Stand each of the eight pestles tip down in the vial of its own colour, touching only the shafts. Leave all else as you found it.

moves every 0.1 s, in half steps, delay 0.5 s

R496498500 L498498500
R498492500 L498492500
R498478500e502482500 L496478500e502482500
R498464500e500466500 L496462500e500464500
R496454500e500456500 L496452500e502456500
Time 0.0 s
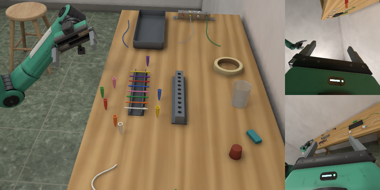C538 R372606333596507528523543413110e264676314 L452628461518507402591461514110e378690501

R496454500e500456500 L498452500e502456502
R496460500e496460502 L498460500e498458498
R498476500e494474505 L498476500e496472496
hold
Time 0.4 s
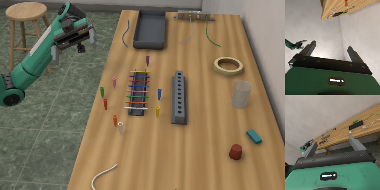C538 R372603333596507528523543413110e264674313 L452625461518507402591461514110e379689502

hold
hold
hold
hold
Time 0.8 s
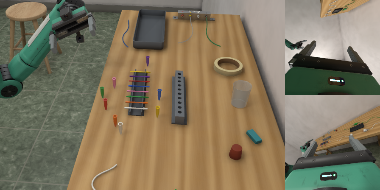C538 R372594333596507528523543413110e264665313 L452616461518507402591461514110e378679502

L498496498
R496498500 L503496492502502496500
L510496481505506489500
L521496468510510483500
L529494455514514476500
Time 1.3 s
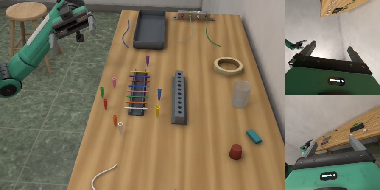C538 R372594333596507528522543413110e264664314 L452616461518507402591461514110e378678501

L534494444517518470500
L539494433520522462500
L545494427524524457500
L546496423527528453500
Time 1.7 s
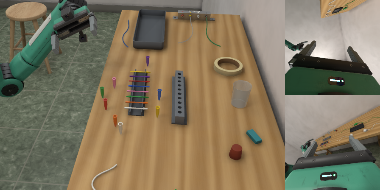C538 R372594333596507528523543413110e264664314 L454616458515509402589456510110e380677501

L548502422531530448500
L549506428534532444500e586430499
L552510436538534444500
L555514450540534441500
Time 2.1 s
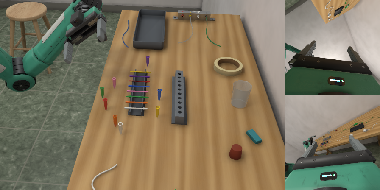C538 R372594333596507528522543413110e264664314 L464615443503522402573433487110e397669502

L557520472542534443500
L560522494547536447500
L564522517549536449500
L569520541549534453500e539400524
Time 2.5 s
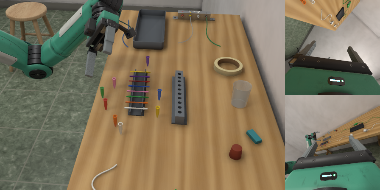C538 R372594333596507528522543413110e264664314 L474616429494543410541419459110e410659502

L567518563550532459500e529400529
L563512580547528467500e519406530
L558506592545524473500e511416527
L553500601542522477500e505424526
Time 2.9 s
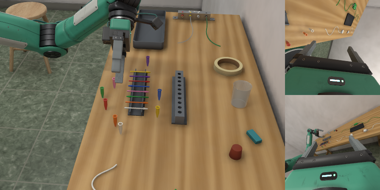C538 R372594333596507528522543413110e264664313 L487621424495571430494430429110e425639504

L543496600538518482500e501434524
L532492593533514488500e496448521
L523490582527512491500e496460517
L515492565519508494500e495474513
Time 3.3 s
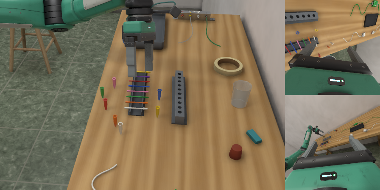C538 R372594333596507528522543413110e264664313 L501625438505591459461464415110e432618510

L509494543512504497500e499482506
L502494522506502499500
L497496506
hold
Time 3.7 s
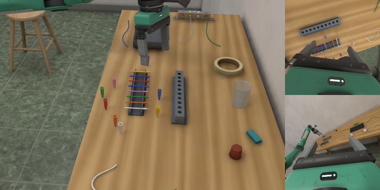C538 R372594333596507528523543413110e264664314 L511625458511598484447492415110e432604516

hold
hold
hold
hold
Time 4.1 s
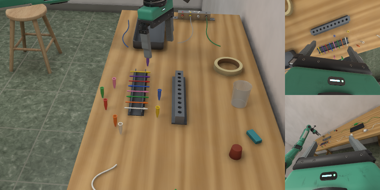C538 R372594333596507528523543413110e263664314 L513624466513599491444499417110e431598518

L494496501
L492494501
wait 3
L494502499507492509500
L491506491512482519500
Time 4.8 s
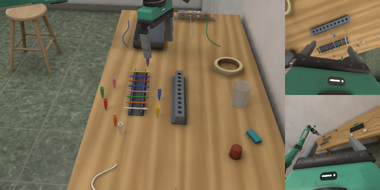C538 R372594333596507528522543413110e263664314 L512624466513599491444499417110e431598519

L489512475512478523500
L486516467512480523500e533518434
L484516465512482523500e529482451
L484514465512480523500e526460459
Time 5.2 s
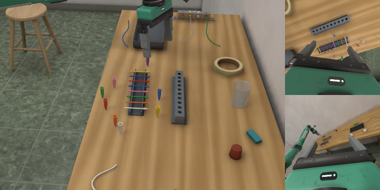C538 R372594333596507528523543413110e263664314 L512624467512599492445500416110e430598519

L484518463511478525500e524458457
L485522457509478525500e525456451
L485522455507478527500e521460448
Re502500500 L486520459507476527500e522460439
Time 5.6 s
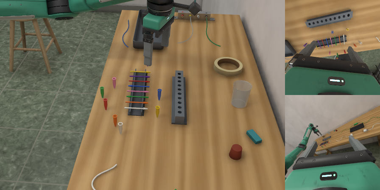C538 R372594333596508528522543413110e264664314 L510627461496600501458499409110e437606506

Re502500500 L484518460507476531500e521458429
Re502500500 L487510469505478528500e517460432
L490502483502482522500e510466445
L493498495501488514500e504474461
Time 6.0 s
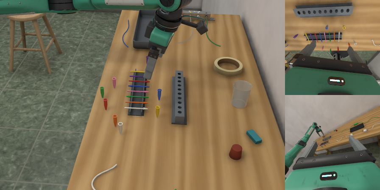C538 R372594333596507528522543413110e263664314 L508632453476597506473500404110e442597498

hold
hold
L496498500500502498460
L494498501493512495460
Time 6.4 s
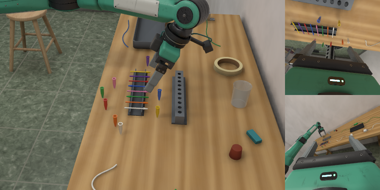C538 R372594333596507528522543413110e264664314 L506635445455589504490500401110e446588485

L492498501487526489460
L490500503480542482460
L488502503475556476460
L486504503475564472471
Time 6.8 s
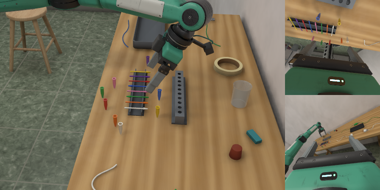C538 R372594333596507528523543413110e264664314 L505635445452587503493500400108e446585481

L486502501475572470500
L484504502479576468500
L482504502483576470500
L482506502489578469500
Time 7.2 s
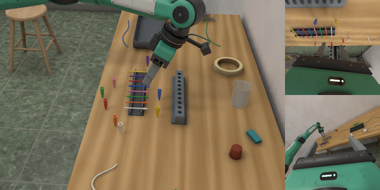C538 R372594333596507528523543413110e264664314 L504636445461592503470491405036e445585488

L482508502493578469500
L480510502499576468500
L480512502503578468500
L480512502507578469500
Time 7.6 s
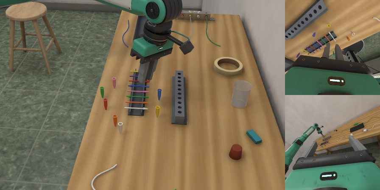C538 R372594333596507528523543413110e264664314 L501637445484599502423489437018e440586503

L482512504513576468500
L482516504517576466500
L482518502521574468500
L482520502527572467500
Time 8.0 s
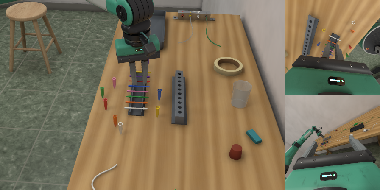C538 R372594333596507528523543413110e264664314 L498640446509600501401509489018e433589515

L482522502531572467500e477510527
Re506502499 L484524502535570466500e478512524
L486524501539566466500
L488526501539560468500
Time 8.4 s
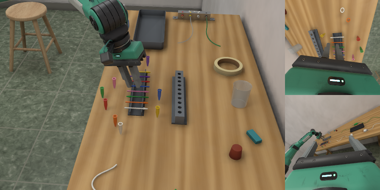C538 R372594333596507528523543413110e264664314 L495644446533595499416529545018e427591524

L488528503537552470500
L490524503535542474500
L492522501530534479500
L494522499521522486500
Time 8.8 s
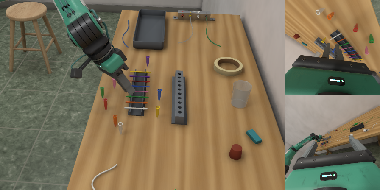C538 R372594333596507528523543413110e264664313 L492649447554584498460529587018e422593530

L496518500511512493500
L498510500
hold
L496498500
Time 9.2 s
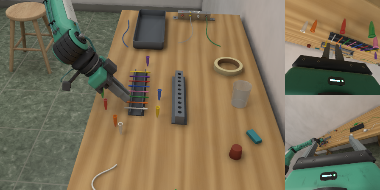C538 R372594333596507528523543413110e264664313 L490655447570572497498507600018e419593533

hold
L498498500
L498506500
L498514500498500498500
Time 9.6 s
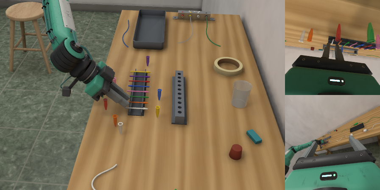C538 R372594333596507528522543413110e264664313 L490658447573568496506499600018e420593532

L500518502
L500518502
L498512500
L498508500
hold
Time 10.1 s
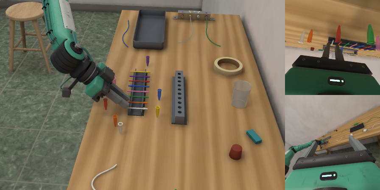C538 R372594333596507528523543413110e264664313 L490660447573569496506499600018e420593532

hold
hold
L496496500500500500482
hold
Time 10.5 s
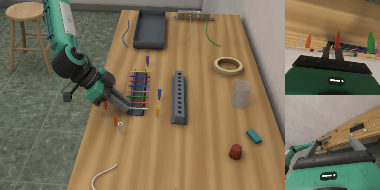C538 R372594333596507528522543413110e264664313 L490663447573568495506500600018e421593531

hold
hold
L498498500
hold
hold
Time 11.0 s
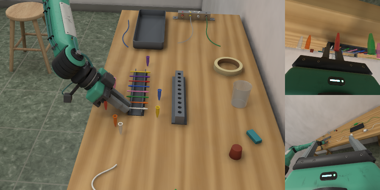C538 R372594333596507528523543413110e264664313 L490664447573568495506500600008e421593531

hold
hold
L500498498
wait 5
L496478498496496500500
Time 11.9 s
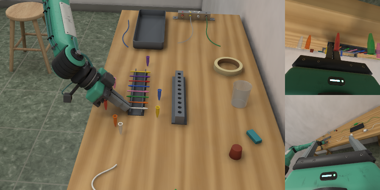C538 R372594333596507528523543413110e264664313 L490664447573568495506500600003e421593531

L496458496490490501500
L497448490472476503500
L497450486454462503500
L496452482444452504500
L494454479440448506500
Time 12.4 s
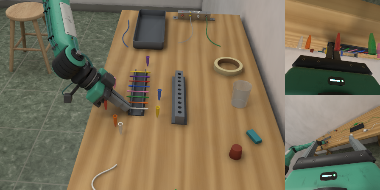C538 R372594333596507528522543413110e264664313 L490664447573568495506500600003e421593531

Re502500502 L493458475439446509500e505508493
L493462475437446509500
L493466473437446509500
L491472473439446509500
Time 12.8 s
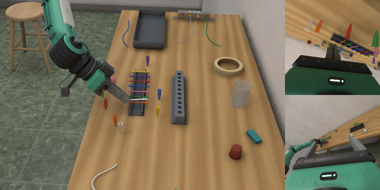C538 R372594333596507528523543413110e264664313 L490654445573568494485525596003e420592532

L493474473439446511500
L493476471437444513500
L493478473439444513500
L493482473439444513500
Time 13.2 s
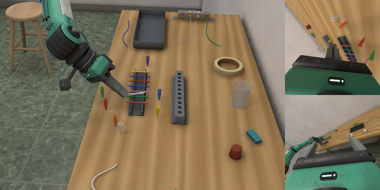C538 R372594333596507528523543413110e264664314 L489645439571570490446563555003e421593531

L493484473439444513500
L493486475439444514500
L493488477439444514500
L493492477441444514500
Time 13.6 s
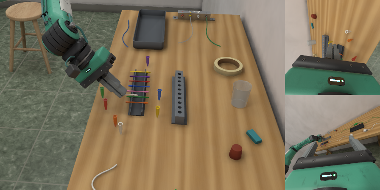C538 R372594333596507528522543413110e264664314 L488641433570570487430571505003e423593529

L492496479445448514500
L494498485449452513500
L495498488455460513500
L495500490465466510500
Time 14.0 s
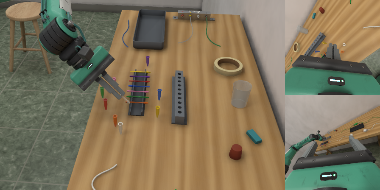C538 R372594333596507528522543413110e264664314 L487638428569571484434552447003e425592526

L495504494475476507500
L498506496483484506500
L498504498
L496500498498498500500
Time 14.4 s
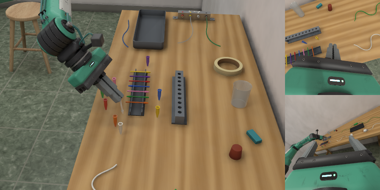C538 R372594333596507528522543413110e264664314 L486638424568571482457518411003e427592524

L496498500
hold
hold
L498502500
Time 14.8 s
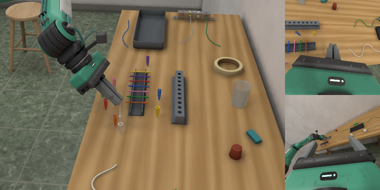C538 R372594333596507528523543413110e264664314 L486639422567572480472500404003e428592523

L498510502
L498520502
L498528500
L498534500
L498540500
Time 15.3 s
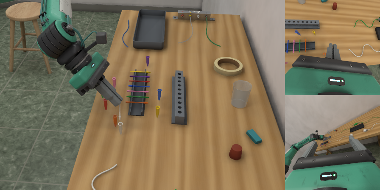C538 R372594333596507528523543413110e264664314 L486639422567572480472500404003e428592523

L496534500
L496522500
L496514500
L498508500
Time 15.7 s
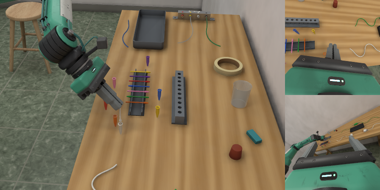C538 R372594333596507528522543413110e264664314 L486644422567572480472500404003e428592523

hold
hold
L498500500500500500515
hold
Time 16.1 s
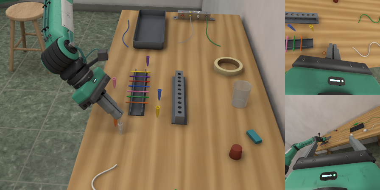C538 R372594333596507528522543413110e264664314 L486651422567572480472500404003e429592522

hold
hold
hold
hold
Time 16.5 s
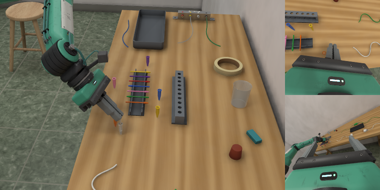C538 R372594333596507528523543413110e264664314 L486652422567571480472500404003e429593522

L496474500
L496452502504502500500
L499452510520518496500
L502468516535536490500
L503482524549548487500
L501494528557554486500
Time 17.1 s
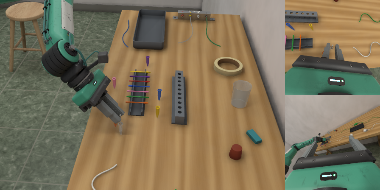C538 R372594333596507528523543413110e264664314 L486652422567572480472500404018e429593522

L501500532561558487500
L504504534561560487500
L504506534561560487500
L504508536561558487500
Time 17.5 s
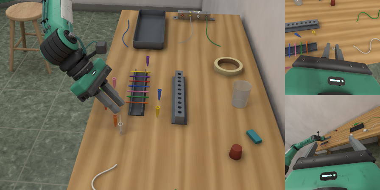C538 R372594333596507528523543413110e264664314 L486644424567572481460514410018e427592524

L502508536561560487500
L502508536559560490500
L502512538559560492500e486504516
L504514536561560491500e485504514
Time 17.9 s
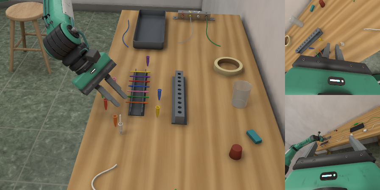C538 R372594333596507528523543413110e264664314 L487644431566573484432551448018e424592527

L504514536561560491500e487500511
L502514534562562493500e489496511
L500516534560560494500e491496511
L501516530558560494500e493496509
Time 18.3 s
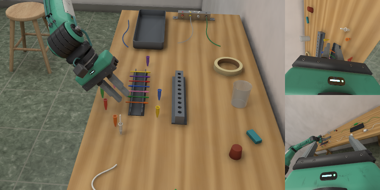C538 R372594333596507528523543413110e264664313 L488647439567574488428568515018e420592532

L503516526556558496500e496496504
L501518524552554497500e496498502
L500516518544546497500
L499512514536538498500
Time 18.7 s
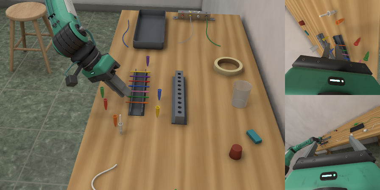C538 R372594333596507528523543413110e264664313 L489651447566575492451551571018e417592535

L499512508526526499500
L497514506516516498500
L496508502508508499500
hold
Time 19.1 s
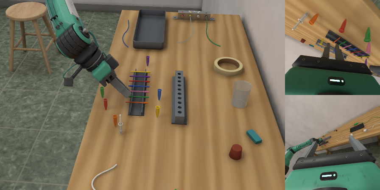C538 R372594333596507528523543413110e264664314 L490655452566575494484521596018e416591536

hold
L498506500
L498514500
L498520500
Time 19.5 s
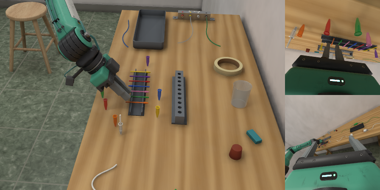C538 R372594333596507528522543413110e264664314 L491658454565576496504501600018e416590536

L498518500
L498514498
L498508498
hold
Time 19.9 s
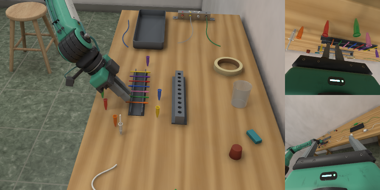C538 R372594333596507528523543413110e264664314 L490660454565576496506500600018e416590536

hold
hold
L496498500500500500482
hold
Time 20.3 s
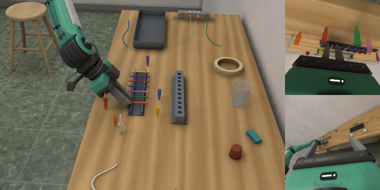C538 R372594333596507528522543413110e264664314 L491663454565576496505500600018e417591535

hold
hold
hold
hold
L498478498496496500500
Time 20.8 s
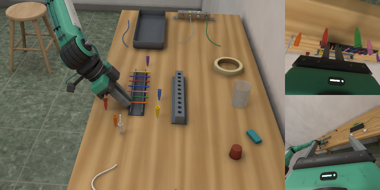C538 R372594333596507528523543413110e264664314 L490664454565576496506500600010e417591535

L498458496490490499500
L495448490474474499500
L493450487460456498500
L492452483450446499500
Re500500500 L492456479444442500500e500512500
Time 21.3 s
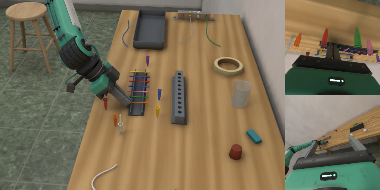C538 R372594333596507528522543413110e264664314 L490664454565576496505500600003e417591535

L490460477440440500500
L489462475440440500500
L487468475440442502500
L487470473440442502500
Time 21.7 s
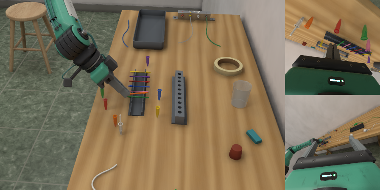C538 R372594333596507528523543413110e264664314 L490654451567574495482523596003e416590536

L489474473438442503500
L489478473438444503500
L487480473436444503500
L487482475436444505500
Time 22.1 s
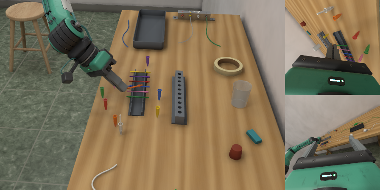C538 R372594333596507528523543413110e264664314 L488646446569572492446558561003e416592536

L487484475436444507500
L489486475436446507500
L489488475436446505500
L490490479436448507500
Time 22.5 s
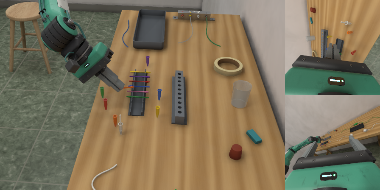C538 R372594333596507528522543413110e264664314 L486641441571569489430572503003e418593534

L490494481438450507500
L492496485443454508500
L493498489450462507500
L493500491460470506500
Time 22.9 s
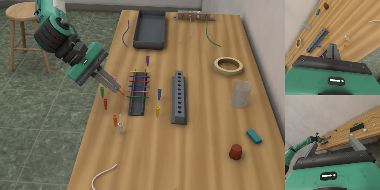C538 R372594333596507528522543413110e264664314 L484639435573567487439556444003e420593532

L493506495470478503500
L496508496480486502500
L498504498
L498498498498498500500
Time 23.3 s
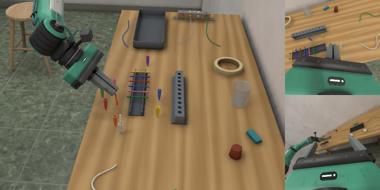C538 R372594333596507528522543413110e264664314 L483638432575565484463520409003e421593531

hold
hold
L498502502
L498510502
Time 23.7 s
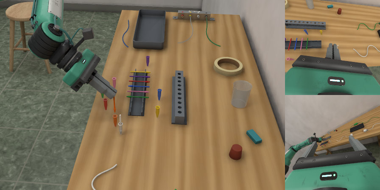C538 R372594333596507528523543413110e264664314 L482639430575563482477501403003e422593530

L498520500
L496528498
L496534500
L498536502
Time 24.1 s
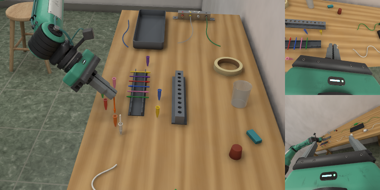C538 R372594333596507528523543413110e264664314 L482639430575563483477501403003e422593530

L498530500498500500500
L496522500
L496514500
L498508500
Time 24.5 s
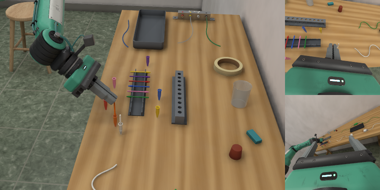C538 R372594333596507528522543413110e264664314 L482645430575563483477501403003e423593529

hold
hold
hold
L498500500500498500515
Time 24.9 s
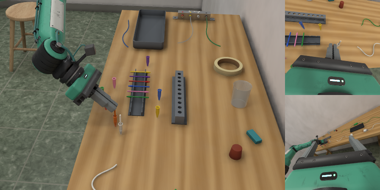C538 R372594333596507528522543413110e264664314 L482651430575563482477500403003e423593528

hold
hold
hold
hold
hold
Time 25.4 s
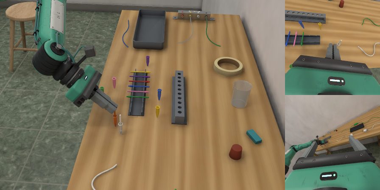C538 R372594333596507528523543413110e264664314 L482652430575563482477500403003e424593528

hold
L496472500
L498450504504504498500
L500452516522516496500
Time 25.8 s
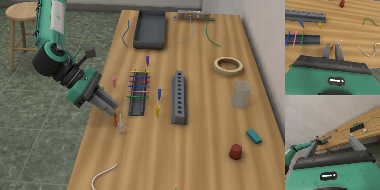C538 R372594333596507528523543413110e264664314 L482652430575563483478500402018e424593528

L503468532541532492500
L507482544557544488500
L507492551565550487500
L508498557567552487500
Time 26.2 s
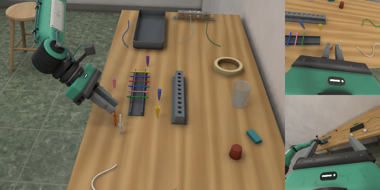C538 R372594333596507528522543413110e264664314 L482649430575563483477500403018e423593528

L509500563569552487500
L509502565569552487500
L509506565567552489500e461488530
L511506567567552489500e459486530
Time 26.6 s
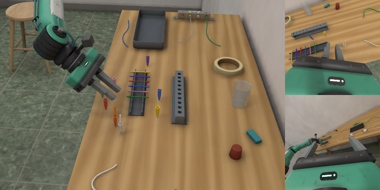C538 R372594333596507528523543413110e264664314 L483643437576564484455532417018e419592534

L511508569569552489500
L511510569569554491500
L509512567569554491500
L509514565569552491500
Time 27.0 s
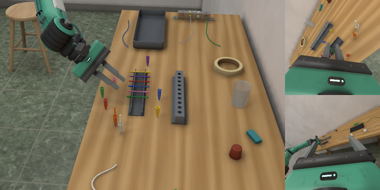C538 R372594333596507528523543413110e264664314 L486644453576564487436571472018e408589543

L509516563568552493500
L509518561568552493500e484464504
L508518555568552493500e492466499
L507520550566550493500e499464494
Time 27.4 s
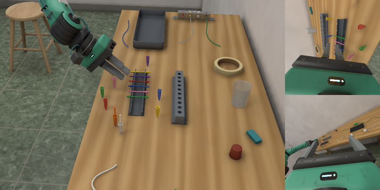C538 R372594333596507528523543413110e264664314 L489646465576564490440575528018e402585547

L504520542560546496500e505466489
L503518532552540497500e511474487
L503516524542532498500e511482489
L500516516530522499500
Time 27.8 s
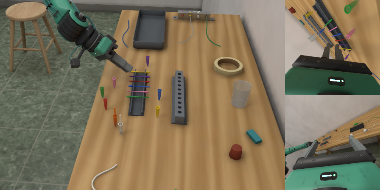C538 R372594333596507528523543413110e264664314 L491651479576564493466550580018e397576548

L497516510518514498500
L498508504508508499500
hold
hold
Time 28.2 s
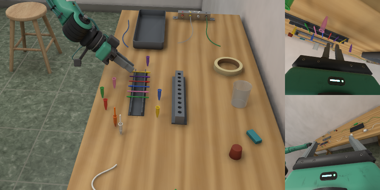C538 R372594333596507528522543413110e264664314 L493656487576564495499509600018e398568546

hold
L496506500
L496514500
L498520498
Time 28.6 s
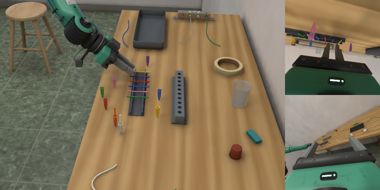C538 R372594333596507528522543413110e264664314 L493658489576564495506500600018e399568545

L498518498
L498514500
L498506502
L498502500
hold
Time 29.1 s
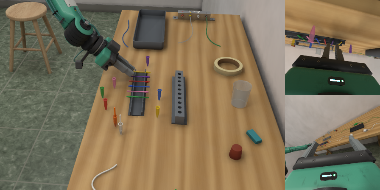C538 R372594333596507528523543413110e264664314 L493660489576564495506500600018e400568545

hold
hold
L496496500500498500482
hold
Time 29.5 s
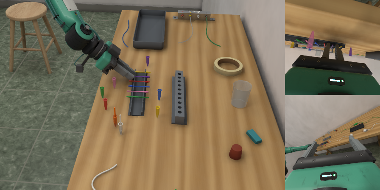C538 R372594333596507528523543413110e264664314 L493664489576564495506500600018e401570544

hold
L498498502
hold
hold
L498498500
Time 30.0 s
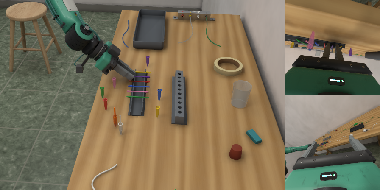C538 R372594333596507528522543413110e264664314 L493664488576565496505500600006e401570544

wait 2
L498480502498496500500
L500462504492490501500
L503454508478474500500
L503458510464456502500e485510512
L505460512454444501500e484520516
L507462513452440501500e491524511
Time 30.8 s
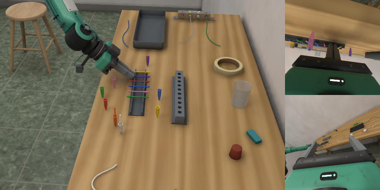C538 R372594333596507528522543413110e264664314 L493663489576565496505500600003e401570545

L508464517450438499500
L508466517449436497500
L508470517451436495500
L510474517453436493500
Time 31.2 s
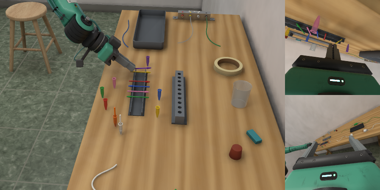C538 R372594333596507528523543413110e264664314 L494655490576565501481520596003e397570547

L510476519451434491500e504532504
L510476519451434491500
L510478519453436489500
L510480519454436487500
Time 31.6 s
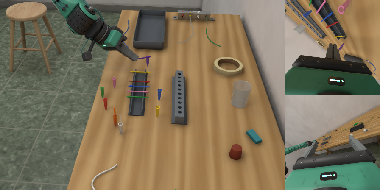C538 R372594333596507528523543413110e264664314 L496649494574567510447548569003e396574549

L508482519454434485500
L508484517454434485500e517526492
L508486519456434483500e513528495
L508486519458434482500
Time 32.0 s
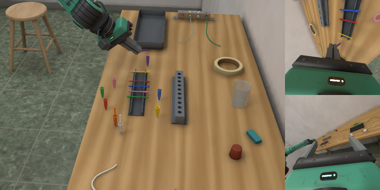C538 R372594333596507528523543413110e264664314 L498644497570569520429568516003e397580549

L508488517458434480500
L508488515457432478500
L506492517459432476500
L506492515461432476500
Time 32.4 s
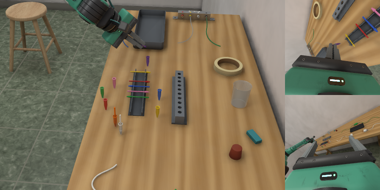C538 R372594333596507528522543413110e264664314 L501641501565570529442571460003e399584548

L505494513463434476500e521516488
L505496513463434474500e519516490
L503498512467438473500e517510490
L501498510471444477500e515506486
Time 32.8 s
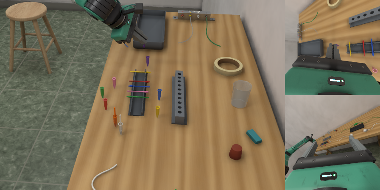C538 R372594333596507528522543413110e264664313 L503639505559572537482556419003e402588547

L501500508476452480500e511508489
L501500506480460482500
L498504504487470487500
L498506504491480491500
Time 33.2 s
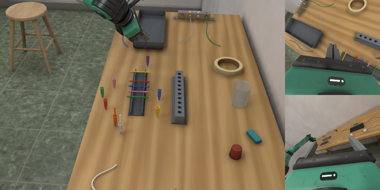C538 R372594333596507528522543413110e264664314 L505638508551574544540526412003e407591544

hold
L496498500498498498500
hold
hold
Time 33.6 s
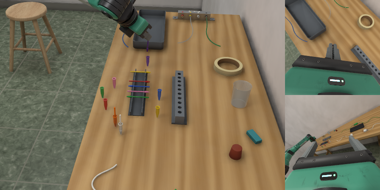C538 R372594333596507528522543413110e264664314 L506639510546575548567506426003e408592542

L498504500
L498510498
L498518498
L496526500
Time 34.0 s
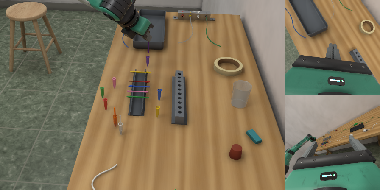C538 R372594333596507528523543413110e264664314 L506640510544575549574500432003e409593542

L496534500
L496538500
L498532500
L498522500
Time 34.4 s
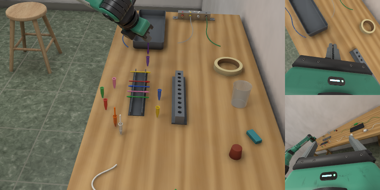C538 R372594333596507528522543413110e264664314 L506641510544575549574500432003e409592542

L496514498
L496508500
hold
hold
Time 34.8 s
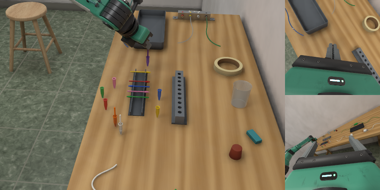C538 R372594333596507528522543413110e264664314 L505648510544575549573501432003e410592541

hold
L498498500498500500515
hold
hold
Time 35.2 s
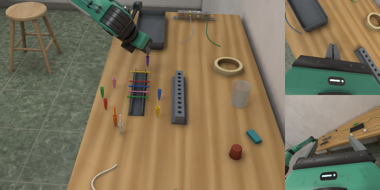C538 R372594333596507528523543413110e264664314 L505652510545575549573500432003e410592541

hold
hold
hold
L498474500
L498454500502502500500
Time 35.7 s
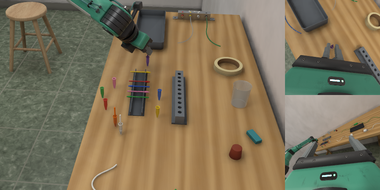C538 R372594333596507528522543413110e264664314 L505653510544576548573500432018e410592541

L496454498511520507500e492502503
L493466495520540518500e489502509
L491480493529556525500e487498509
L491490493535566526500
L491496491537570526500
L489500491537568526500
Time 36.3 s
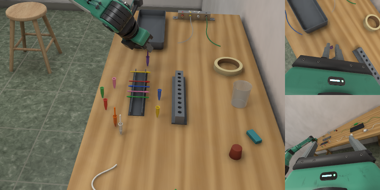C538 R372594333596507528523543413110e264664314 L506648510545575548573500432018e409592541

L489502489539568526500
L489502487541570524500e485490510
L487502489541570522500
L485504490543568522500
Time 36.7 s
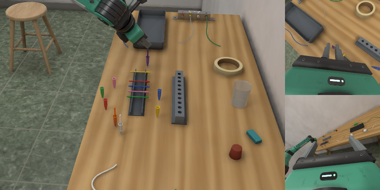C538 R372594333596507528523543413110e264664314 L504644509550574544540525412018e406591544

L487506489544566519500
L489506487544568517500
L487508487544568517500e487482505
L485508488546568515500e488482503
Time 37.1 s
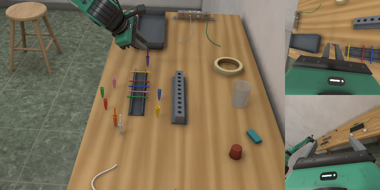C538 R372594333596507528523543413110e264664314 L503644506558572538487554417018e402588546

L487508489548566513500e487478505
L487508487550566513500
L487510487549566511500
L487512487549566509500
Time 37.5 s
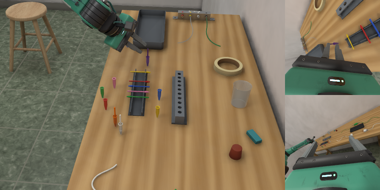C538 R372594333596507528523543413110e264664314 L501646504565570530445570455018e399583548

L487512489549566507500
L487512489551566507500e494472499
L487512489551566505500
L489514489551564503500
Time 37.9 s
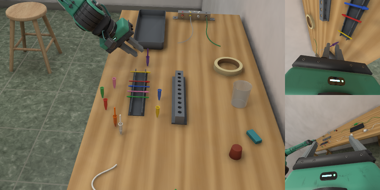C538 R372594333596507528523543413110e264664314 L498648501570569521428569513018e396579549

L491514491548560501500
L491512491544556499500
L491510493536548498500
L494510497530538497500
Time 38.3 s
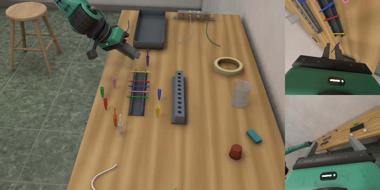C538 R372594333596507528522543413110e264664314 L496651499574567511445549568018e395572549

L496510498522526498500
L496512498514516499500e506508499
L496508498506508499500
hold
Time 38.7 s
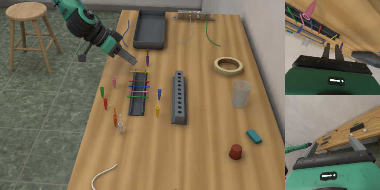C538 R372594333596507528522543413110e264664314 L494655496576565501483518597018e396565546

hold
hold
L498504500500500498500
L498514500
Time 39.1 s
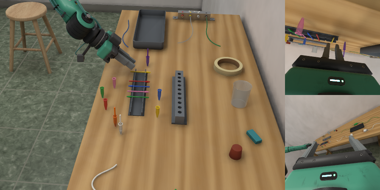C538 R372594333596507528522543413110e264664314 L494658496576565496504501600018e397564545

L498520500
L498520500
L498512500
L496506500
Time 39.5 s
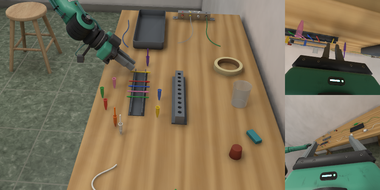C538 R372594333596507528523543413110e264664314 L493658496576564496506500600018e397564546

hold
hold
L498498500
hold
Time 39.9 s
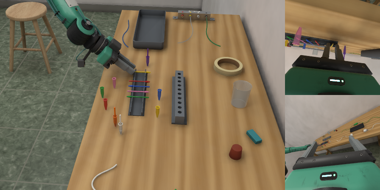C538 R372594333596508528522543413110e264664314 L494663496577564496506500600018e398567546

L498498500500500500482
hold
hold
hold
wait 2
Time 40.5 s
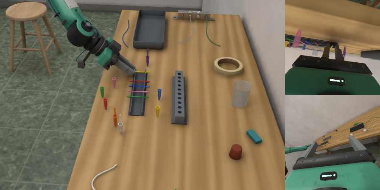C538 R372594333596507528522543413110e264664314 L493664496577564496506500600018e399568545

L499478494496496500500
L501458488488490501500
L504448479470476503500
L507450469452462505500
L512454459443452508500e501524506
L517456450437446509500
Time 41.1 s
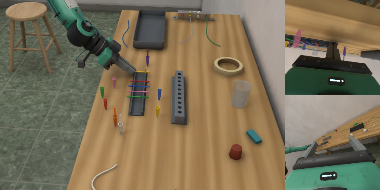C538 R372594333596507528523543413110e264664314 L493664496577564496506500600003e399568545

L518460446437444509500
L516464444437444509500
L516468440437444509500
L518472440439444509500
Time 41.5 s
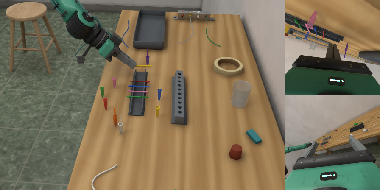C538 R372594333596507528523543413110e264664314 L495654491576565495488521597003e397566546

L520474438439442509500
L520476438437442511500
L520480438439442511500
L518482438441440510500
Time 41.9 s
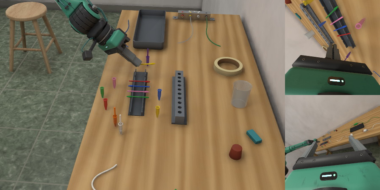C538 R372594333596507528522543413110e264664314 L499646480573568494451558565003e400574546

L518486440441438510500
L516488442439440511500
L516490446439438511500
L515490450443438512500
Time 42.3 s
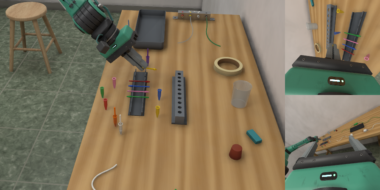C538 R372594333596507528522543413110e264664314 L503641467571570493430571508003e408582542

L511494455447442512500
L510498461451446509500
L507500471456452507500
L504500481464462506500
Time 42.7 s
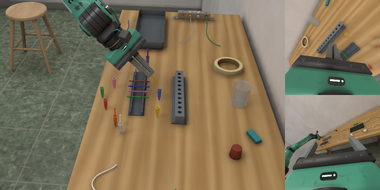C538 R372594333596507528522543413110e264664314 L507639454568573492435555447003e418587534

L501504488474474505500
L499506490484482504500
L497504494492490503500
hold
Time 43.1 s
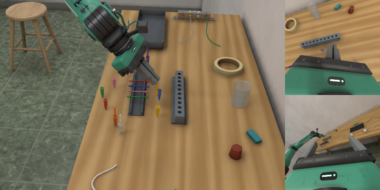C538 R372594333596507528522543413110e264664314 L511638444566575491464521409003e425590527

hold
L498496502
hold
L498500500
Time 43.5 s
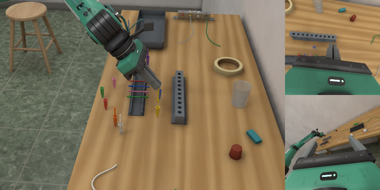C538 R372594333596507528522543413110e264664314 L512640441565576491485501401003e427591524

L498506500
L498514502
L498522502
L496530500
L496536500
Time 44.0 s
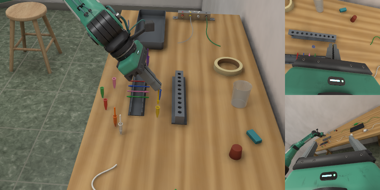C538 R372594333596507528523543413110e264664314 L512640440564576491486500401003e427592524

L498534500
L498526500
L496518498
L496510500
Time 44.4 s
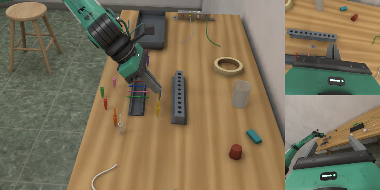C538 R372594333596507528523543413110e264664314 L512644441564576491486500401003e427592524

L496504500
hold
hold
L498500500500500500515
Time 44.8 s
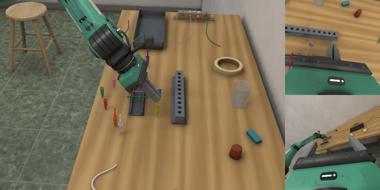C538 R372594333596507528522543413110e264664314 L512651441564576491486500401003e428592523

hold
hold
hold
hold
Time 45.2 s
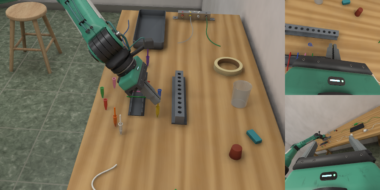C538 R372594333596507528523543413110e264664314 L512652441565576491486500401003e428593523

hold
hold
hold
L496478502502502500500
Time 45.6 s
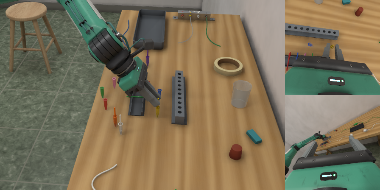C538 R372594333596508528522543413110e264664314 L512653441564576491486500401018e428593523

L493462507506506499500
L490466515522522496500
L488480521536540494500
L487488528546552493500
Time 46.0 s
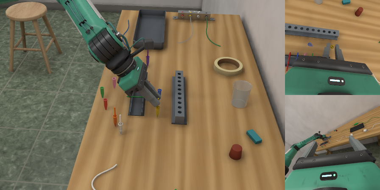C538 R372594333596507528523543413110e264664314 L512653441564576491486500401018e428593523

L481494532551558493500
L480498538553560492500
L478498541554560494500e477494529
L478498543554560494500e473494529
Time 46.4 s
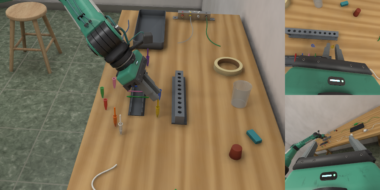C538 R372594333596507528523543413110e264664314 L511648442565576491479507402018e426592525

L478500543554560494500e473490527
L476504543554560494500
L476506543554560494500
L477504545554560494500
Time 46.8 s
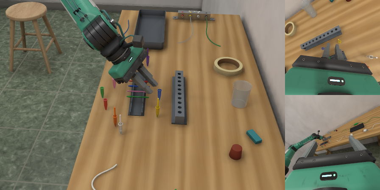C538 R372594333596507528523543413110e264664314 L508647449565575492444541428018e422589530

L477504545554560494500
L476506543554562494500
L478506541554560496500
L478508541554560496500e475478515
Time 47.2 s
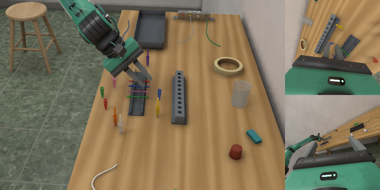C538 R372594333596507528523543413110e264664314 L504647458565576493425563479018e416586536

L478508539554560496500e475478515
L480510536552560495500
L481510534552560495500
L483510530550554497500
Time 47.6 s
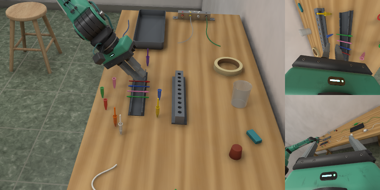C538 R372594333596507528523543413110e264664314 L499649467565575494432562538018e409581541

L486508524544548497500
L490510517538542498500
L491512513530534499500
L495518507518520498500
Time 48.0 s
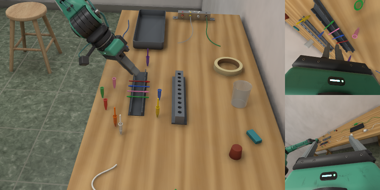C538 R372594333596507528523543413110e264664314 L495651475565575495461539583018e404575544

L496522504508508499500e508510497
L496516502502502500500
hold
hold
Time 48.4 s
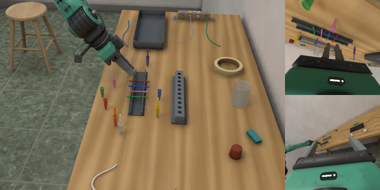C538 R372594333596507528522543413110e264664314 L493654481565575496496509600018e402569544

hold
L498504500
L498514500
L498520500
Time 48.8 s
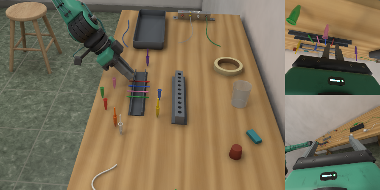C538 R372594333596508528522543413110e264664314 L492659482565576496505500600018e403570543

L498518500
L498514500
L496508498
hold
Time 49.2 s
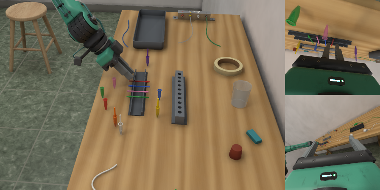C538 R372594333596507528523543413110e264664314 L492659482566575496505500600018e403570543

hold
hold
L498498500500500500482
hold
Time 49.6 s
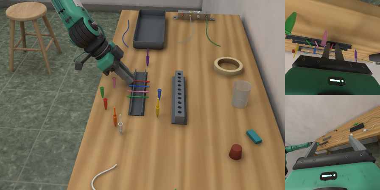C538 R372594333596507528522543413110e264664314 L492663482566575497505500600018e405571542

hold
hold
hold
hold
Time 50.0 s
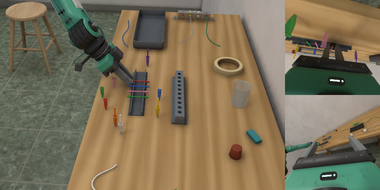C538 R372594333596507528523543413110e264664314 L492664482565575496505500600016e405571542

L496476498496496498500
L493458493490488499500
L491448487474472499500
L488450481458454498500e482516516
L485454475448444500500e482524518
L483456472444440500500e489530513
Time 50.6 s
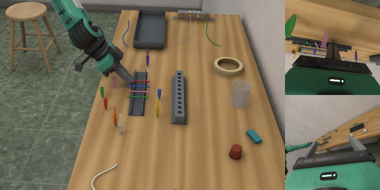C538 R372594333596507528522543413110e264664314 L492664482565576496505500600003e405571542

L481462468442438500500
L478464464441438498500
L476470464440438500500
L478470464438440501500
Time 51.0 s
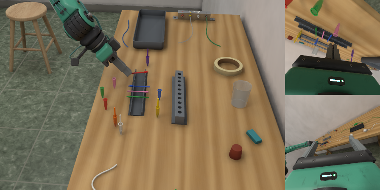C538 R372594333596507528523543413110e264664314 L490653478567574496480524595003e401571545

L478474464438440501500e508534497
L476476462438440501500e512534495
L476480462438440501500e515530492
L478480464438440501500e519526490
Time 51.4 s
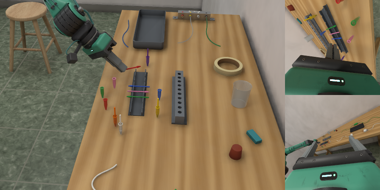C538 R372594333596507528523543413110e264664314 L486646471569572495444558559003e399577547

L478484464438442501500e521524488
L478486466436442501500e519524490
L479490468436442501500
L481492470436444501500
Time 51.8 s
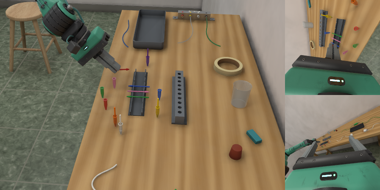C538 R372594333596507528523543413110e264664313 L482641463571570494430572498003e400584548

L481496474438448503500
L486496477444452502500
L488498483452460501500
L491500487460466500500
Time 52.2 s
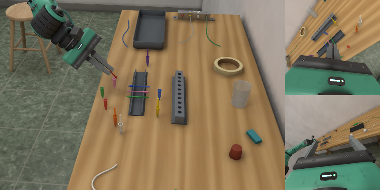C538 R372594333596507528523543413110e264664314 L478638456574567493444556439003e403589546

L493504491468476501500
L493506495480484502500
L496504498490492501500
hold
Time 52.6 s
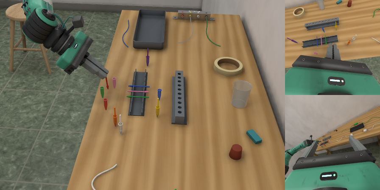C538 R372594333596507528522543413110e264664314 L475638451576565493473520406003e407592544

hold
hold
L498504500
L498510500
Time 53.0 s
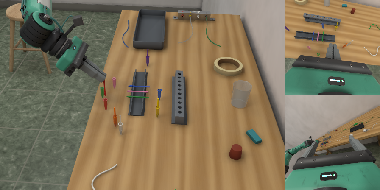C538 R372594333596507528522543413110e264664314 L474639449576564492489501401003e408592543

L496520500
L496528500
L498532500
L498534500e507504491
L496532500e507506493
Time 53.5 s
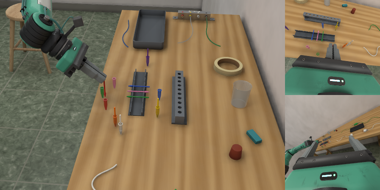C538 R372594333596507528523543413110e264664314 L474640449576564492489500401003e408592542

L496524500
L498514500
L498506500
hold
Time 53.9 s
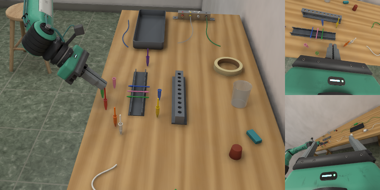C538 R372594333596507528522543413110e264664314 L474648449576564492489500401003e410592541

hold
hold
L496498500500500498515
hold
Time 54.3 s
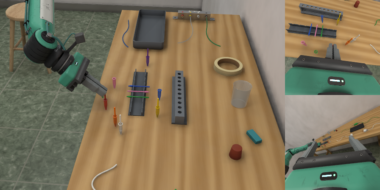C538 R372594333596507528523543413110e264664314 L474652449576564492489500401003e411593541

hold
hold
hold
hold
L498476500
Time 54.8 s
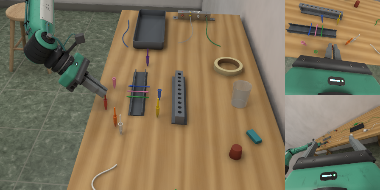C538 R372594333596507528523543413110e264664314 L474652449577564492489500401017e411593541

L498454502502502500500
L503450506518514500500
L505460508534528500500
L509472511548540499500
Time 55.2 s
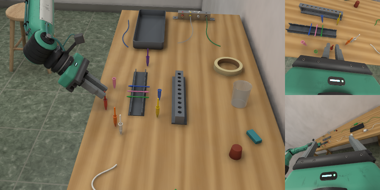C538 R372594333596507528523543413110e264664314 L473652449577564492489500401018e411592541

L512482515558550498500
L514490517562554499500
L514494519562554499500e496494502
L516498518560554500500
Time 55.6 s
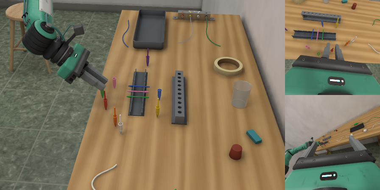C538 R372594333596507528523543413110e264664314 L474644450576565492482509402018e409592542

L516498520560556500500
L514502521560556500500
L516504520558556500500
L516506520558558500500
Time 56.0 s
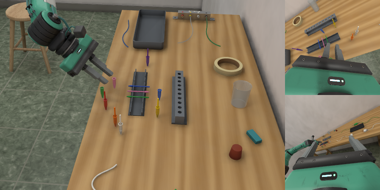C538 R372594333596507528523543413110e264664314 L477641453573568493447550432018e407590544

L516508520558560500500
L516512520558560500500e500490500
L516514520556560500500e502494498
L514516519556560500500
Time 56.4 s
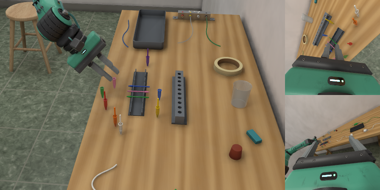C538 R372594333596507528523543413110e264664314 L481642457571571494430568478018e406587544

L514518519554560500500
L514522517554560500500
L512524515554560500500
L509526513551558503500
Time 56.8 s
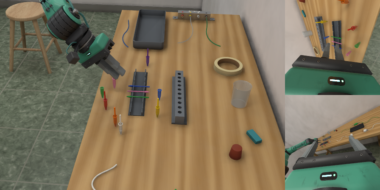C538 R372594333596507528523543413110e264664314 L485645461568573494434564539018e405584544

L507524511545552503500
L505522510536544500500e509498493
L503520506530538501500e508502495
L501518506522526500500
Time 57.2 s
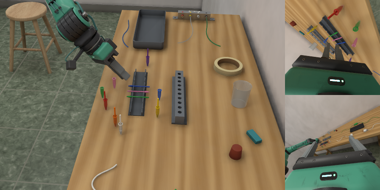C538 R372594333596507528522543413110e264664314 L489649465565576495461538584018e406581543

L498518504512516501500
L498510502
L498502500502502500500
hold
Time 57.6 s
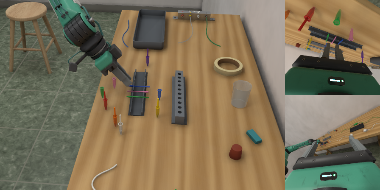C538 R372594333596507528522543413110e264664314 L491655467562578496495509600018e408579542

hold
L498506500
L498514500
L498520500
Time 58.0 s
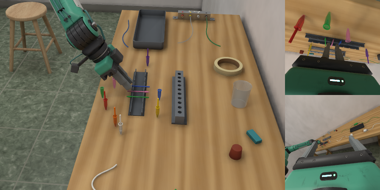C538 R372594333596507528522543413110e264664314 L491658468561579496506501600018e409579541

L498518500
L496512500
L496508500
hold
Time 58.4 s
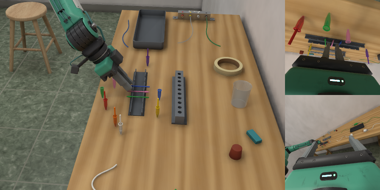C538 R372594333596507528523543413110e264664314 L491660468561579496506500600018e409579541

hold
hold
L498496500500500500482
hold
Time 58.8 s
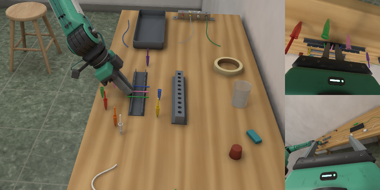C538 R372594333596507528522543413110e264664314 L491664468561579496506500600018e411580540

hold
hold
hold
hold
hold
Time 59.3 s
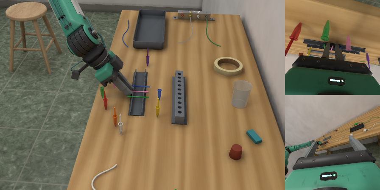C538 R372594333596507528523543413110e264664314 L491664468561579496506500600017e411580539

L496478502496494498500
L494460503490486499500
L492452503478468498500
L492452503465448496500e487510511
L490456505455436495500
L489458507451432493500
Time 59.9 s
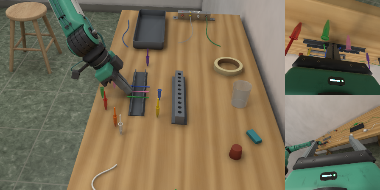C538 R372594333596507528522543413110e264664314 L491664468561579496506500600003e411580539

L487464509451430493500
L487466507449430491500
L487470507447430490500e489516511
L485472508447430490500e491520509
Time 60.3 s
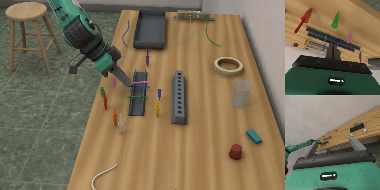C538 R372594333596507528523543413110e264664314 L490655468563577498483516597003e408580542

L485472508446432488500
L485476510446434488500
L485478508446432486500
L485482508446434486500
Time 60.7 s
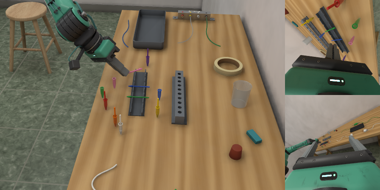C538 R372594333596507528523543413110e264664314 L488648470567574503442549565003e405581544

L485482508446434484500e498520504
L485484510446436482500e498522502
L485486510444436480500e500520500
L485488510444436480500e502520500
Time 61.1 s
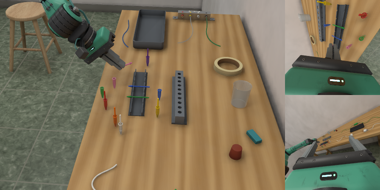C538 R372594333596507528523543413110e264664313 L485642472570571509429570506003e402584546

L485490508443436478500
L487494507445438478500
L489494507447442477500
L488496505449446477500
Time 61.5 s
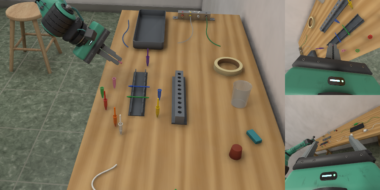C538 R372594333596507528523543413110e264664314 L482639473572567516449567447003e402588547

L490498505457454478500
L492500503466464481500
L496504502474474487500
L496506502483482492500
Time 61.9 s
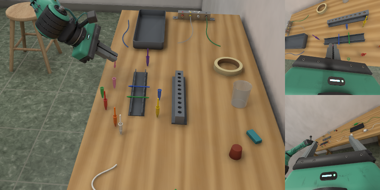C538 R372594333596507528523543413110e264664314 L480638475574564523492541409003e402592547

L496504502492492497500
L496500500e500506500
Le500508500
hold
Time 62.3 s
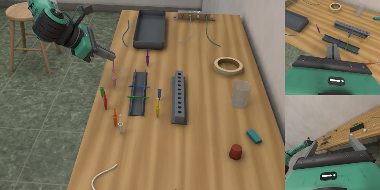C538 R372594333596507528522543413110e264664314 L478638476574561528528509405003e403593546

hold
L498502500
L498510500500500498500
L498520500
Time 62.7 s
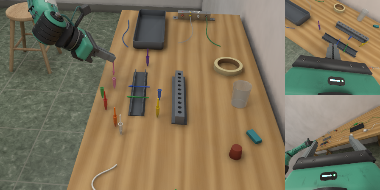C538 R372594333596507528522543413110e264664314 L478639477574560529536500407003e403594546

L496528500
L496534500
L498536498
L498530500
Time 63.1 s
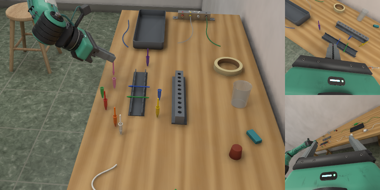C538 R372594333596507528523543413110e264664314 L478640477574560529536500407003e403595546

L496522500
L496514500
L498508500
hold
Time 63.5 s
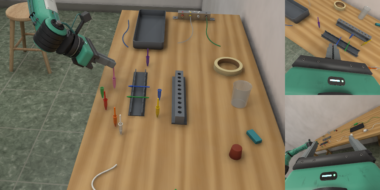C538 R372594333596507528522543413110e264664314 L478646477575560529536500407003e404594545

hold
hold
L496498500500500500515
hold
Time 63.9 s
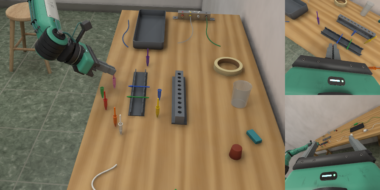C538 R372594333596507528523543413110e264664314 L478651476575560529536500407003e406593544

hold
hold
hold
hold
hold
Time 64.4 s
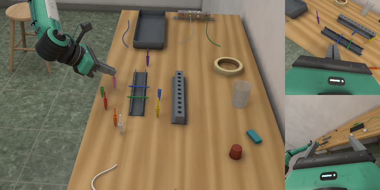C538 R372594333596507528523543413110e264664314 L478652476575560529536500407006e406593544

L498476500
L500456500498500504500
L509456493494504519500
L522468484488510535500e502516498
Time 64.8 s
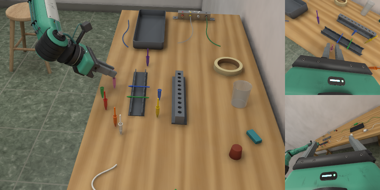C538 R372594333596507528522543413110e264664314 L478652476575560529536500407018e406593544

L539486474482516554500
L549502467481520566500
L552512462482522572500
L552516460484524572500
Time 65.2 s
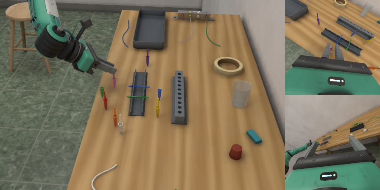C538 R372594333596507528523543413110e264664314 L478647476573562528536500407018e404594545

L550520462486522572500
L549522467490522573500
L541526473493520569500
L534528478496518561500
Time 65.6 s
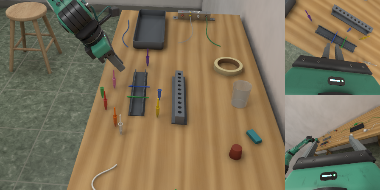C538 R372594333596507528522543413110e264664314 L486645472548586514526501403018e409595542

L523526486499514550500
L513522491500512540500
L506522497501508528500
L502520500502506516500
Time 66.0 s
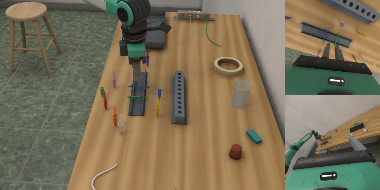C538 R372594333596507528522543413110e264664314 L498650464497600501508501400018e428591523

L500512502
hold
hold
L496496500500500500500
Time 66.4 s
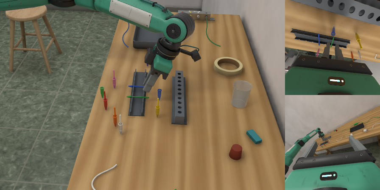C538 R372594333596508528522543413110e264664314 L504655460458591501497500400018e442592497

hold
L498500500
L496506500
L496512500
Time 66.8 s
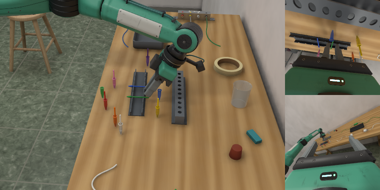C538 R372594333596507528522543413110e264664314 L505659460452588503494500400018e444594489

L496518500
L496518500
L496514500
L498506500
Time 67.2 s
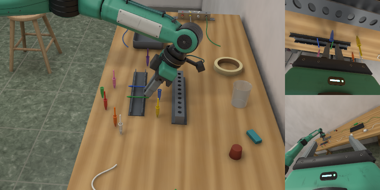C538 R372594333596507528522543413110e264664314 L505659460452587503494500400018e445594489

L498500500
hold
L496498500
hold
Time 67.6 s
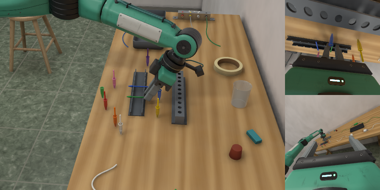C538 R372594333596507528523543413110e264664314 L504663460452587503494500400018e445596489

L496496500500498500482
hold
L498496500500500500500
L498498500
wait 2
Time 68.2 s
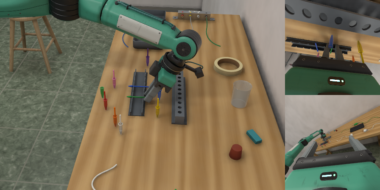C538 R372594333596507528523543413110e264664314 L504664460452587503494500400018e445596488

L492478501500500496500
L488458501501498488500e489470545
L478446502499494474500
L470446501498492460500
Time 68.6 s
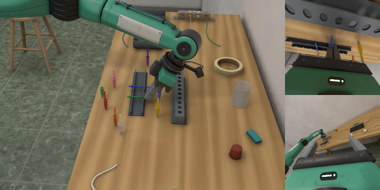C538 R372594333596507528523543413110e264664314 L505664460451587503494500400003e445597488

L462446502499490450500
L454450503500488444500
L446452504502486439500
L438452505503486433500
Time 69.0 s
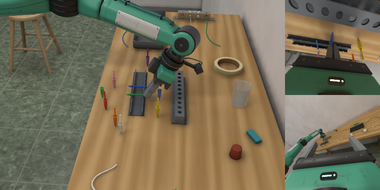C538 R372594333596508528523543413110e264664314 L504660460455589503495501400003e443593493

L430454505506486427500
L426458506508484423500
L426462506510484423500
L436470507513486428500
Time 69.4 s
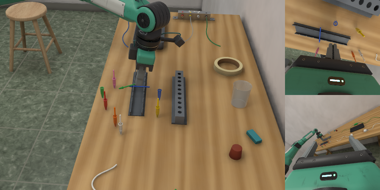C538 R372594333596507528523543413110e264664313 L495649461494600501504501400003e426592525

L448478505513488436500e481500514
L462486506512488446500
L474492505509490455500
L484504502507494471500
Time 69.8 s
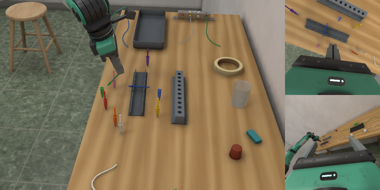C538 R372594333596507528523543413110e264664313 L483641462540591507515501401003e413595538

L490516501503498488500
L494514503
hold
L498500500
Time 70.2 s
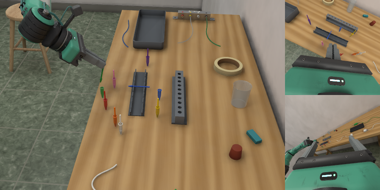C538 R372594333596507528523543413110e265664313 L472636463576562519524500403003e408595543

hold
hold
hold
L496502500
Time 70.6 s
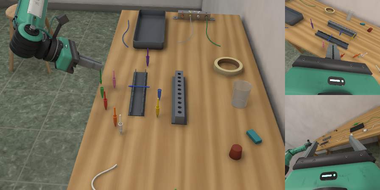C538 R372594333596507528523543413110e265664313 L470638464583550523527499404003e410594541

L498510500
L498520500
L498528500
L496534500
L496536500
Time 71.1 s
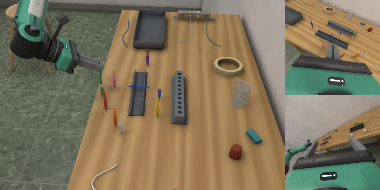C538 R372594333596507528522543413110e264664313 L470639464583550523527499404003e410593541

L498530500
L498522500
L496514500
L496508500
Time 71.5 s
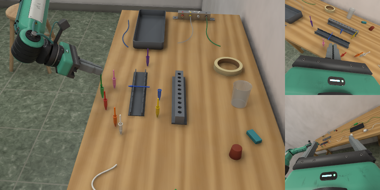C538 R372594333596507528522543413110e264664313 L470643464583550523527499404003e411593540

hold
hold
L498500500502500500515
hold
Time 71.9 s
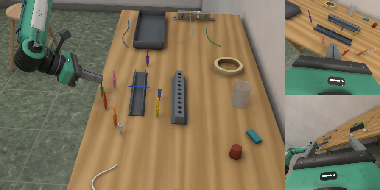C538 R372594333596507528522543413110e265664313 L470650464583550523527499404003e413593538

hold
hold
hold
hold
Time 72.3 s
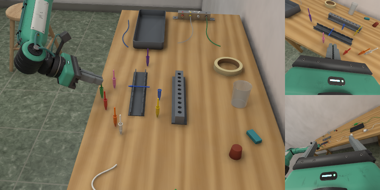C538 R372594333596507528523543413110e264664313 L470651464583550523527499404003e414593538

hold
L502478500498500502500
L508464501497502508500
L521474508493506531500e465510528
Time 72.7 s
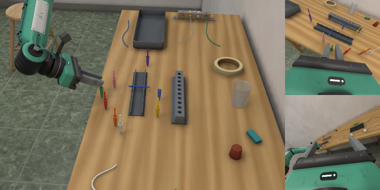C538 R372594333596507528522543413110e264664313 L470652464583550523527500404018e414593538

L537496512488510554500e467512526
L556508514485514570500e485512512
L564514515486516576500
L568516515486516580500
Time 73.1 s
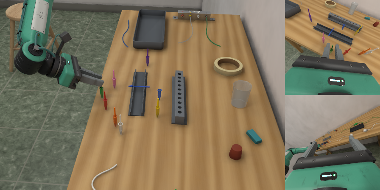C538 R372594333596507528522543413110e264664313 L470650464583551523527500404018e413593538

L568516517488516580500
L562514518490516573500
L554512518493514569500
L546508517497512565500
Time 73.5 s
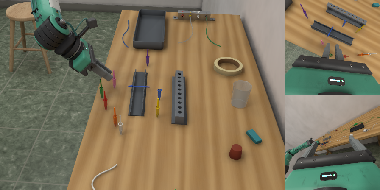C538 R372594333596507528523543413110e264664314 L478649466561578514520501402018e408595543

L538508514498512559500
L532506513500510554500
L524506514503510548500
L515508510504508540500
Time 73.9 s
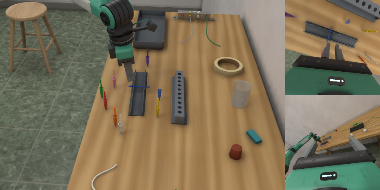C538 R372594333596508528522543413110e264664314 L493652469510600502508501400018e420593532

L505516508503506524500
L498520504
L497512506502500502500
hold
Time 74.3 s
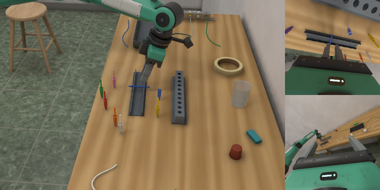C538 R372594333596508528522543413110e264664314 L503655473461592500498499400018e440592502

hold
L496506498
L496516498e501500488
L496520500
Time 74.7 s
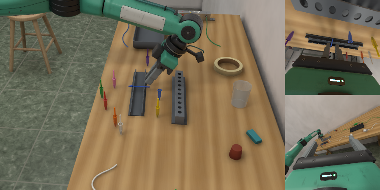C538 R372594332596508528522543413110e264664314 L505658473447585503494499400018e444595492

L498518500
L496514500
L496508502
hold
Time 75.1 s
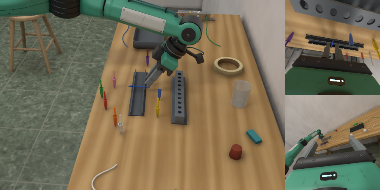C538 R372594333596507528522543413110e264664314 L505659474447585503495500400018e444596490

hold
hold
hold
hold
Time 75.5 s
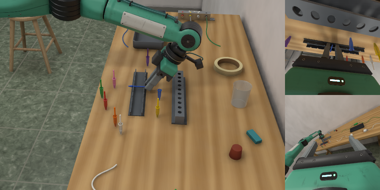C538 R372594333596507528522543413110e264664314 L505664473447585503494500400018e445597489

L496496500
hold
hold
L496496500500500500482
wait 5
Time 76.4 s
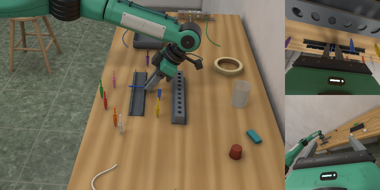C538 R372594333596507528523543413110e264664314 L505664474447585503495500400018e444597489

L498474498499504494500
L502452498498510484500
L506440497496522464500
L512440495491534449500
L515442490483542437500
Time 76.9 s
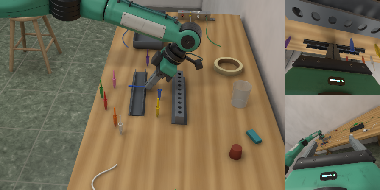C538 R372594333596507528522543413110e264664314 L505664474447585503495500400003e444597489

L518448484477544432500
L518454478471546431500
L518460476465546433500
L515466474459546438500
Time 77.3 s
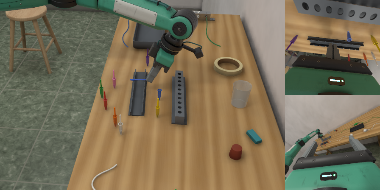C538 R372594333596507528523543413110e264664314 L507653473469595507479500402003e438590506

L513470472456546442500e431526568
L509474473452544449500e439530555
L505480475451542455500e448534542
L502486482456536464500
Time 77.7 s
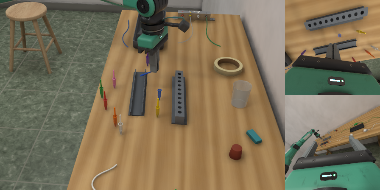C538 R372594333596507528523543413110e264664314 L511644469519598489448500415003e424592528

L501492486461530472500
L499500492472520481500
L500504496481512488500
L498502498489506493500
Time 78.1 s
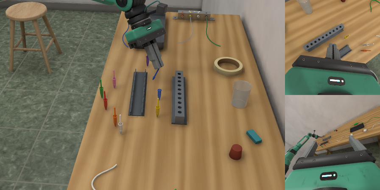C538 R372594333596507528523543413110e264664314 L513639464541579454426500433003e414596538

hold
hold
hold
L496504498
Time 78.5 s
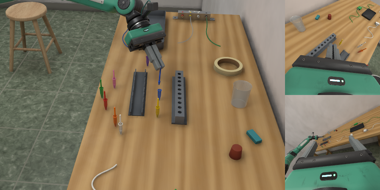C538 R372594333596508528523543413110e264664314 L514639461543556429414500449003e408603542

L496510498500502502500
L496518500
L498526500
L498534500
L496538500
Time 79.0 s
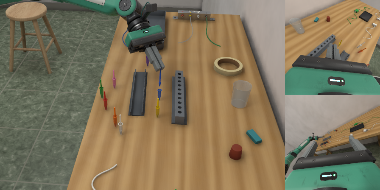C538 R372594333596507528523543413110e264664314 L514639461542553427413500450003e407605542

L496532502
L498522502
L498514500
L496508498
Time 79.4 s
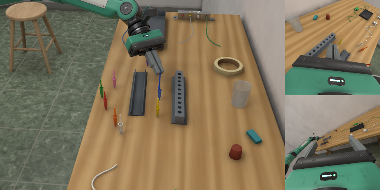C538 R372594333596507528522543413110e264664314 L514643461541553426413500451003e408605542

hold
hold
hold
hold
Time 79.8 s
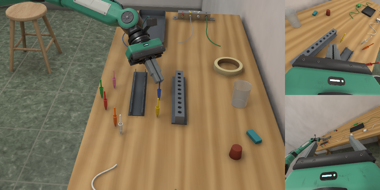C538 R372594333596507528522543413110e264664314 L514651461541553426413499451003e408606541

L498498500500500500515
hold
hold
hold
hold
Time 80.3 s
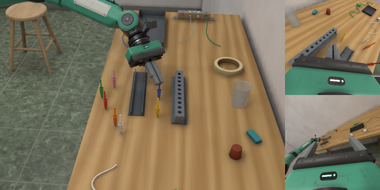C538 R372594333596507528523543413110e264664314 L514652461541553426413500451003e408606541

hold
L496474500500500500540
L498448500500496500540
L500422502500484500540
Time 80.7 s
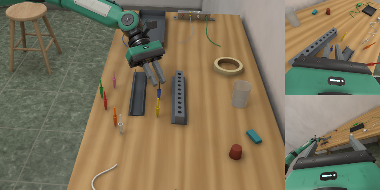C538 R372594333596507528522543413110e264664314 L514652461541553426413500451018e408606541

L502408504500472500523e482480516
L503414506502460500500
L505428506502454500500
L505442506500452500500
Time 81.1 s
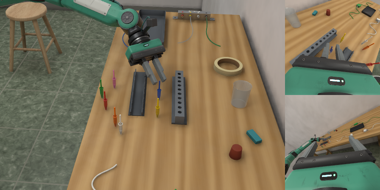C538 R372594333596507528522543413110e264664314 L514649461541553426413499451032e408605541

L505460508498452498500
L505476510498454498500e504496498
L503488508500464498500
L503492506500474498500
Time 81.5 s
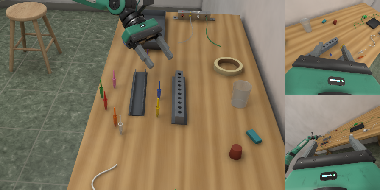C538 R372594333596507528523543413110e264664314 L515630462560555441430500429066e404598545

hold
hold
hold
hold
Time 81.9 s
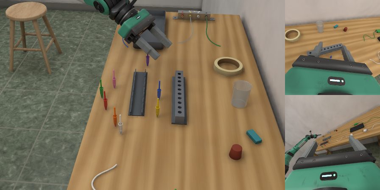C538 R372594333596507528523543413110e264664314 L516625463575554460453500412066e404596545

hold
hold
hold
hold
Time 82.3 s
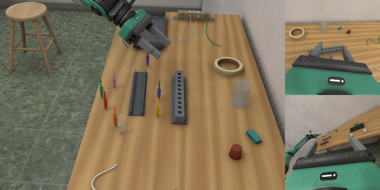C538 R372594333596507528523543413110e264664314 L517624464578553467460500408066e405596545

hold
hold
hold
hold
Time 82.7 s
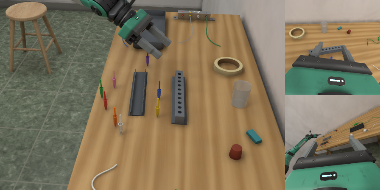C538 R372594333596507528523543413110e264664314 L517624464578553467460500408066e405596545

hold
hold
hold
hold
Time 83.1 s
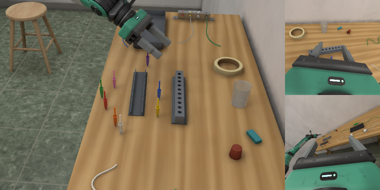C538 R372594333596507528523543413110e264664314 L517624464578553467460500408066e405596545

done
